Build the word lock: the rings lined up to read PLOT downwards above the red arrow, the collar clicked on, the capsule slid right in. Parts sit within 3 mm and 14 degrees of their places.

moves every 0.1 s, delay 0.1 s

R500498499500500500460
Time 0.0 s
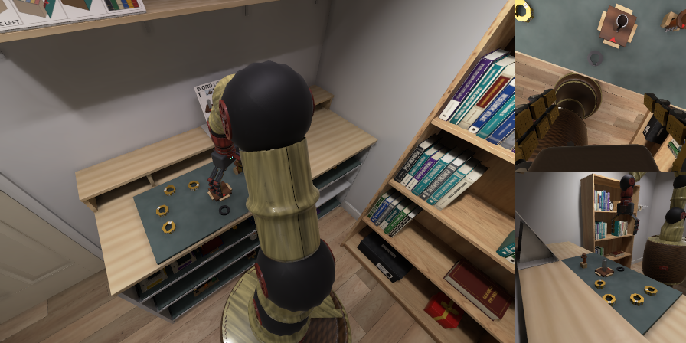C548 R475667386500600500556500583132e505536306

R496501497500502500460
R489505495500505500460
R474514491500510500500
R458523487500516500500
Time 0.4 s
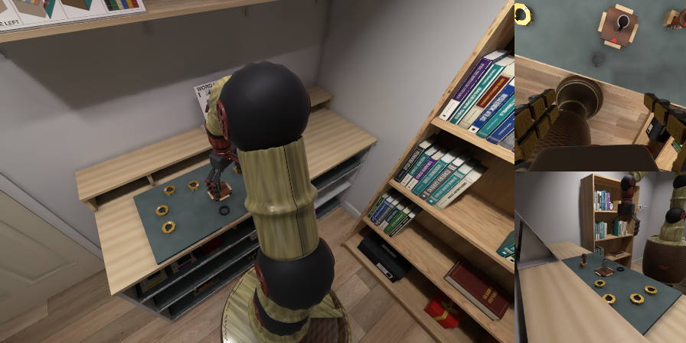C548 R470670384500600500562500579130e502537307

R445531484500521500460
R437535482500524501460
R434536481501525501460
R434537479501526501462
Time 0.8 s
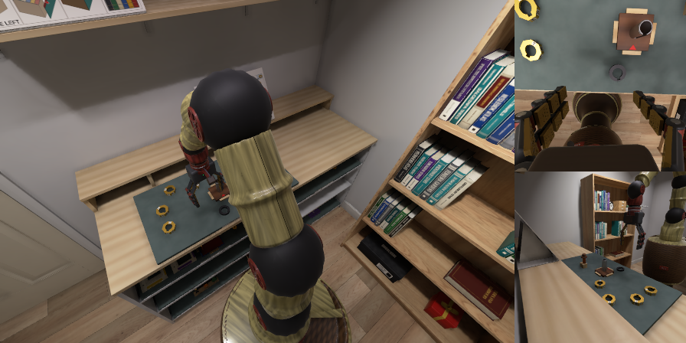C548 R446684378501600500583499555097e490543314

R435537480500526502500
R435537480500526502500
R437535482500524502500
R440533482500523502500
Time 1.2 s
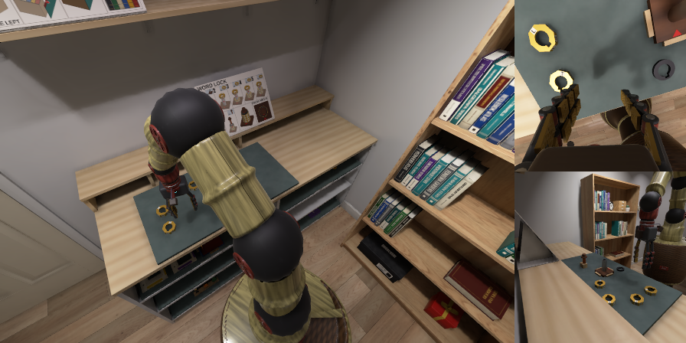C548 R420699370502600500597499522068e472554320

R452526486500519502500
R468517490500513502500
R484508495501507502500
hold
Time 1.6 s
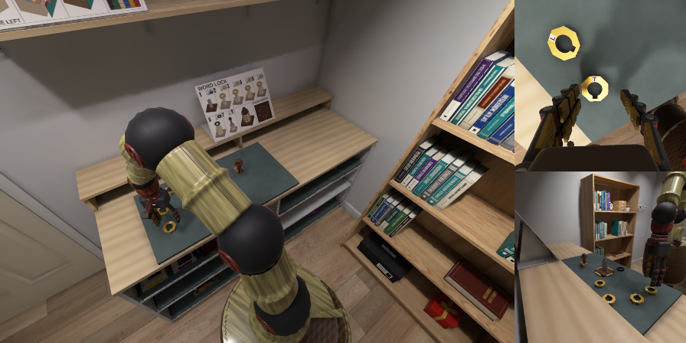C548 R406708366501600500600499502068e462561321

hold
hold
hold
hold
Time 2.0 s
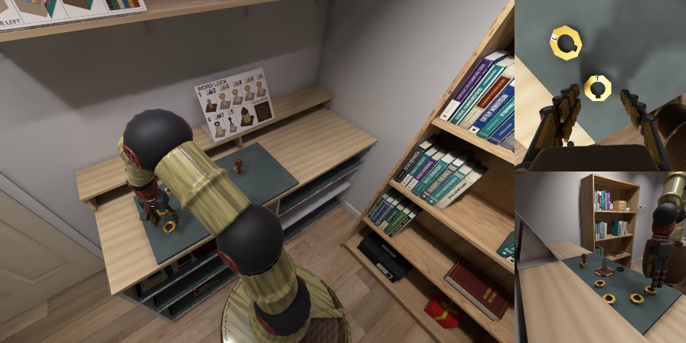C548 R405708366500600501600500502068e461561321

hold
R501497500
hold
R502497500
hold
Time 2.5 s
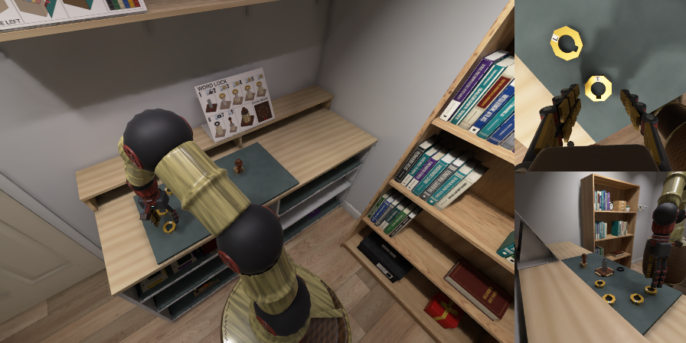C548 R405708366500600501600500502068e462561321

hold
R500499500
R499503499
R499509499
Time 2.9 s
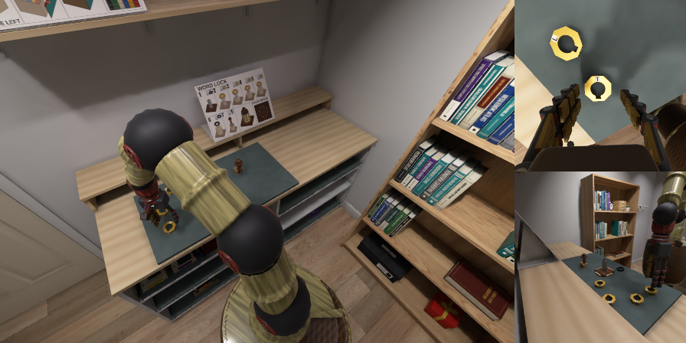C548 R405708366500600501600500502068e461561321

R499516498500501500500
R499519499
R499520499
R500518500500500500493
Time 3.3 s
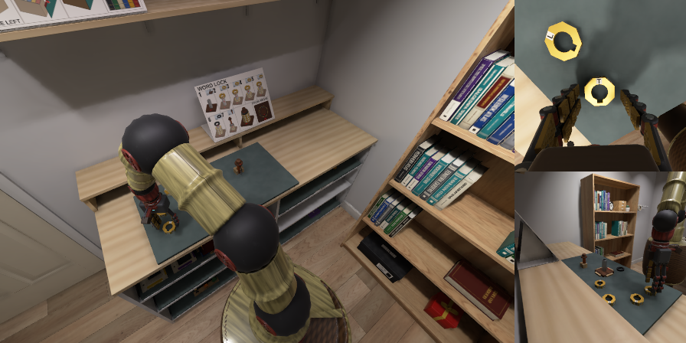C548 R404716366500600500600500501068e458566323

R501513500
R502508500
hold
hold
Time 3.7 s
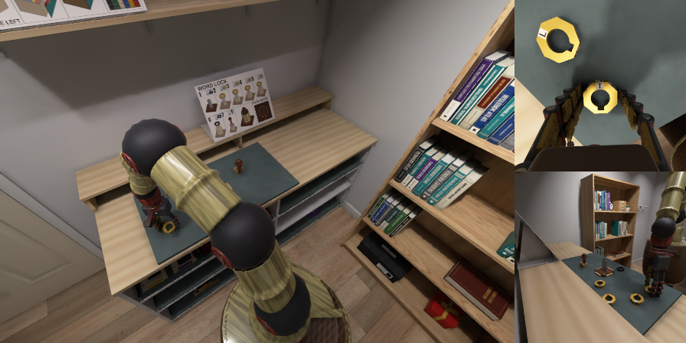C548 R405720366500600500600500501061e456568325

hold
R501498499500500500475
hold
hold
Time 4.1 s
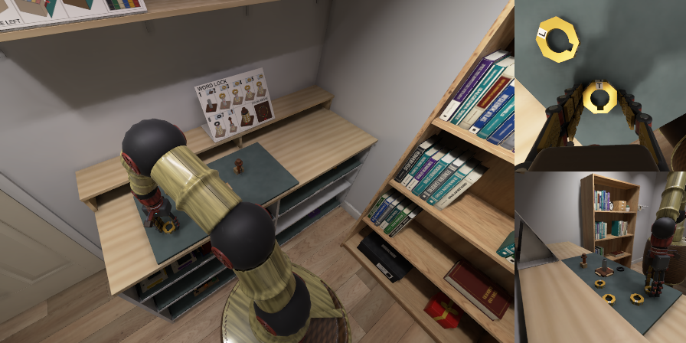C548 R404720365500600500600500501054e456568324

R501499500
hold
hold
hold
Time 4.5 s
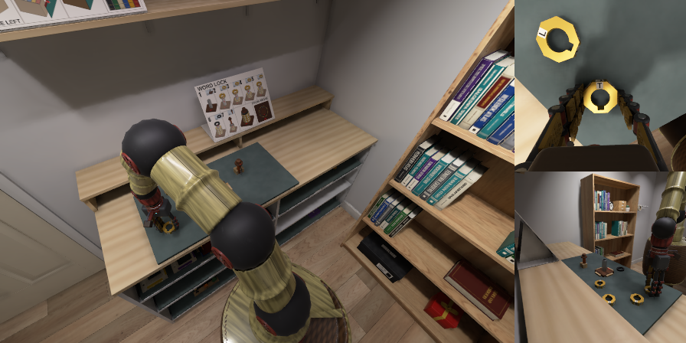C548 R404720366500600500600500501053e456568325

hold
R502492501
R505484504500499500500
R512469513500496501500
R522457521500493501500
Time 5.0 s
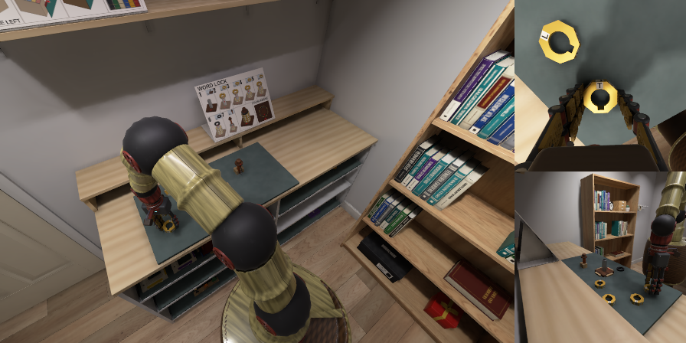C548 R407715367500600500600500503053e460565324

R532448532500490500500
R540449540500487499500
R543459545500485499500
R544472545500485499500
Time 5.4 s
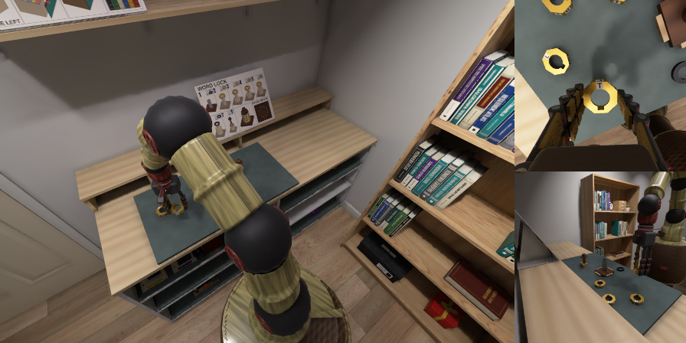C548 R420696382499600500598501520053e473555325

R544485545500485499500
R544494545500485499500
R544499544500485499500
R543499544501486499500
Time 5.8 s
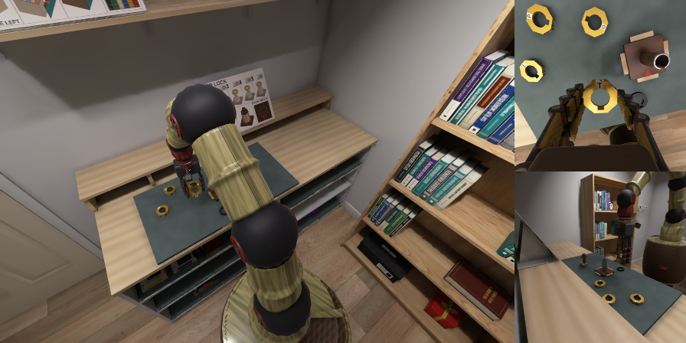C548 R438693400499600499592501540053e481556332

R541499541501486500500
R537501536501488500500
R528505527501491499500
R518508517501494499500
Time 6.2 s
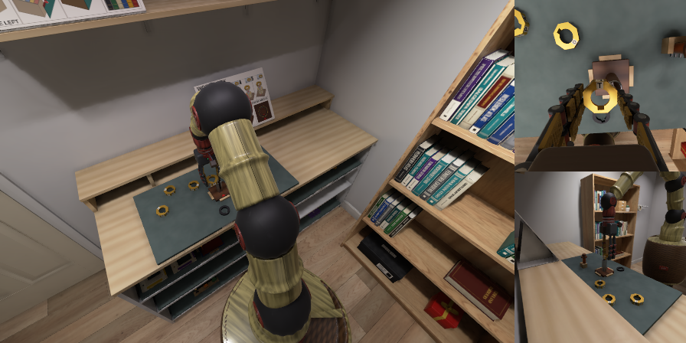C548 R452694415499600499584501555053e487559340

R508506507
hold
hold
hold
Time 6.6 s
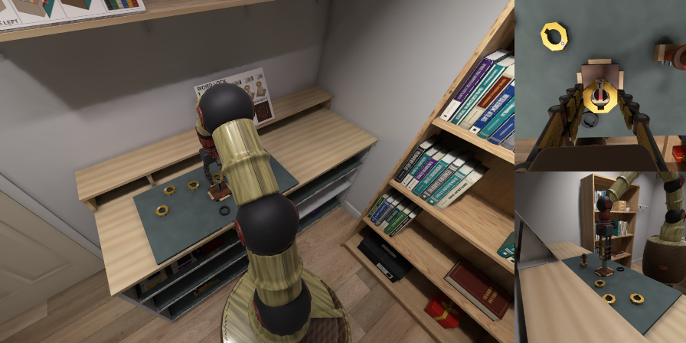C548 R454696417500600500582500557053e487560342

hold
hold
hold
R499497498
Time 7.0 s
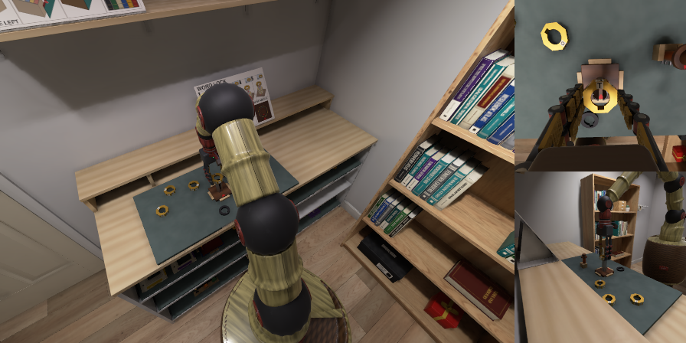C548 R454696417500600500582500557053e487560342

R499497497
hold
hold
hold
R502500499
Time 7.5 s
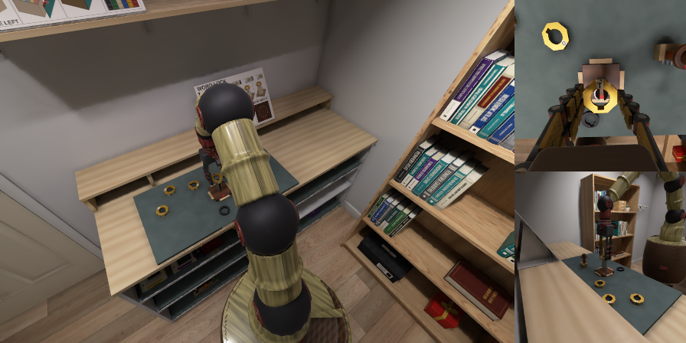C548 R454696417500600500582500557053e487560342

R502502498
R503503497500501500500
R502504497
R502507498501501500500
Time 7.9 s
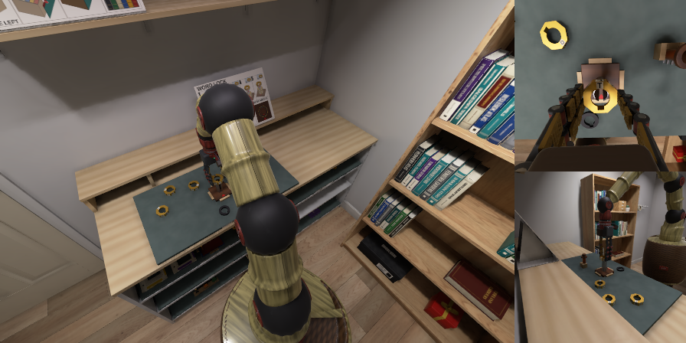C548 R455698416500600500583500556053e487561342

R501511498
R500513499
R500514499
R500516499
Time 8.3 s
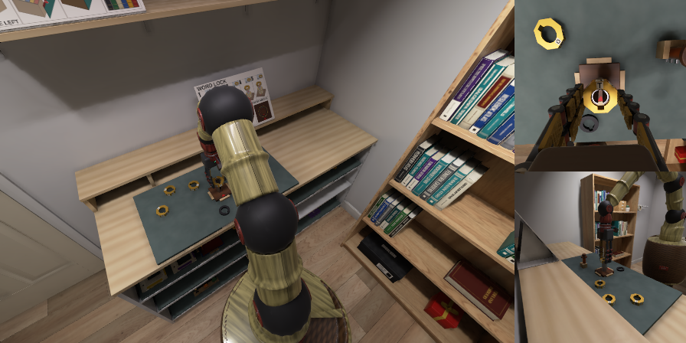C548 R455703416500600500583500556053e486564345

R501519498
R501520498
R500519499
R500516499
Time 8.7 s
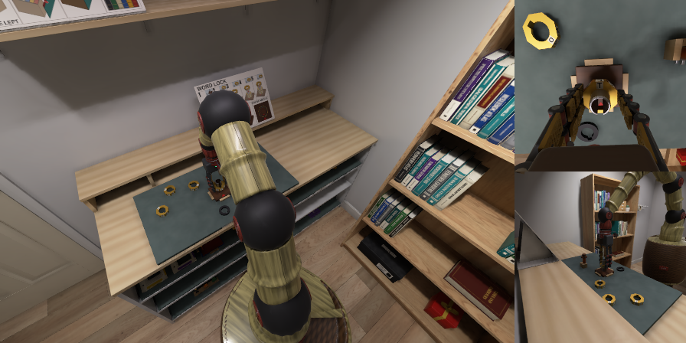C548 R455712416500600500583500556053e485568348

R500512498
R501507498
R500502498
R500499499
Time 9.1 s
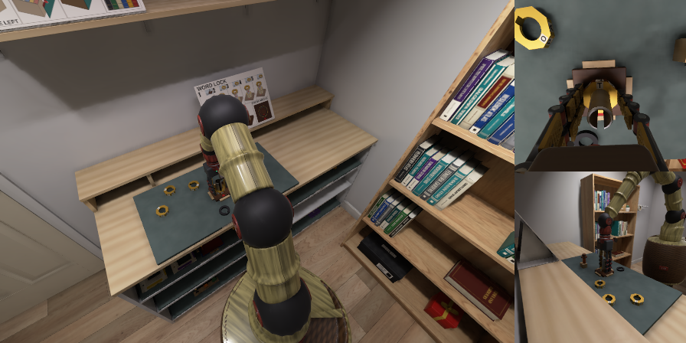C548 R455717416500600500583500556053e484570349

hold
hold
R501499499500500500515
hold
hold
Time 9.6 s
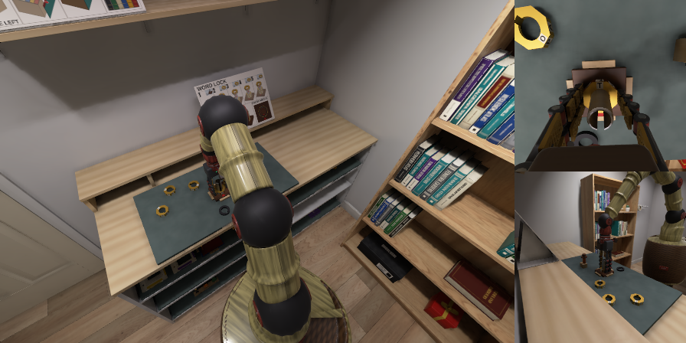C548 R455717416500600500583500556053e484571350

hold
hold
hold
hold
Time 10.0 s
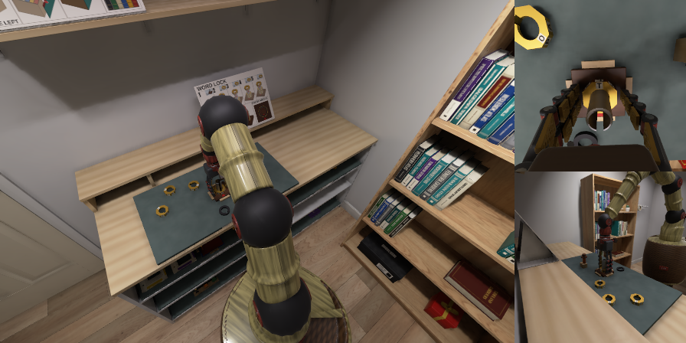C548 R455717416500600500583500556068e484571350

hold
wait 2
R500492499
R500485498
R500471498
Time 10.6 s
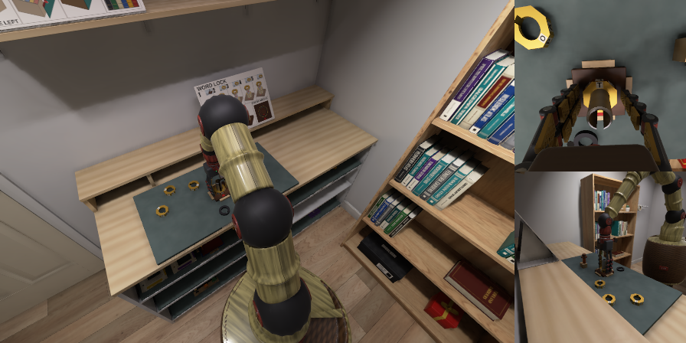C548 R455715416500600501583500556068e485569348

R500462498
R498455500500501500500
R496458500499503500500
R486468503499508500500
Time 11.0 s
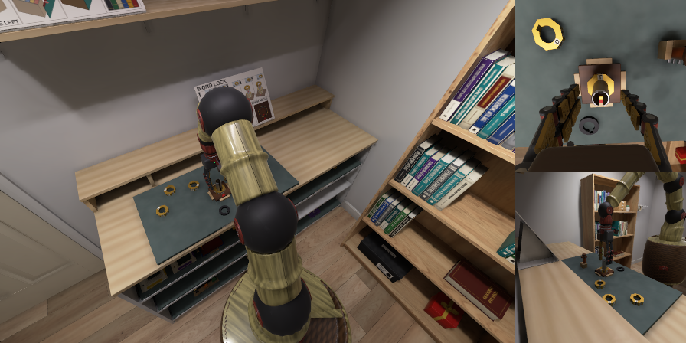C548 R454699417500600500584500554068e487561343

R474481505500514500500
R461494509500521500500
R452503511500526500500
R448515512500528500500
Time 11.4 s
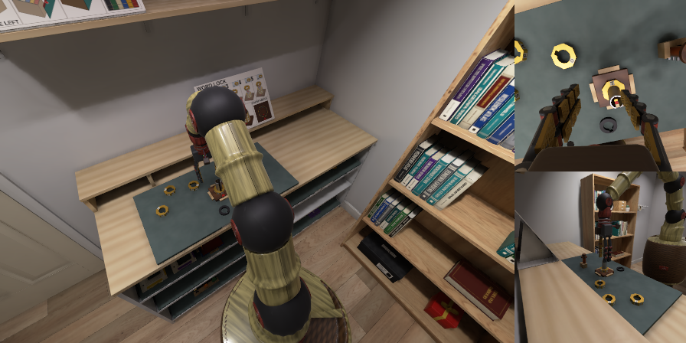C548 R440696420500600500595500530068e480565344

R449524511500528500500
R457532508500524501500
R467532507501519501500
R481526504501511501500
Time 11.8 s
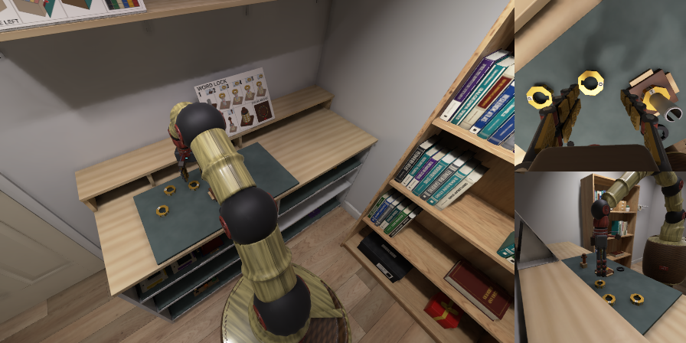C548 R423708424501600499600499496068e469578351

R491516501501505501500
R498506499
hold
hold
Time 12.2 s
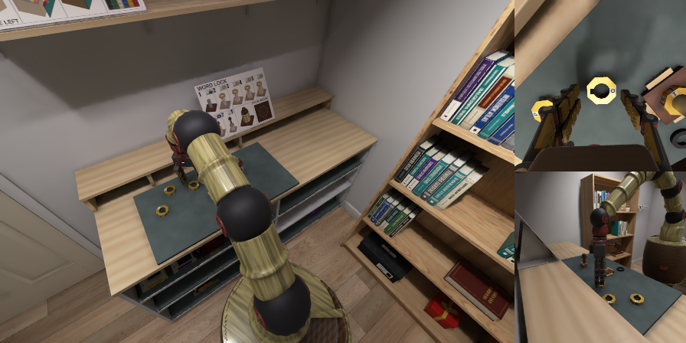C548 R420712425500600500600500492068e467582352

hold
hold
R501504499500501500500
R502510498500502500500
R503515498
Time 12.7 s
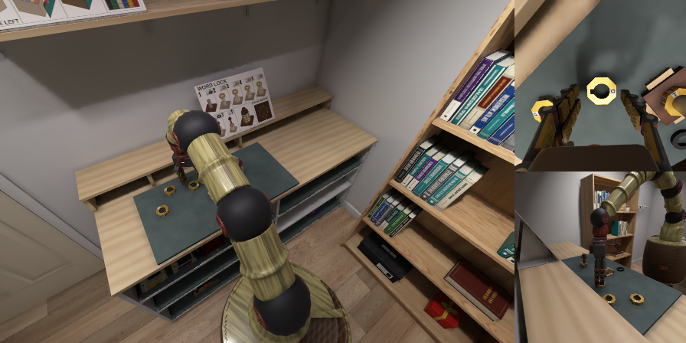C548 R420714425500600500600500491068e467583353

R502515498501501500493
R501512499
R500507498
R500502499
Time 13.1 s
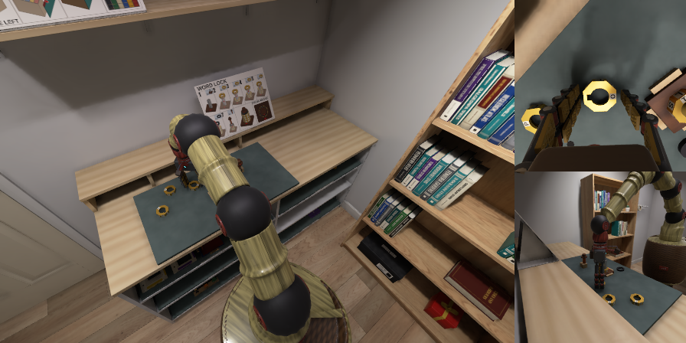C548 R421720425500600500599500490068e466586354

hold
R500499499500500500474
hold
hold
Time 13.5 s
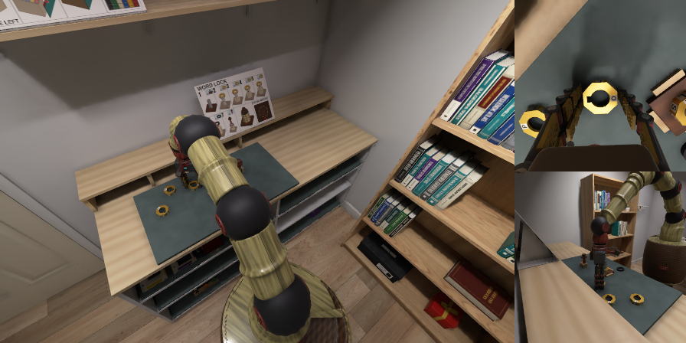C548 R420721425500600500599500490055e466586354

R501498498
hold
hold
hold
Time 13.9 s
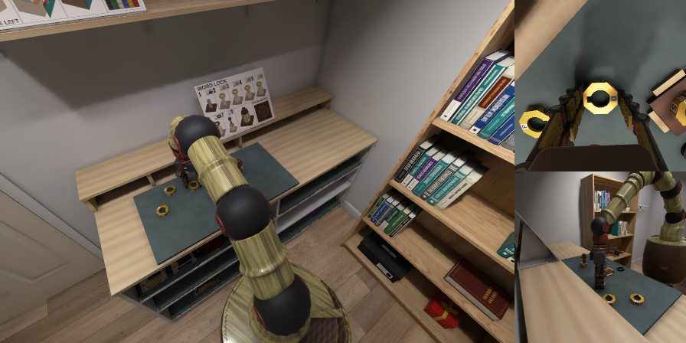C548 R420721425500600500599500490053e466586354

hold
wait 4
R501491498500499500500
R503483498500496500500
R506467497500489501500
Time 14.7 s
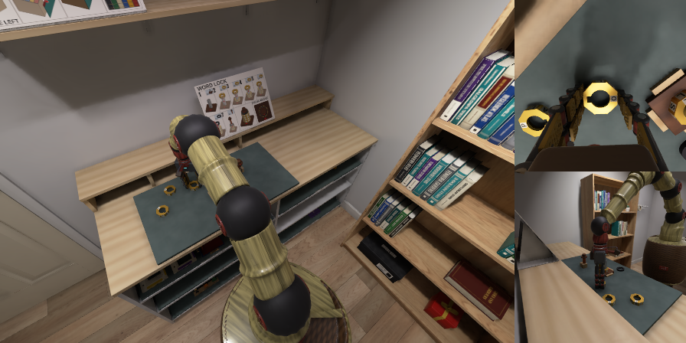C548 R421718424500600500600500492053e467584353

R511456496500481500500
R516448495500471500500
R520450494500463500500
R522460494500460500500
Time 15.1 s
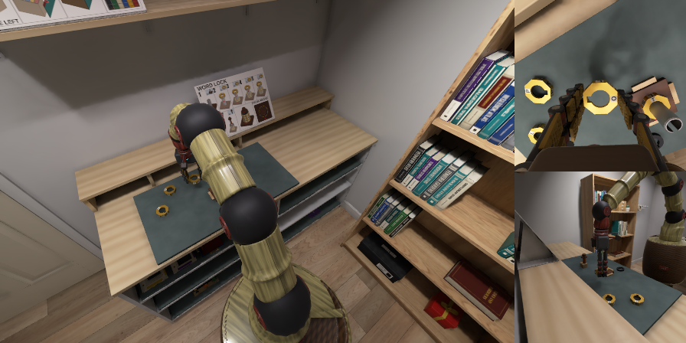C548 R427700423499600501596501529053e473572347

R523473494499459499500
R523486493499459499500
R522494494500458499500
R522498493500459500500
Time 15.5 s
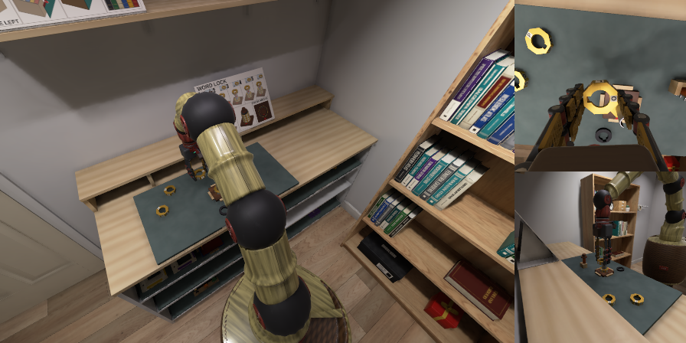C548 R435694421500600500564500577053e478565344

R522498493500459500500
R523497493500459500500
R523497494501458500500
R522497493500459500500
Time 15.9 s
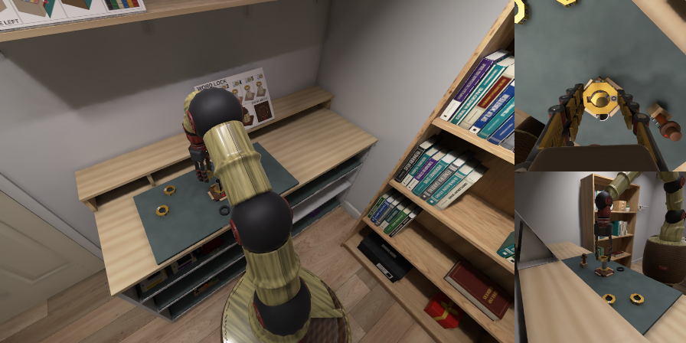C548 R444694419499600500511500599053e483562342

R522498493500459500500
R521499494500461500500
R519500494500465500500
R514503495500474499500
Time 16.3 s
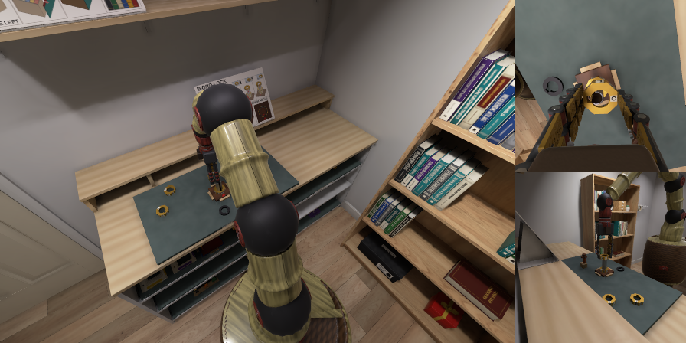C548 R452694417499600500458500591053e487560341

R509506496501484499500
R504505497501492500500
hold
R500497499500500500500
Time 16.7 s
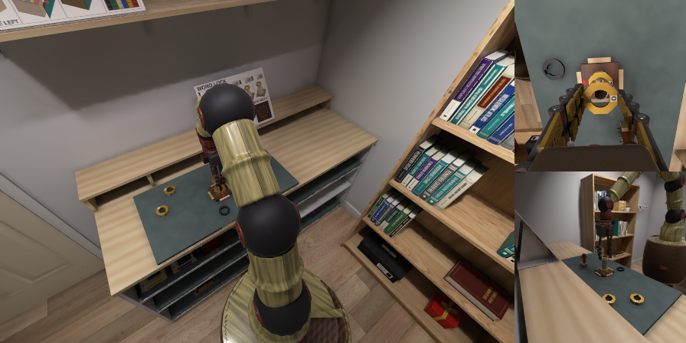C548 R455697416500600500445500583053e488560341

hold
hold
R500501498
R500505498500499500500
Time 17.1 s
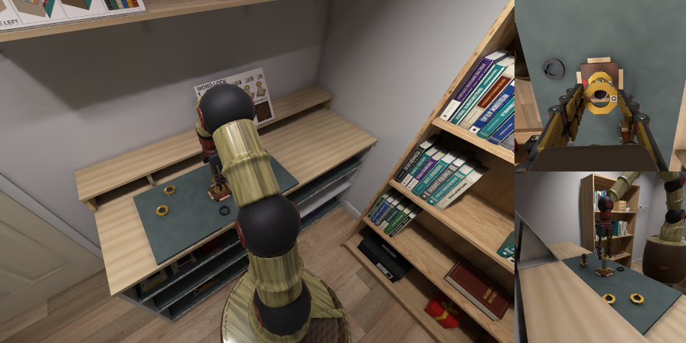C548 R455697416500600500445500584053e488560341

R500510498
R500513499
R500515499
R500515499
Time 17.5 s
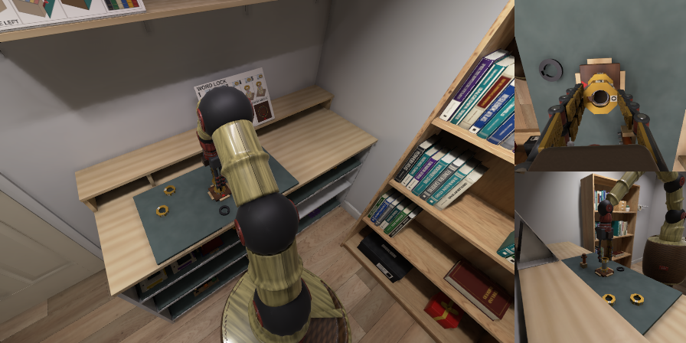C548 R455703416500600500444500583053e486563344

R500516498
R500517498
R500516499
R500513499
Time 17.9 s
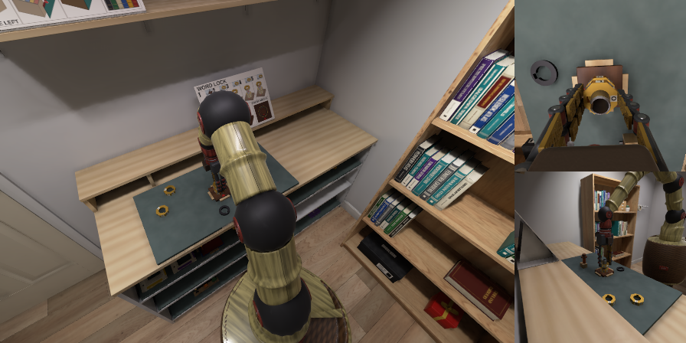C548 R455710416500600500444500583053e485567347

R501508499
R501503498
hold
R500498499
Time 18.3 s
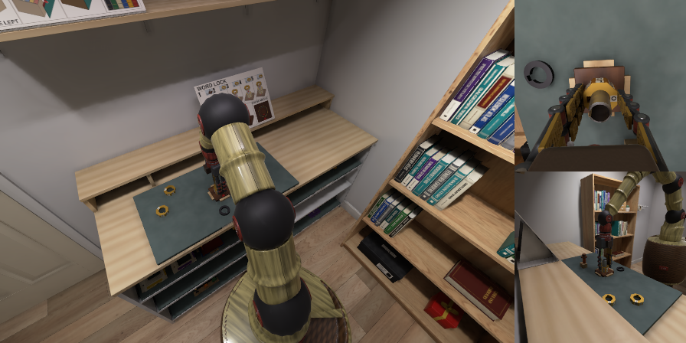C548 R455713416500600500444500583053e485569348

hold
R500498499
hold
R500498498500500500515
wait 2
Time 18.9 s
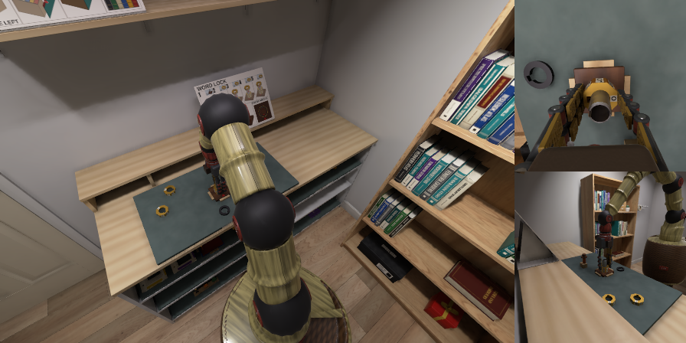C548 R454713416500600500444500583053e485569348

hold
hold
hold
hold
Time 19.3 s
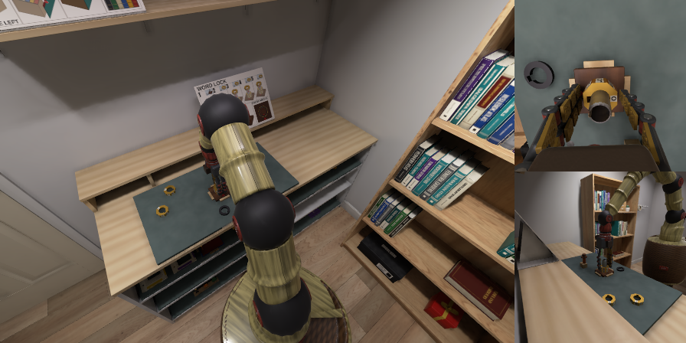C548 R454713416500600500444500583068e485569348

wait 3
R501492499
R501483499
R500469499
R499460498500501500500
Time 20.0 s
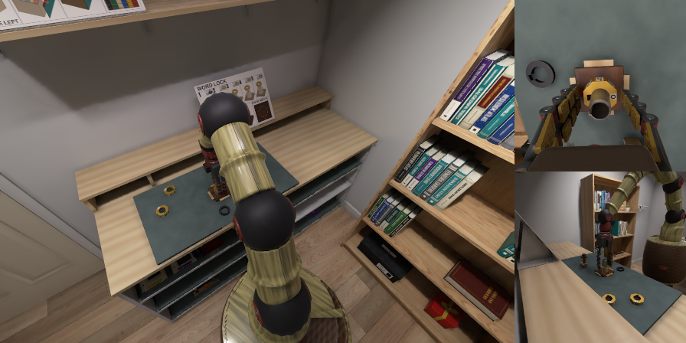C548 R455709416500600500444500583068e486566345

R493459495500503500500
R486466491500507500500
R470479485500514500500
R457489479500521500500
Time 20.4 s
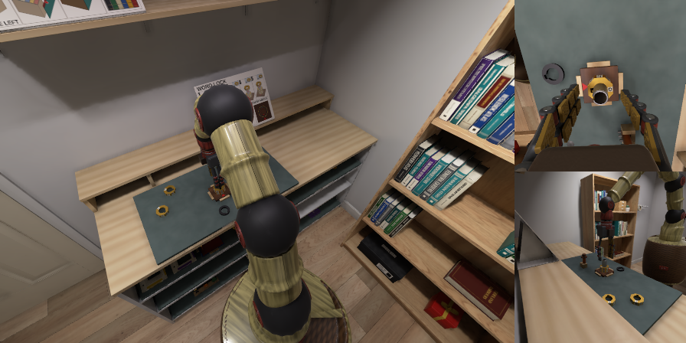C548 R450695414500600501450499587068e485559339

R446497474499525500500
R442498472499527500500
R441501471500529500500
R440504470500529500500
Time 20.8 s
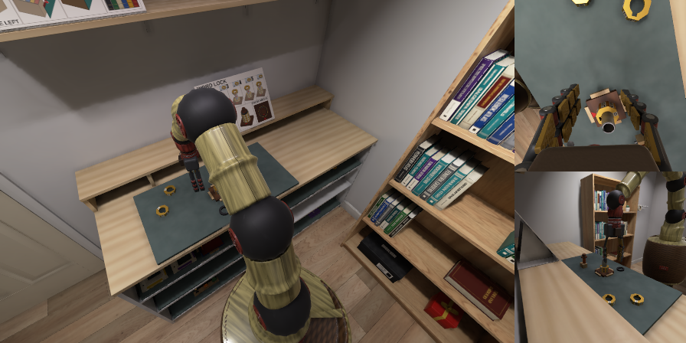C548 R429694405501600500484500599068e475560334

R440514470500529501500
R441524472500528501500
R444535473500527501500
R449537476500524501500
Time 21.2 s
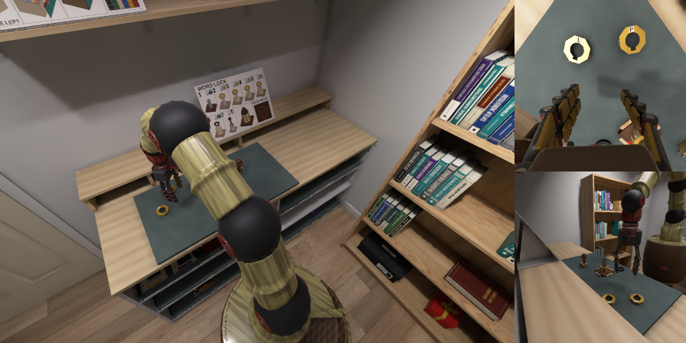C548 R405701394501600500524500597068e460569333

R463530482500518501500
R478518489500511502500
R491506495500505502500
hold
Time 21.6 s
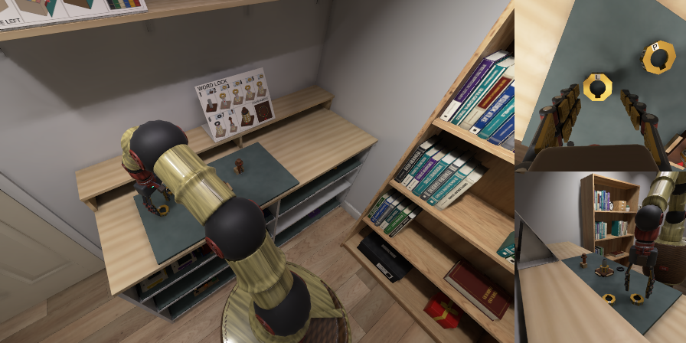C548 R392712387501600500546500589068e453575333

hold
R501499500
hold
hold
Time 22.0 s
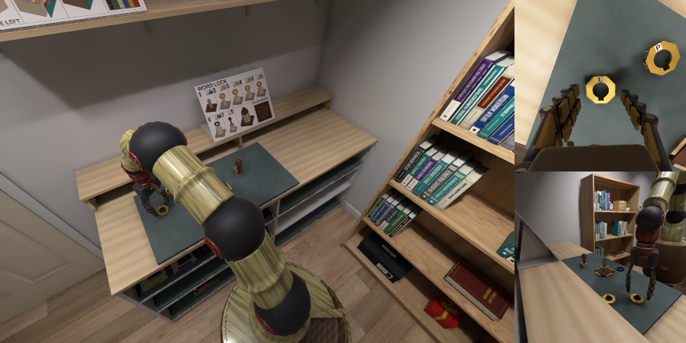C548 R391712387500600500546500589068e452576333

hold
R502499501
hold
hold
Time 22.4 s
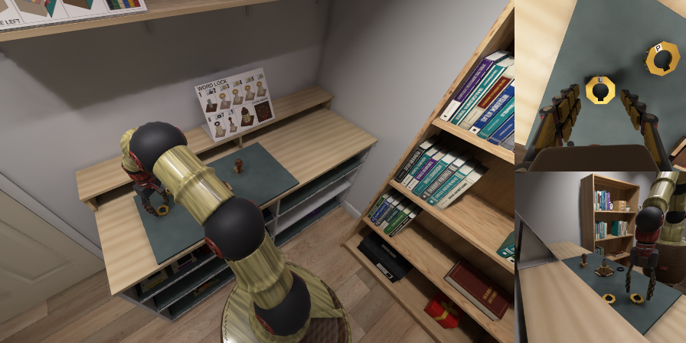C548 R391713387500600500546500589068e453576333

hold
hold
R500503499500501500500
R500509499
R500515500500501500500
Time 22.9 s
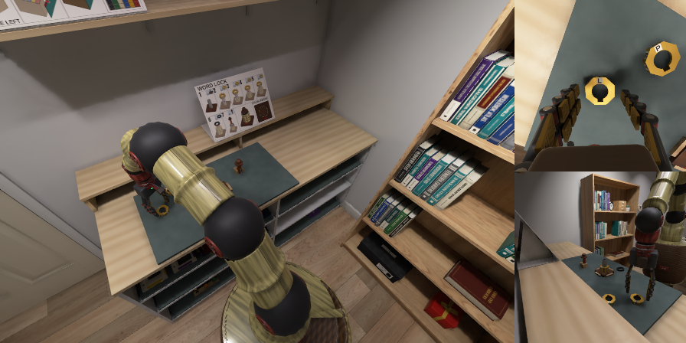C548 R391714387500600500547500589068e452577334

R501515500501501500493
R501512500
R501507499
R501503499
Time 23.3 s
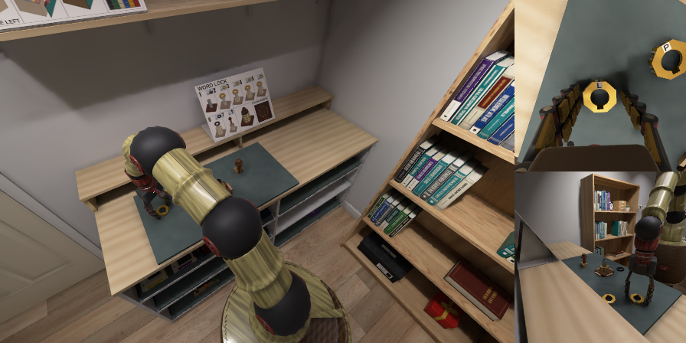C548 R391720387500600500547499588068e450580334

hold
hold
R501498500500500500475
hold
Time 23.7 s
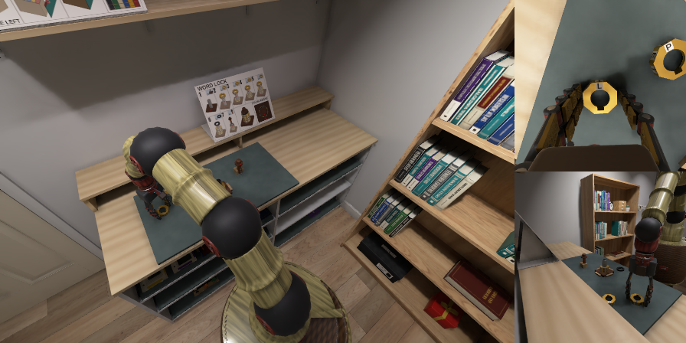C548 R391720387500600501547499588058e450580335

hold
hold
hold
hold
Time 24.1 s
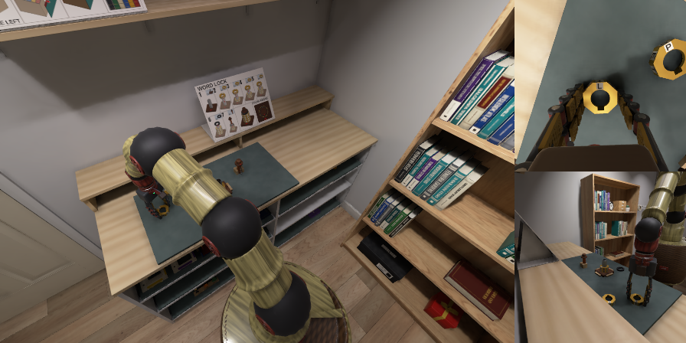C548 R391720387500600500547499588053e450581335

hold
hold
R502492500
R506484502500501500500
R516468507500503501500
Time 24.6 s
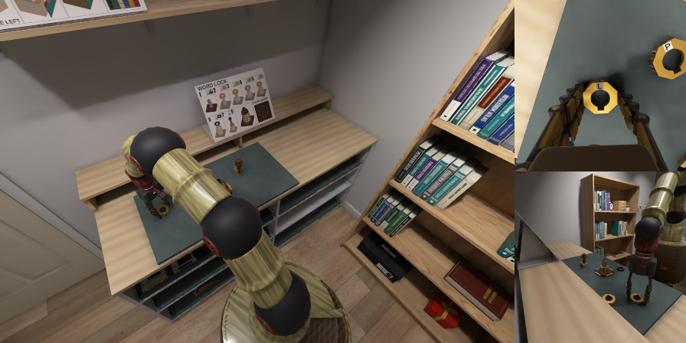C548 R392718387500600501548499588053e452579334

R528456512499506500500
R541448518499509500500
R550449522499511500500
R556459525500512500500
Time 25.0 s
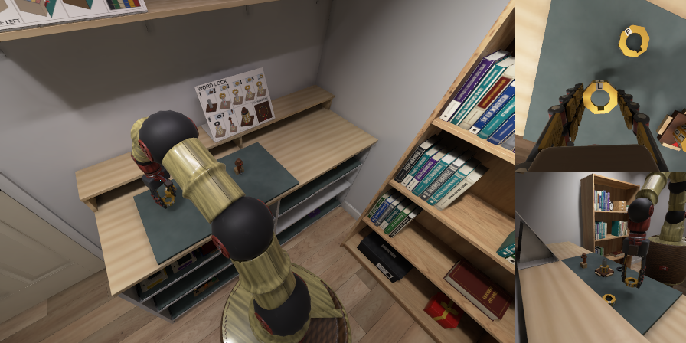C548 R406700394499600500557501582053e464566333

R557471526500512499500
R557485525500512498500
R556493525500512499500
R556498525500513499500
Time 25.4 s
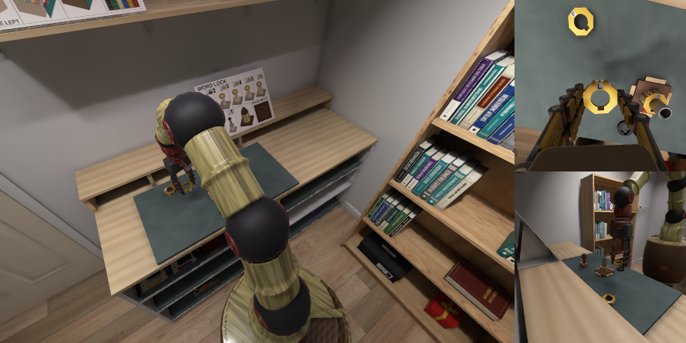C548 R428693404499600500570501571053e476560335

R556499524500513499500
R553499523500512499500
R548501520500510499500
R535505515501507499500
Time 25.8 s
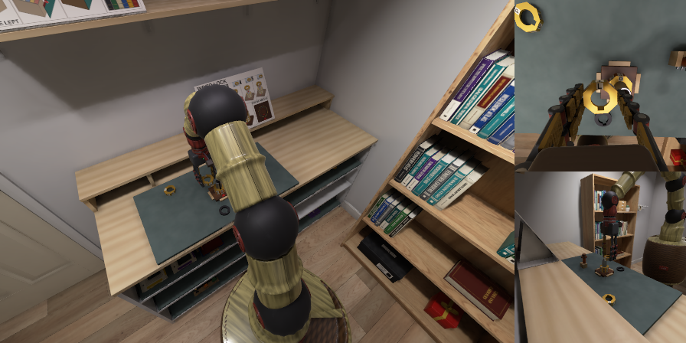C548 R449693414499600499581501559053e486559339

R522508509501505499500
R510505503
hold
hold
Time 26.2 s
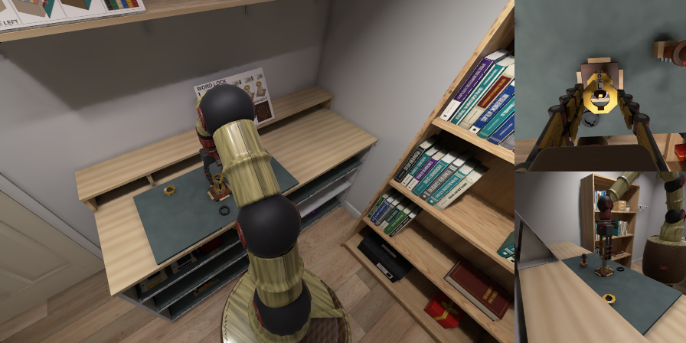C548 R455696416500600500583500555053e488560341

hold
hold
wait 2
R499498498
hold
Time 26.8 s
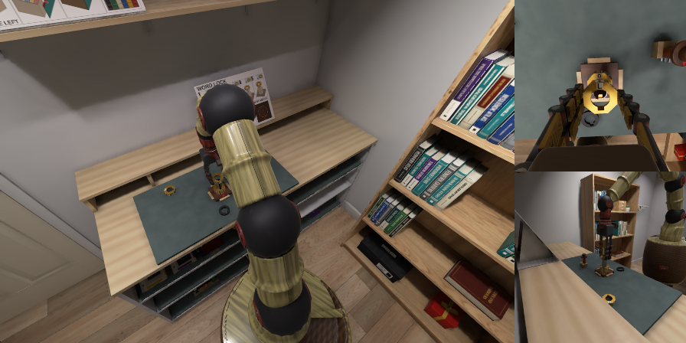C548 R455696416500600500583500555053e488560341

hold
hold
R501501499
R502506499
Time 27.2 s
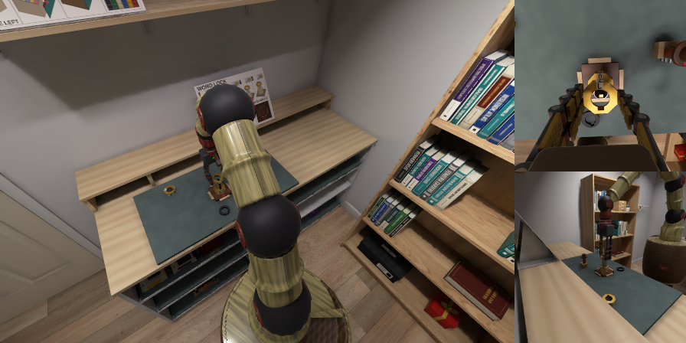C548 R454696416500600500583500555053e488560341

R501511499
R501514499
R500516498
R500516498
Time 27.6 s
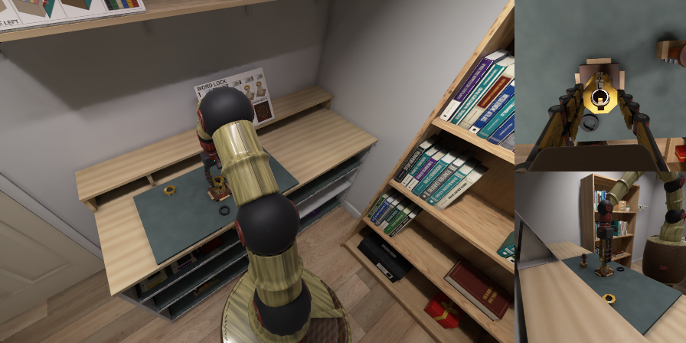C548 R455703416500600500583500555053e487564344

R500514498
R501512499
R501508499
R500504499
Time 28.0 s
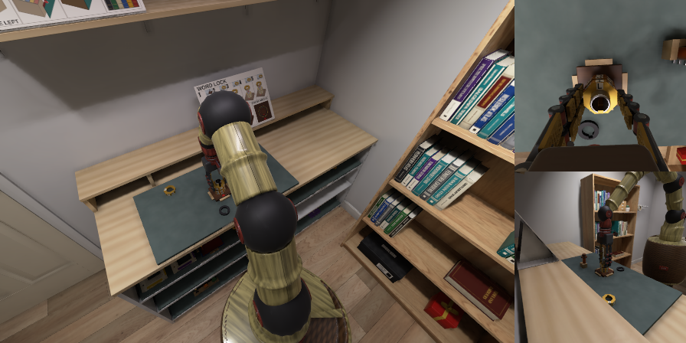C548 R455709416500600500583500555053e486567346

hold
R500498498
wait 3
R501499499500500500515
hold
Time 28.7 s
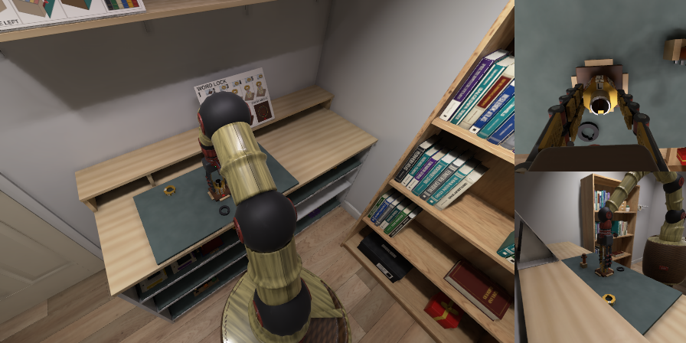C548 R455709416500600500583500555053e485567346

hold
hold
Re498499504
R500497498
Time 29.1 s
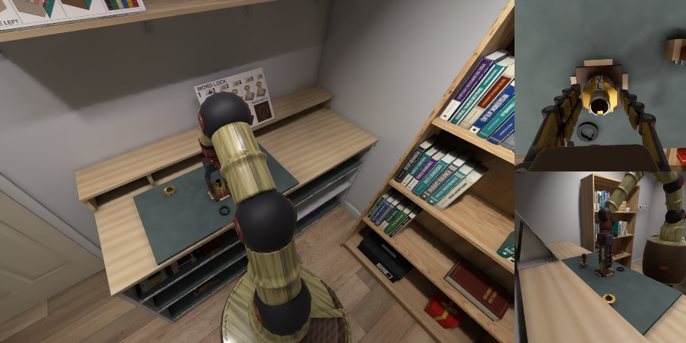C548 R455709416500600500583500555068e485567346

hold
hold
hold
R500492499
R500484499
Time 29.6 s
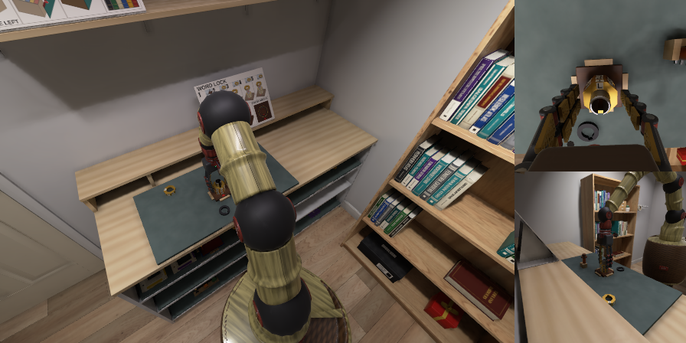C548 R455709416500600500583500555068e485566346

R500472499
R498464498
R489466499500499500500
R478475498500497500500
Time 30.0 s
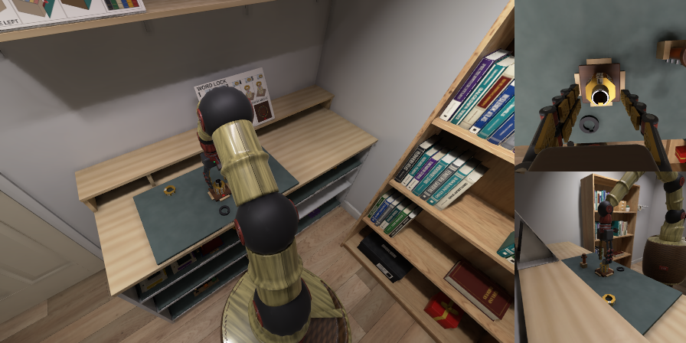C548 R454698416500600500583500555068e487560341

R463488499499496500500
R451495500500495500500
R443499500500494500500
R441499498500494500500
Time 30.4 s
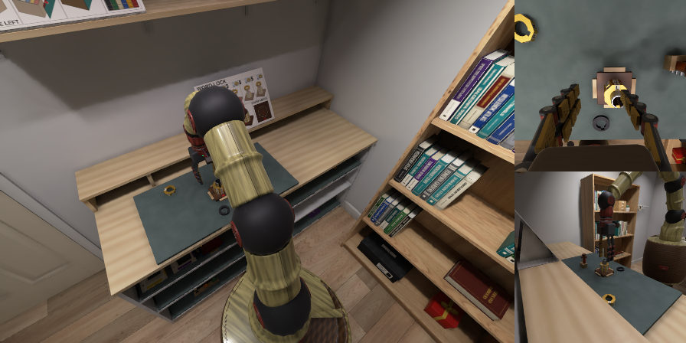C548 R438694417500600500580500560068e478564342

R440499499500494501500
R441503498500494501500
R441514499500494501500
R442525499501494501500
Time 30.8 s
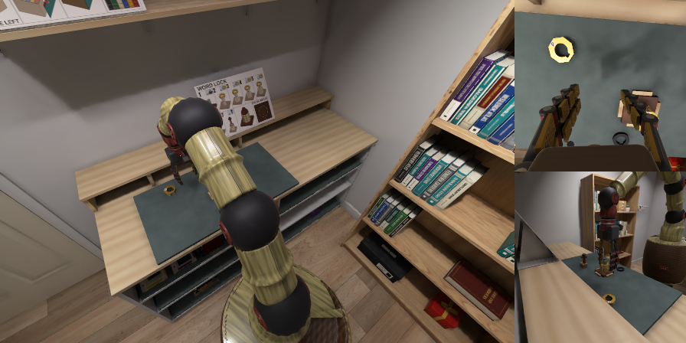C548 R414695417501600500574500567068e465573344

R447535499501495501500
R455536499501496501500
R471529499500497501500
R485517499
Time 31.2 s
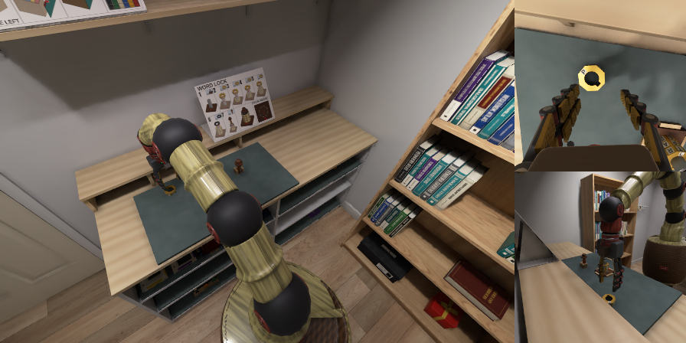C548 R394709417501600500570499572068e454588348

R495506499501499502500
hold
hold
hold
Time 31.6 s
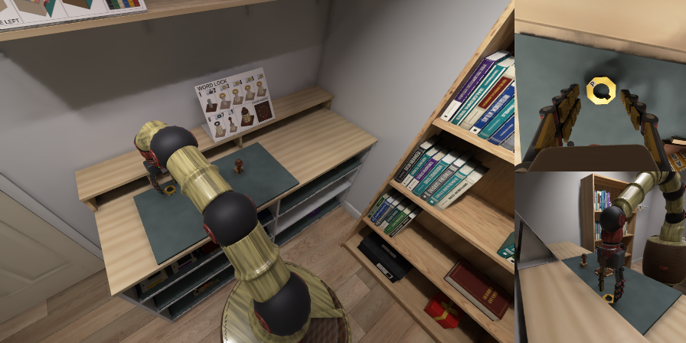C548 R391712417500600500569500573068e453590348

hold
hold
R502504500500501500500
R502509500
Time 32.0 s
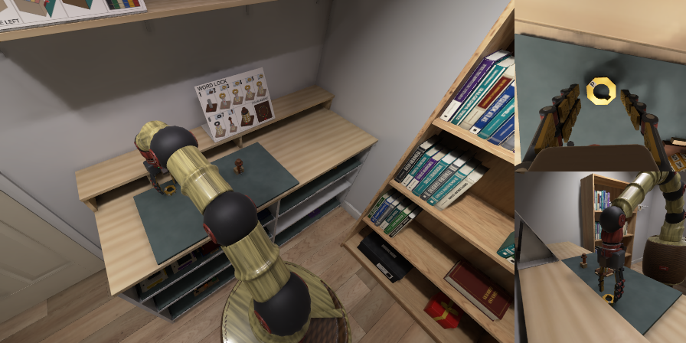C548 R391712417500600500569500572068e453590348

R502515499500501500500
R501516499500501500493
R501513499
R500507499
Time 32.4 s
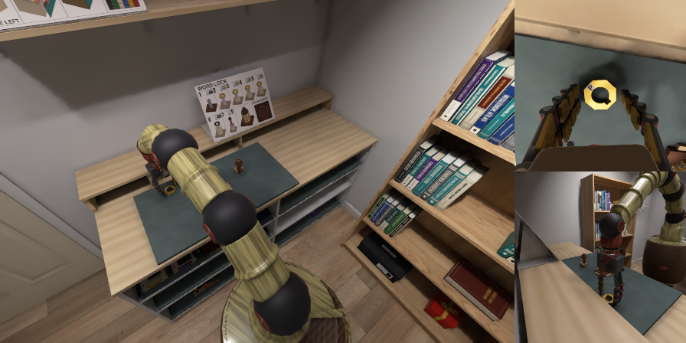C548 R392719417500600500570500571068e451594350

R501502499
hold
hold
R500498499500500500475
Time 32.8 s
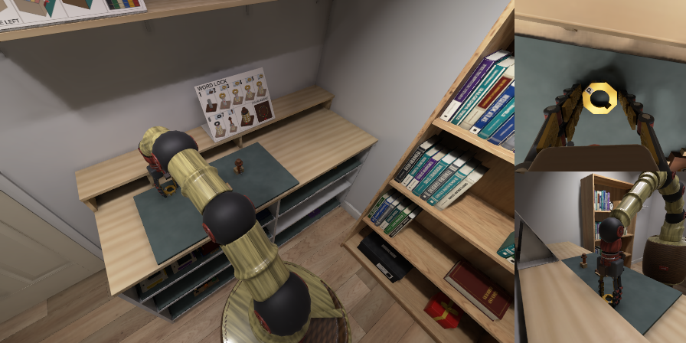C548 R392721417500600500570500571061e451595350

hold
hold
hold
hold
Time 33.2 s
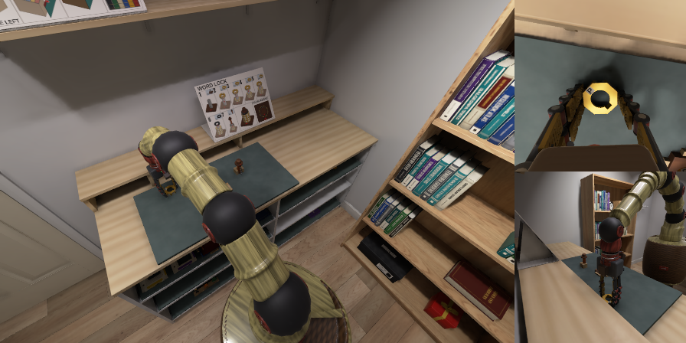C548 R392721417500600500570500571053e451595350

hold
hold
hold
R503493499501501500500
R507486498501503500500
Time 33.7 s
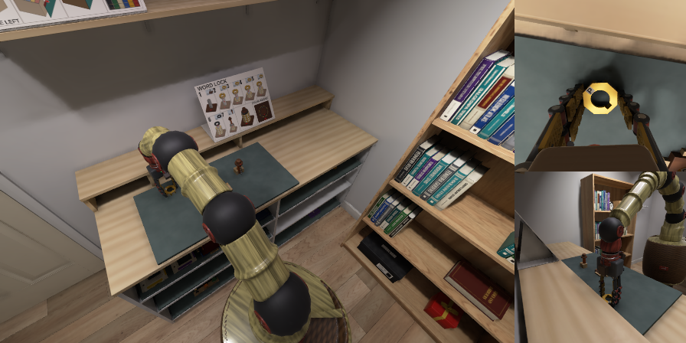C548 R392721417500600500570500571053e452594350

R519473498500508500500
R533462498500514500500
R549454499500521500500
R560452499500526500500
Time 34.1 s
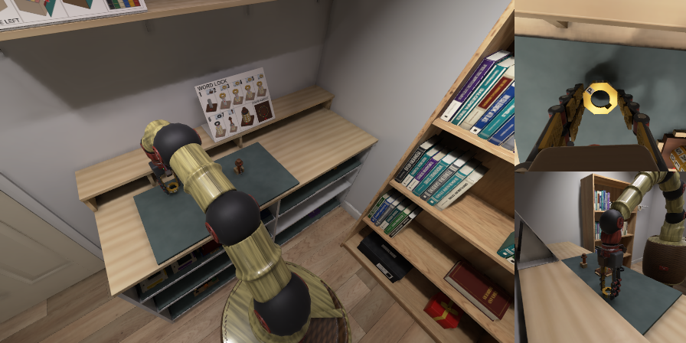C548 R401710417500600501580500561053e461581346

R566456499499529500500
R567464498499530499500
R567477498499530499500
R566488498499530499500
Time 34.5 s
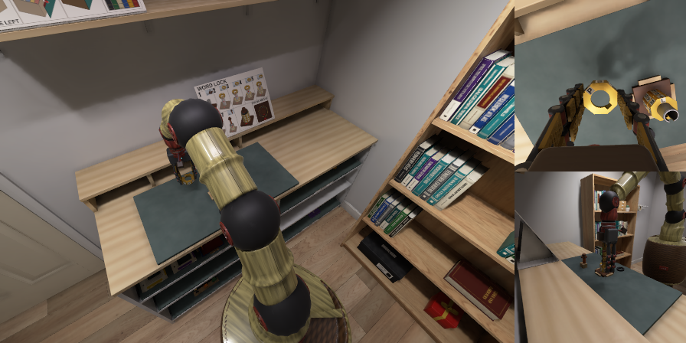C548 R426694417499600501597501525053e476565342

R563497499499528499500
R557501498499525499500
R543505498499519499500
R527506498500512499500
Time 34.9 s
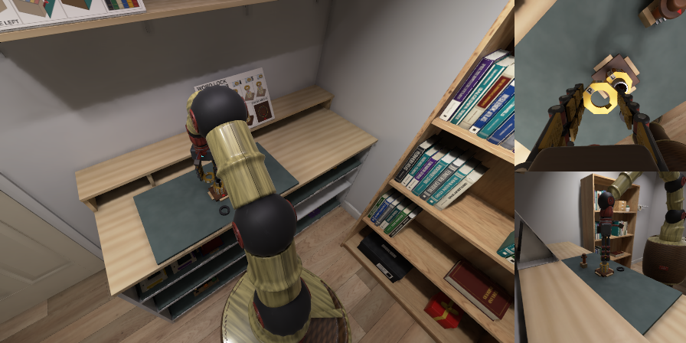C548 R450694416499600500599501487053e487560341

R512505499500506498500
hold
hold
hold
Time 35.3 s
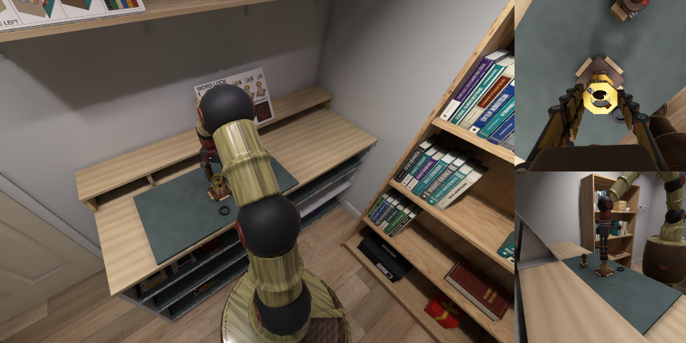C548 R455696416500600500598499480053e488560341

R501497498
hold
hold
hold
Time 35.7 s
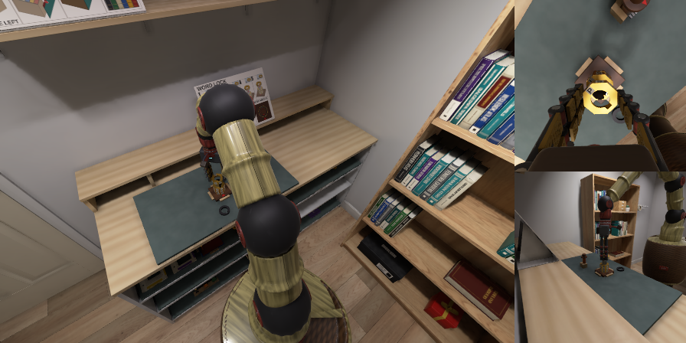C548 R455696416500600500598500480053e488560341

R501498498
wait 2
R500497499
hold
R500499499
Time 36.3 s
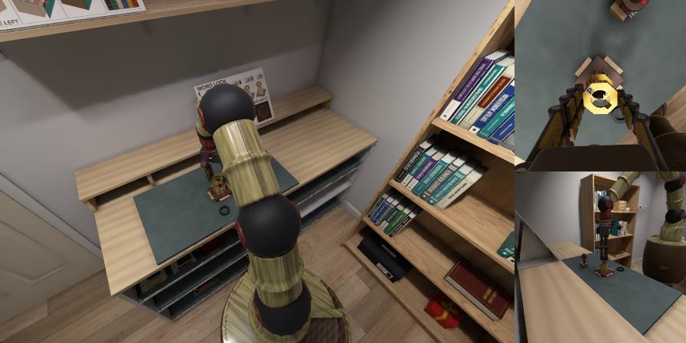C548 R455696416500600500598500480053e488560341

R500503499
R500508499
R500512499
R500514499
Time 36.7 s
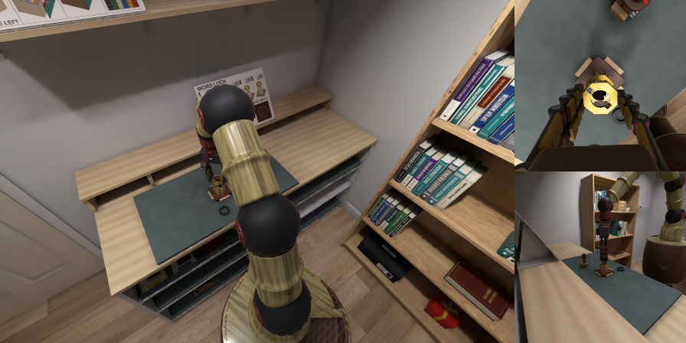C548 R455699416500600500598500480053e487562343

R500513499
R500509499
R501504498
R501501498
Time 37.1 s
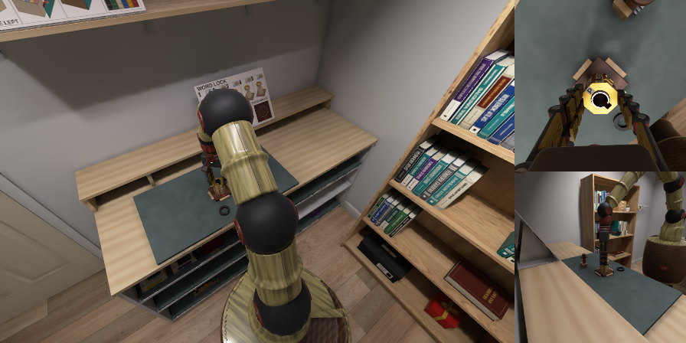C548 R455704416500600500598500480053e486564344

hold
hold
hold
R500498499500500501515
hold
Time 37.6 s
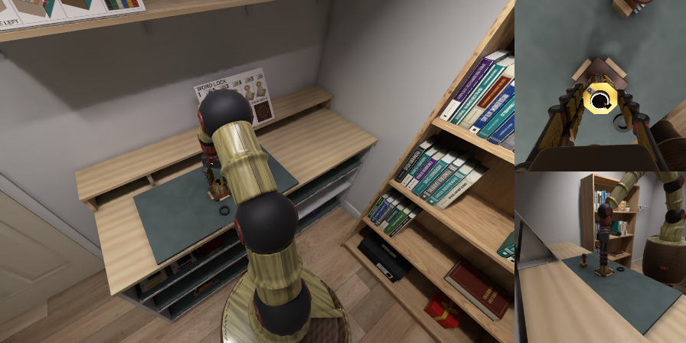C548 R455705416500600500598500480053e486565345

hold
hold
hold
hold
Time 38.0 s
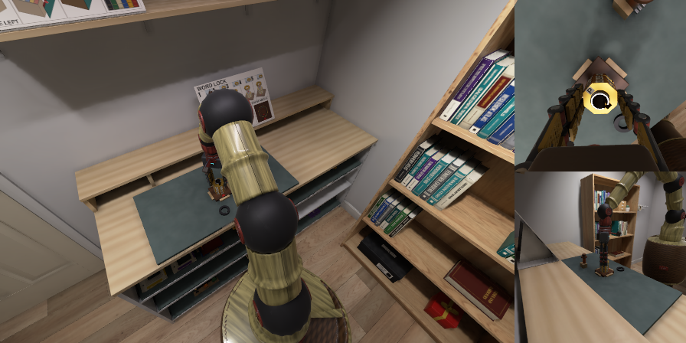C548 R455705417499600500598500480059e486564345

hold
hold
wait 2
R500492498
R501485498501499500500
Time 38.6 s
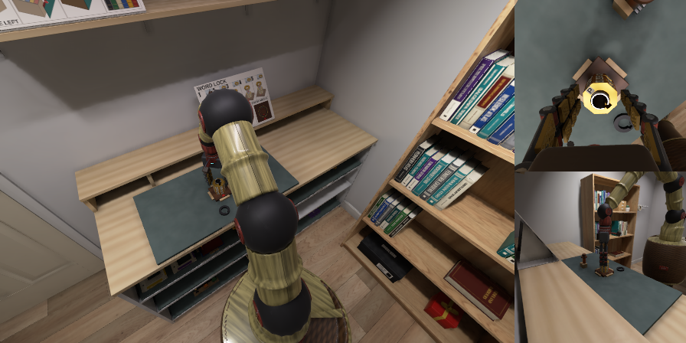C548 R455705416500600500598500480068e487564344

R501475495501498500500
R503472489500495500500
R506478477500489500500
R510489466500482499500
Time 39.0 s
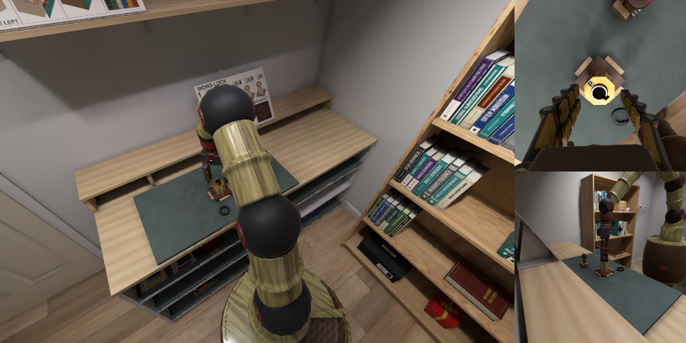C548 R456696414499600500599501485068e489558338

R513499454500476499500
R514504449499473500500
R513515454499475500500
R510526464499481500500
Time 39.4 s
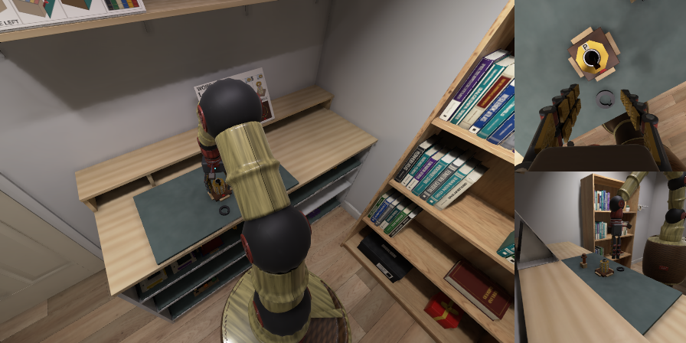C548 R461696396500600500598500518068e492552329

R506535478499488500500
R502537489
R501529496500498500500
R501518498
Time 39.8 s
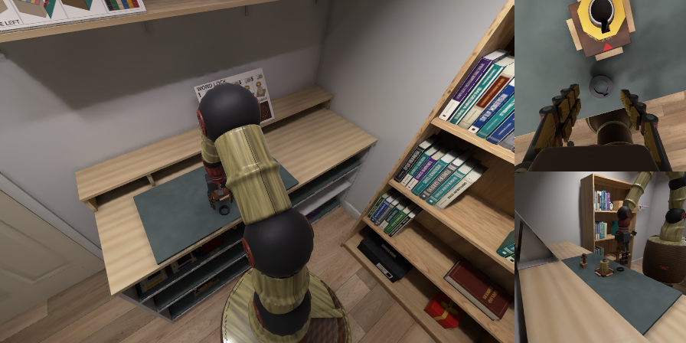C548 R462710389500600500595500533068e489557333

R501506499501500500500
hold
hold
R501503498
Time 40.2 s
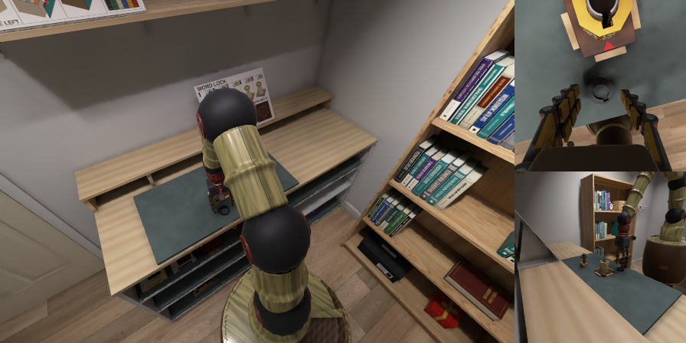C548 R463714389500600500594500533068e489558334

R502508498
R502512498
R501513499500500500491
R501510498
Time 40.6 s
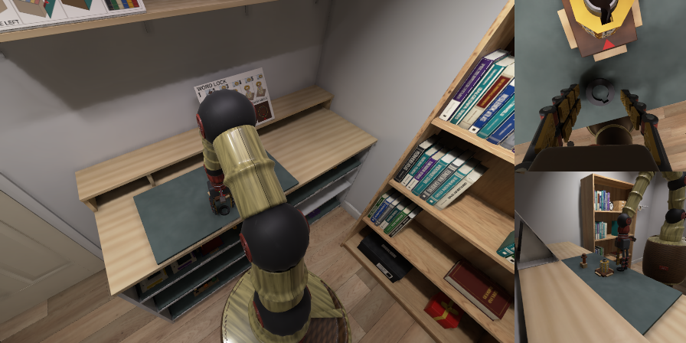C548 R463718389500600500594500533068e488561337

R501506498
R500502498
R500500499
hold
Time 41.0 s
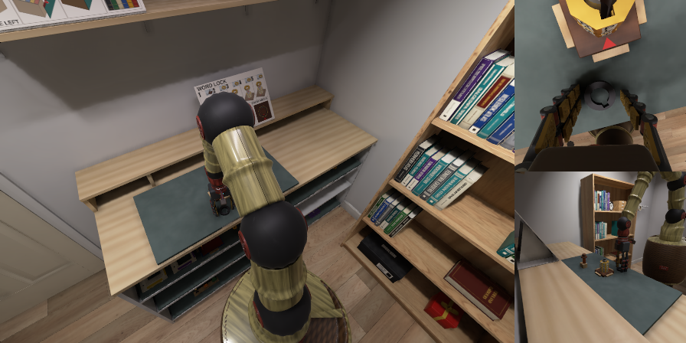C548 R463721388500600500594500533061e487563338

R501498499500500500475
hold
hold
R500498499
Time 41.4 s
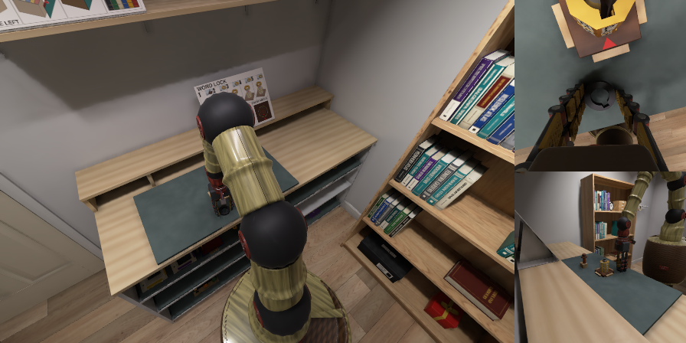C548 R463721388500600500594500533050e487562338

hold
hold
hold
hold
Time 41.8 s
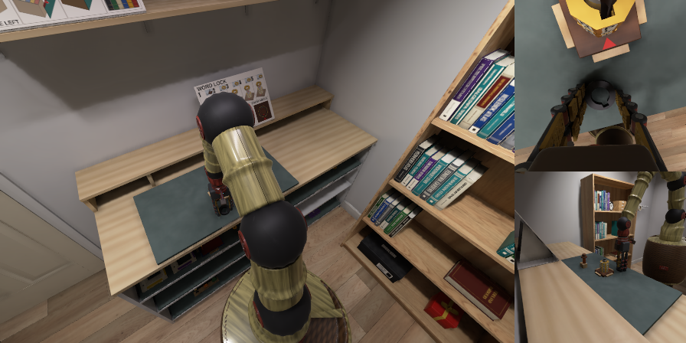C548 R463721388500600500594500533048e487562338

R500492499
R500484499
R500469499
R500458500500501500500
R497450509500503500500
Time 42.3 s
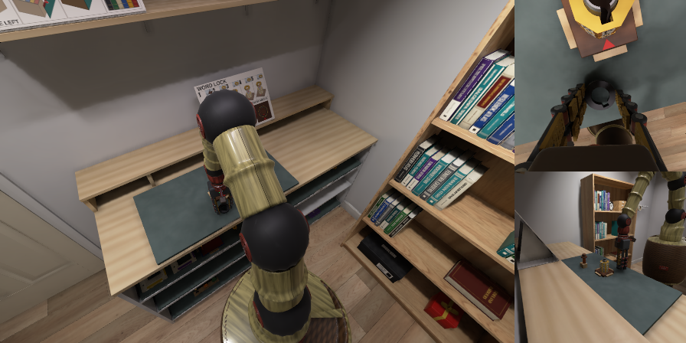C548 R463713388500600500594500533048e490556332

R494451519500506500500
R490461533499509500500
R487474544499512500500
R486488549500513500500
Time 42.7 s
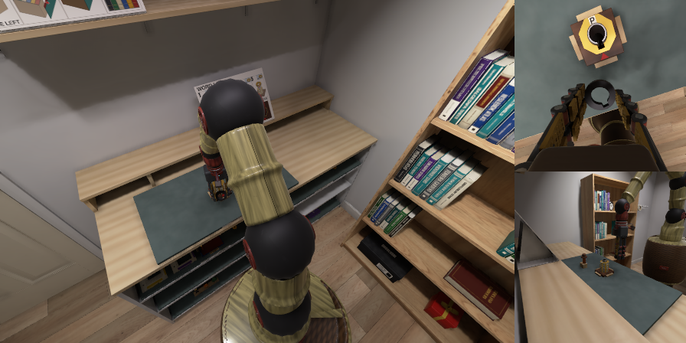C548 R460696399500600500597500524048e491553332

R487496546501513500500
R490502533501510500500
R494504520501506500500
R498504508
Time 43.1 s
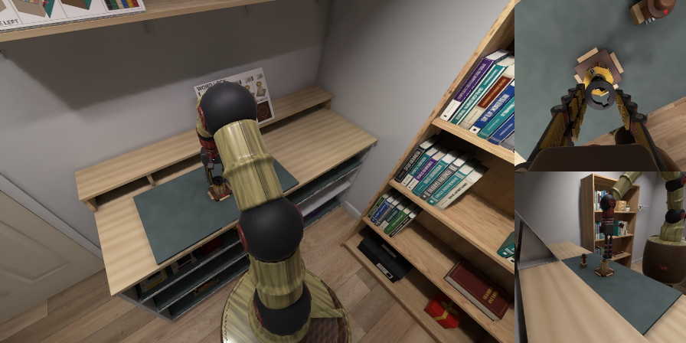C548 R455695414500600499600500508048e488560340

hold
hold
hold
hold
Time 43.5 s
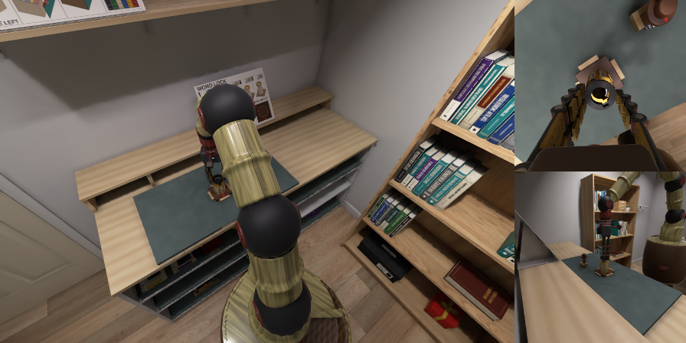C548 R455696416500600500600500507048e488560341

hold
hold
R499498499
hold
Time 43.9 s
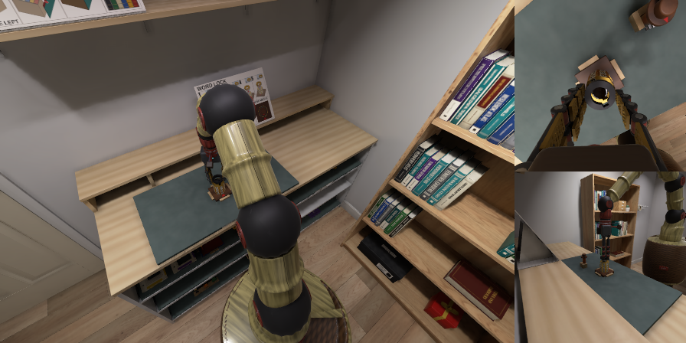C548 R455696416500600500600500507048e488560341

hold
hold
R501499498500498500500
R501501497500496500500
R501504497
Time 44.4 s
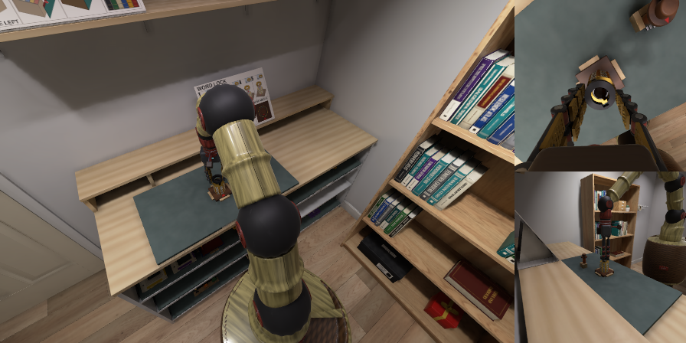C548 R455696416500600500600500509048e488561341

R500507498
R500507498
R500505498
R500503499
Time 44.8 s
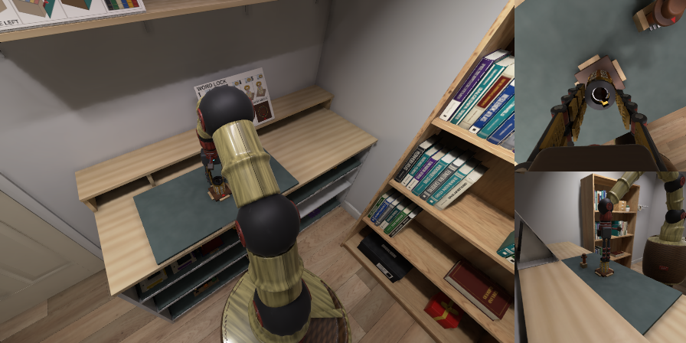C548 R455700416500600500599500511048e487562342

R501502499
R501503499
R500505498
R500506498
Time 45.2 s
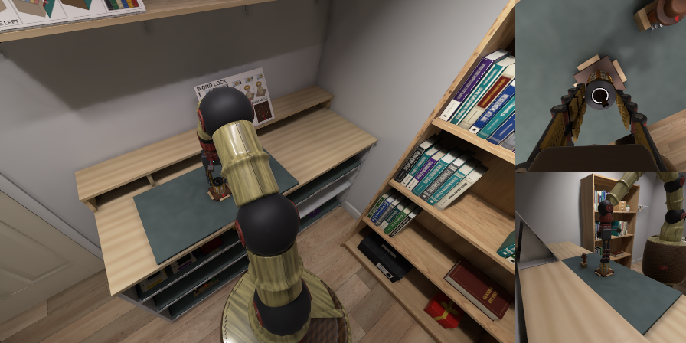C548 R455701416500600500599500511048e487563343

R500508498
R500510498
R500511498
hold
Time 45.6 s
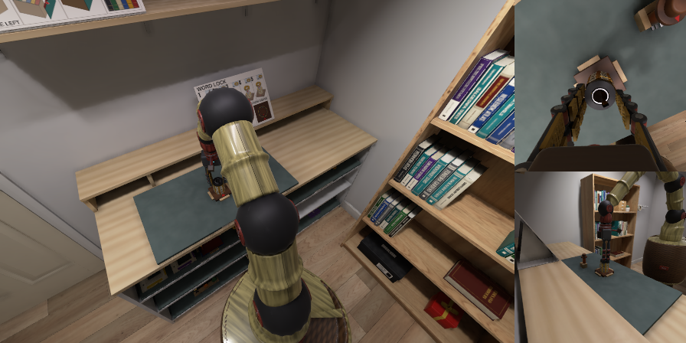C548 R454701417500600500599500511049e486563345

R500510498e496502506
hold
hold
R500506498
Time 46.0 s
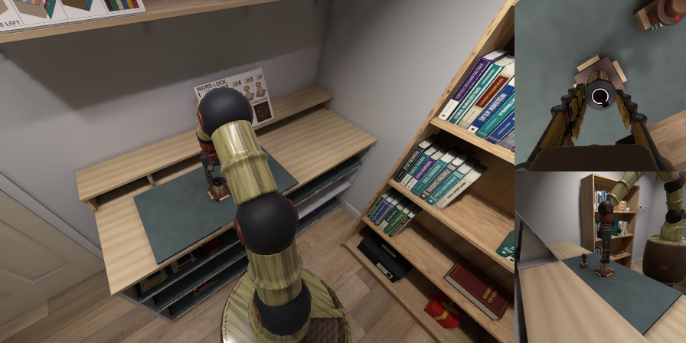C548 R454701417500600500599500511048e485563345

R500502498
R500498498
R500495498
hold
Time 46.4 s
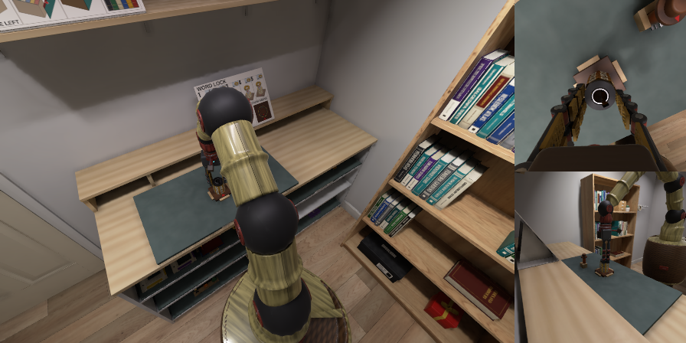C548 R454701416501600500599499511048e486563343

R500494498
hold
hold
hold
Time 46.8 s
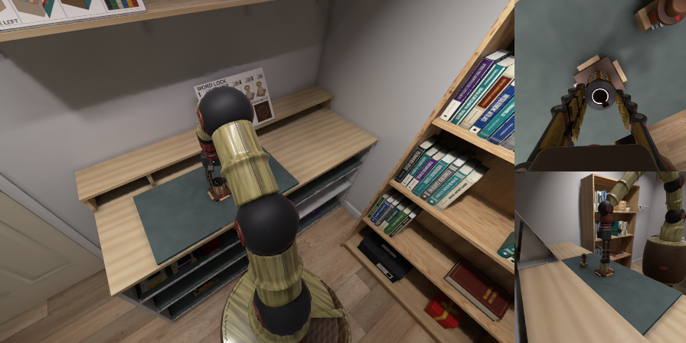C548 R455701415501600500599500511048e487562342

R500497498
R500499498500499501519
hold
hold
hold
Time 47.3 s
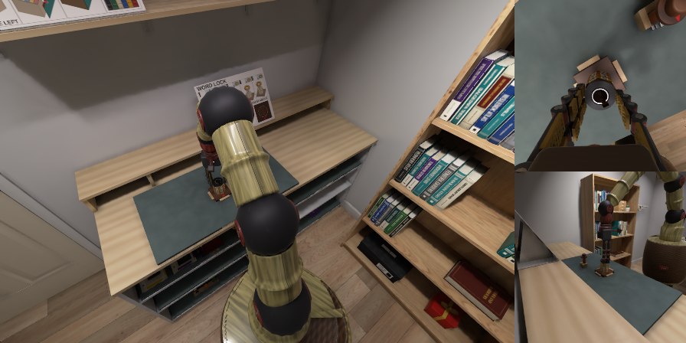C548 R455701416500600500599500511048e487562343

hold
R501499499500500500500
hold
hold
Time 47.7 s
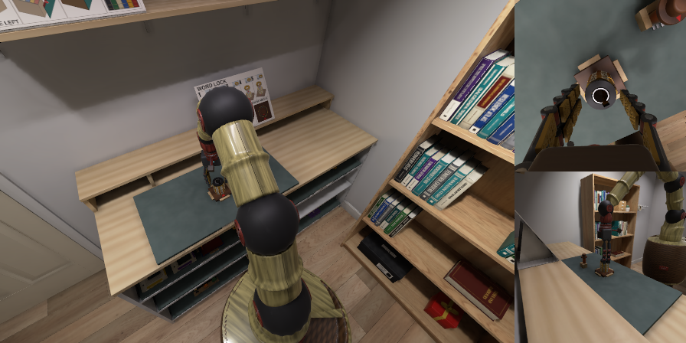C548 R455701416500600500599500511068e487562343

hold
hold
R501492498
R502485500500499500476
R506475508501496500500
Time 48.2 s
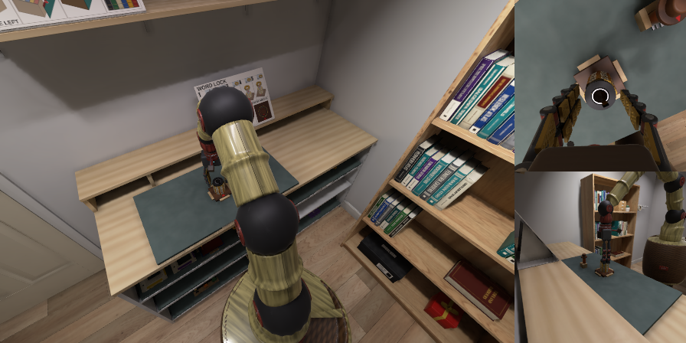C548 R455700416500600500599500511068e487561342

R512472516500493500500
R520477529500488500500
R527488539500483500500
R531496546500480500500
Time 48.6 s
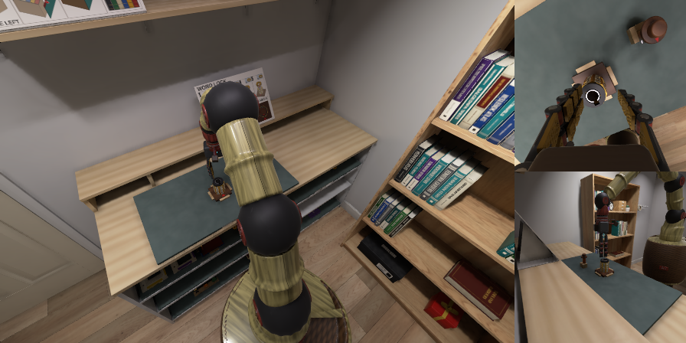C548 R461691425500600500597500524051e492561346

R532498547500479500500
R530498544501480500500
R527498538501482500500
R520501528501487500500
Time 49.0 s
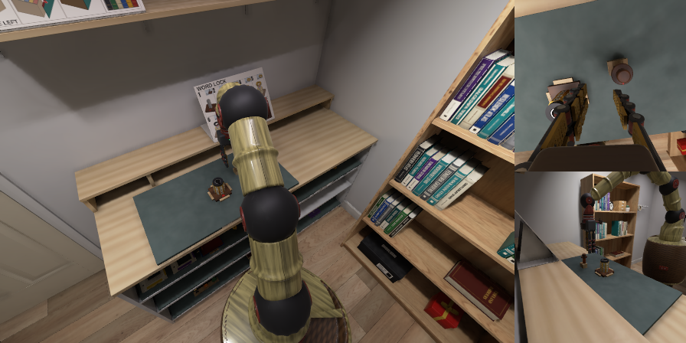C548 R473691443499600499586501550044e496569355

R513505517501492499500
R506504507
hold
R500497499501500500500
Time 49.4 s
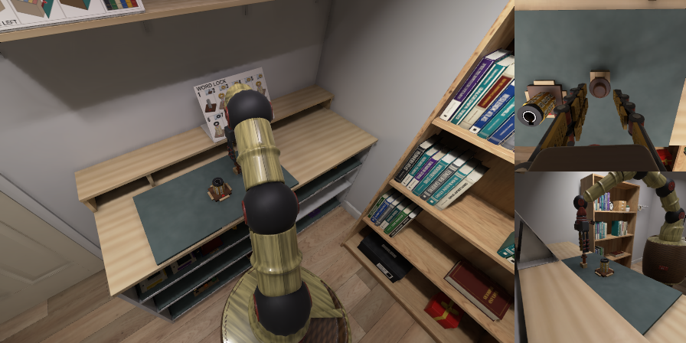C548 R477693450500600499581500559044e497573359

R500498498
hold
R500502498
R500506497
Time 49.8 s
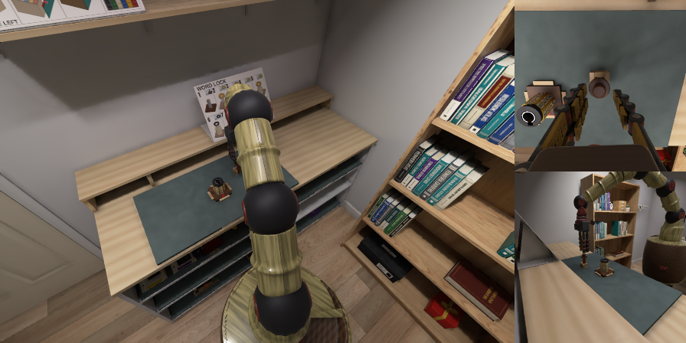C548 R477693450500600500581500559044e497573359

R500511496
R500514497
R500513498501499500489
R500509499
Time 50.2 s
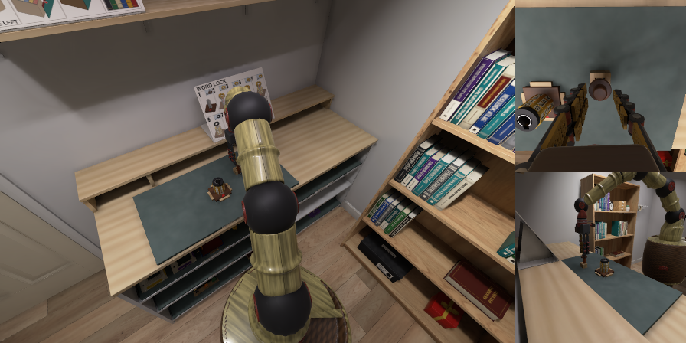C548 R477698449500600500581500559044e497575361

R500504498500500500500
R500501498
hold
hold
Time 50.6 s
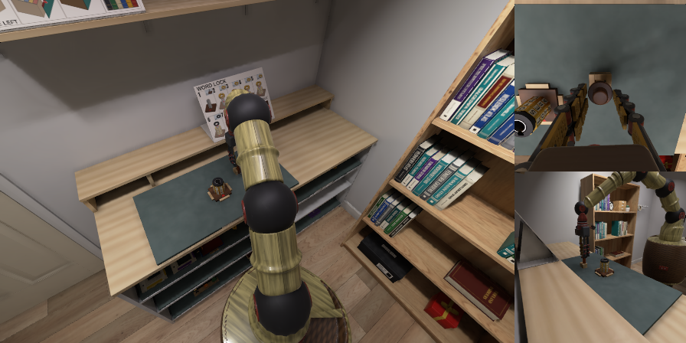C548 R477701449500600500580500559038e497576361

R501498498500500500478
hold
hold
R500498499
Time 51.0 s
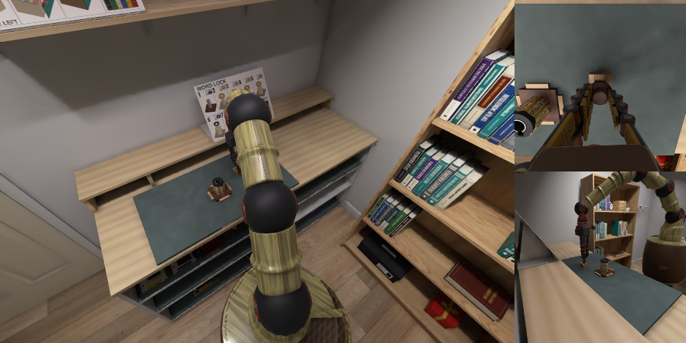C548 R477701449500600500580500559025e497576361

hold
hold
hold
hold
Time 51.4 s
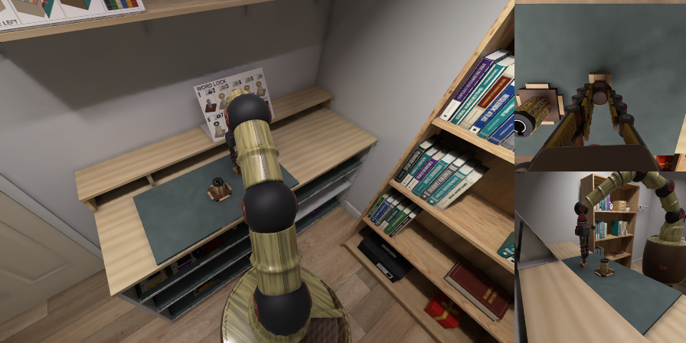C548 R477701449500600500580500559024e497576361

R500492498
R500483498
R500468498
R499456496
R495449491
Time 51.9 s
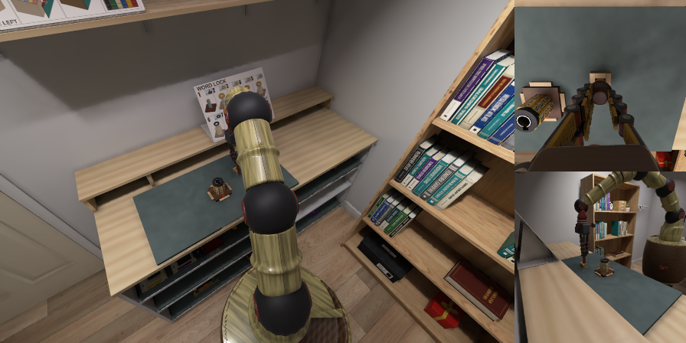C548 R477693449500600500580500559024e498571357

R489450481
R480460469
R474472460
R470486454
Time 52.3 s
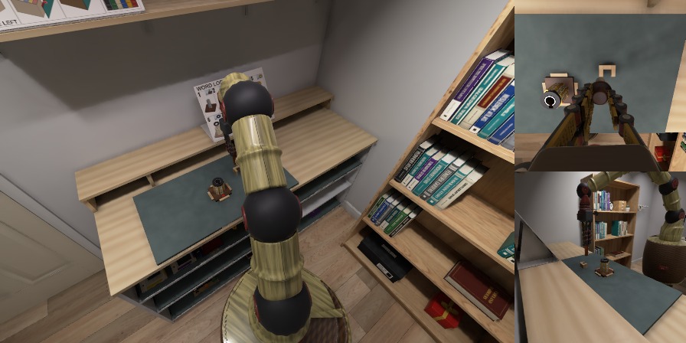C548 R471675441500600501580500559024e496560346

R469494453
R471499455
R474502459
R481505470
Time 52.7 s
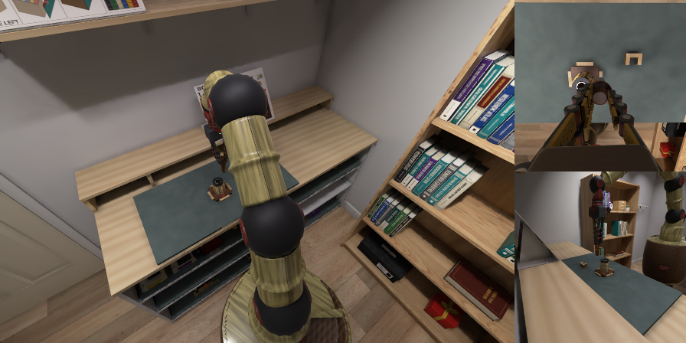C548 R459674423501600501580499559024e492553335

R488508480
R495505490
hold
hold
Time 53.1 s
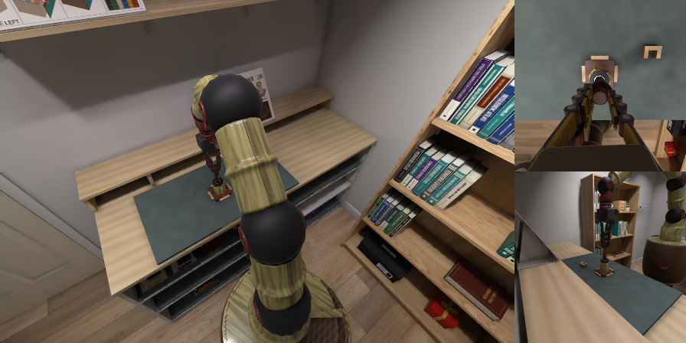C548 R455677416500600500580500559024e491552334

R500498498
hold
hold
R500499499501499500500
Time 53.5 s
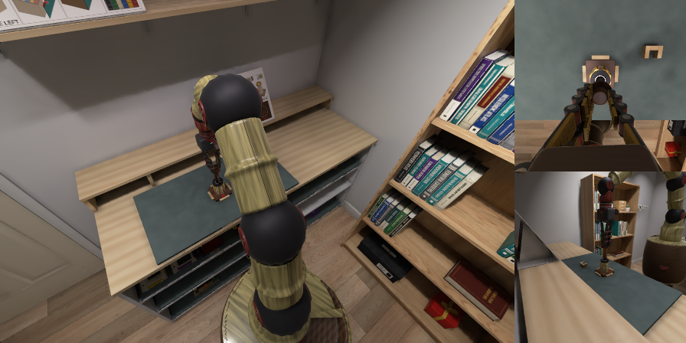C548 R455676416500600500580500559024e491552334

R500501499
R500503498500499500500
R500505498
R501507499
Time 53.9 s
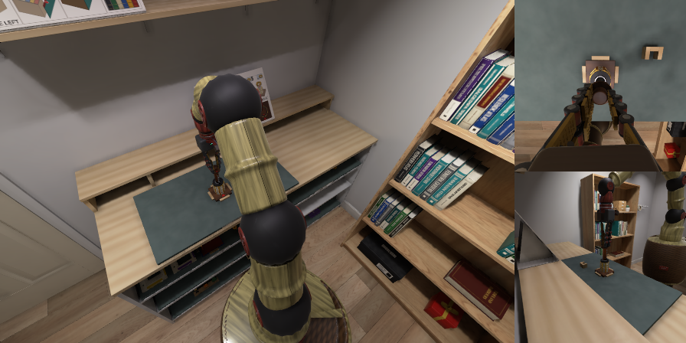C548 R454678416500600500580500560024e490553334

R501508499
R501507498
R500505498
R500502498
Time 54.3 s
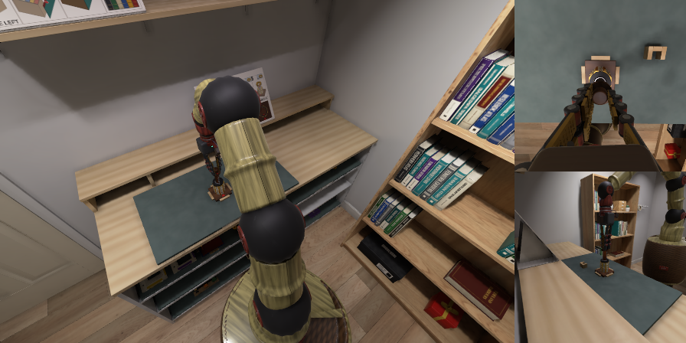C548 R455682416500600500580500560024e490554336

hold
hold
hold
R500504499
R500511499
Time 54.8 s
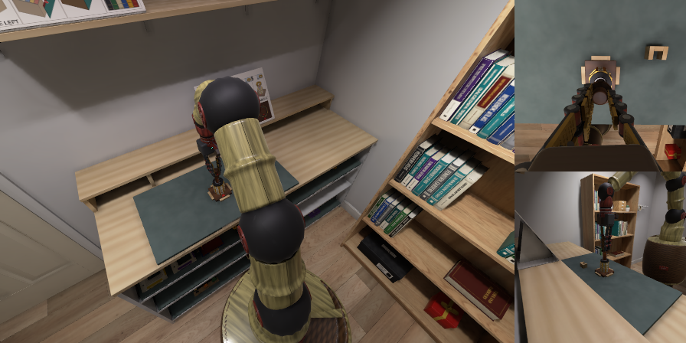C548 R455683416500600500580500560024e490555336

R500517499
R500518499
R500518499
R500517498501500501500
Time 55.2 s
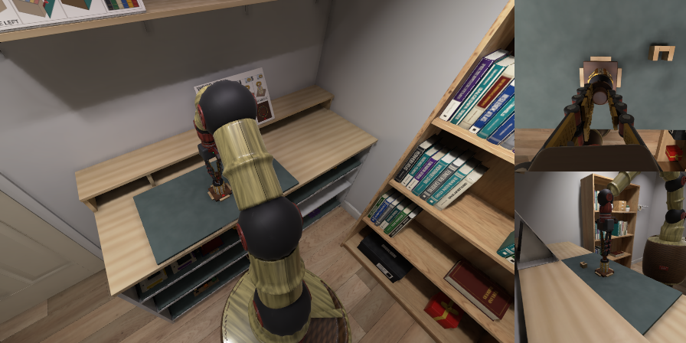C548 R455691416501600500580500560024e488558339

R500514498
R500510499
R500506499
R500503499
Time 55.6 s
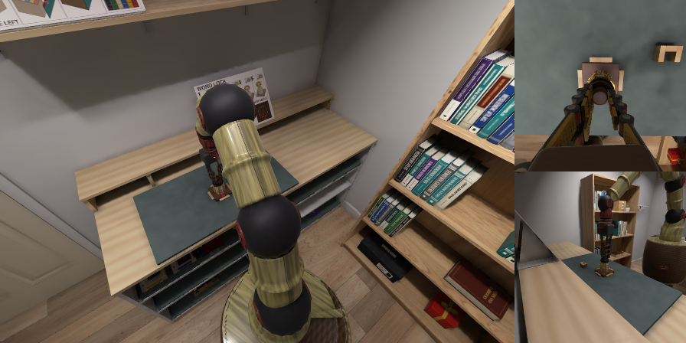C548 R454696416500600500580500560024e488560341

R500500499
hold
hold
R500499499500500500520
hold
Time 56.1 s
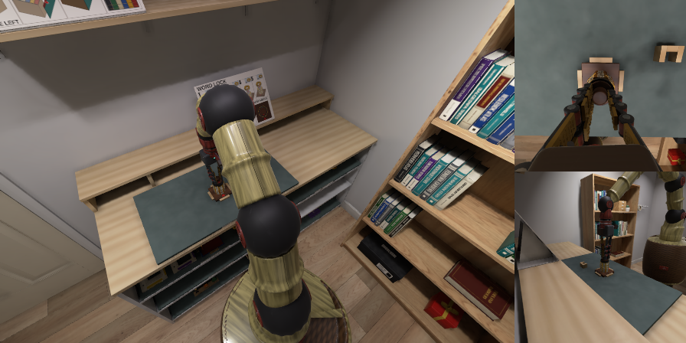C548 R454696417500600500580500560024e487561342

hold
hold
hold
hold
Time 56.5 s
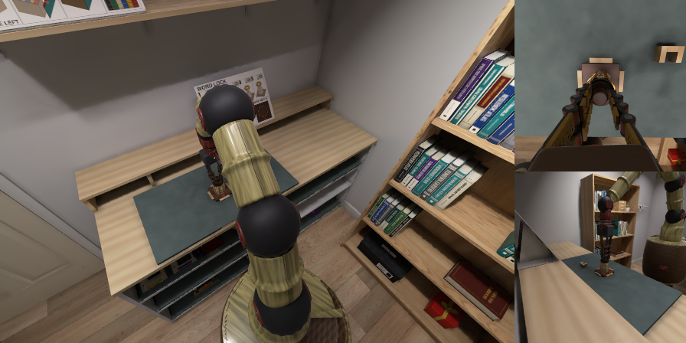C548 R454697416500600500580500560034e488561341

hold
R501498498
hold
hold
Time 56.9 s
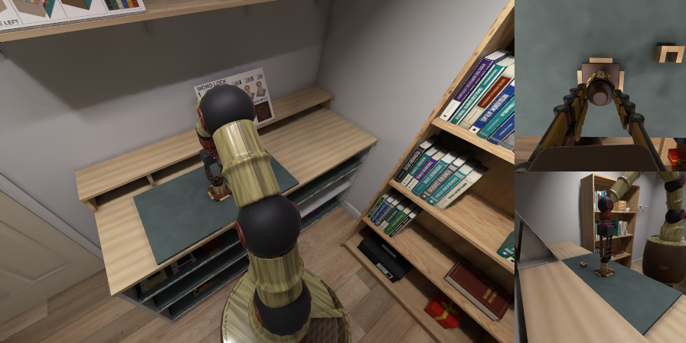C548 R455697416500600500580500560044e488561341

R500492499
R500483498
R501469497
R503459495
R506453491
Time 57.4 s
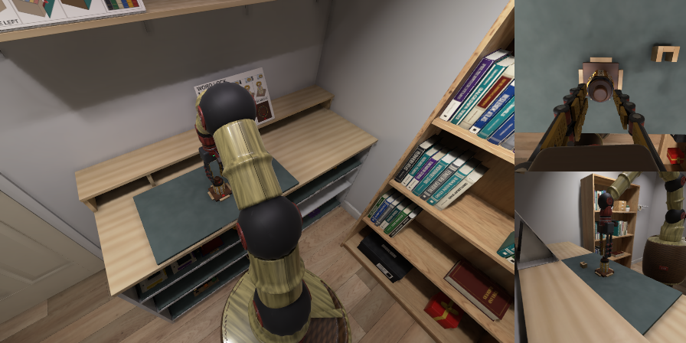C548 R455689416500600500580500561044e490556336

R509453486
R511459482
R512466481
R510477484
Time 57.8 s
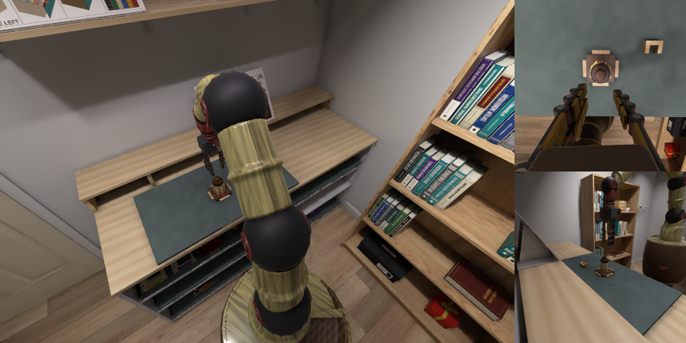C548 R458672411499600501580500561044e495547326

R507485489
R504493493
hold
hold
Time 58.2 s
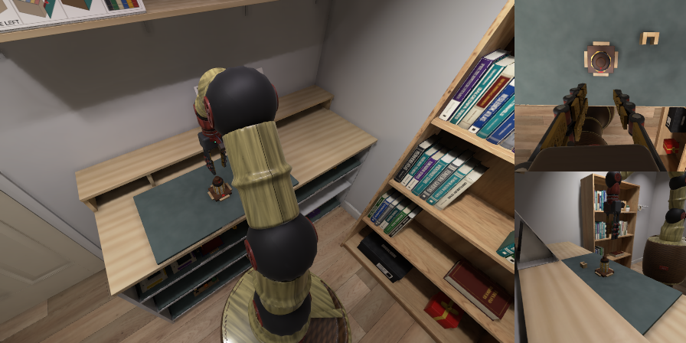C548 R461667407500600500580500561044e496545323

hold
hold
hold
hold
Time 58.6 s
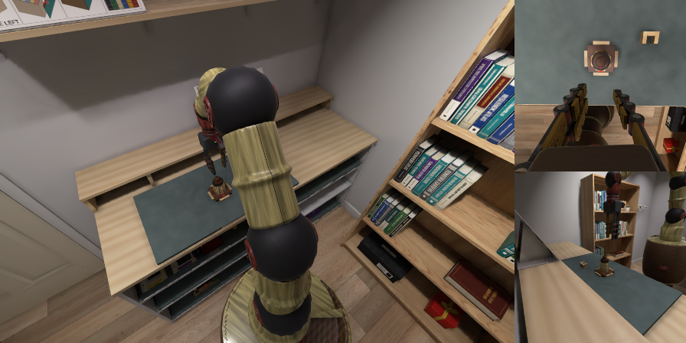C548 R461667407500600500580500560044e496545323

hold
hold
hold
hold
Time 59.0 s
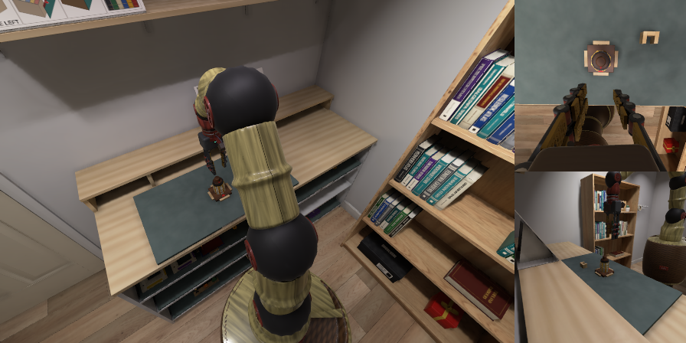C548 R461667407500600500580500560044e496545323

hold
hold
hold
hold
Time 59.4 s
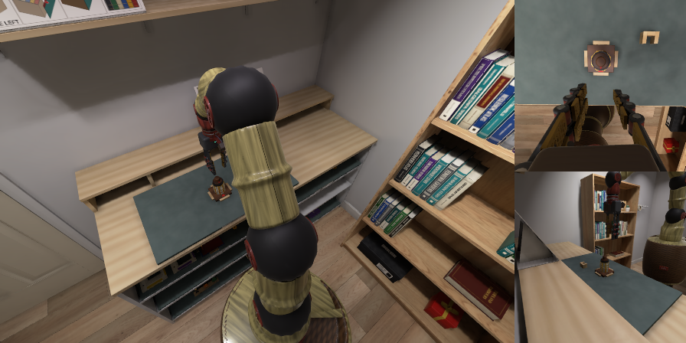C548 R461667407500600500580500560044e496545323

done
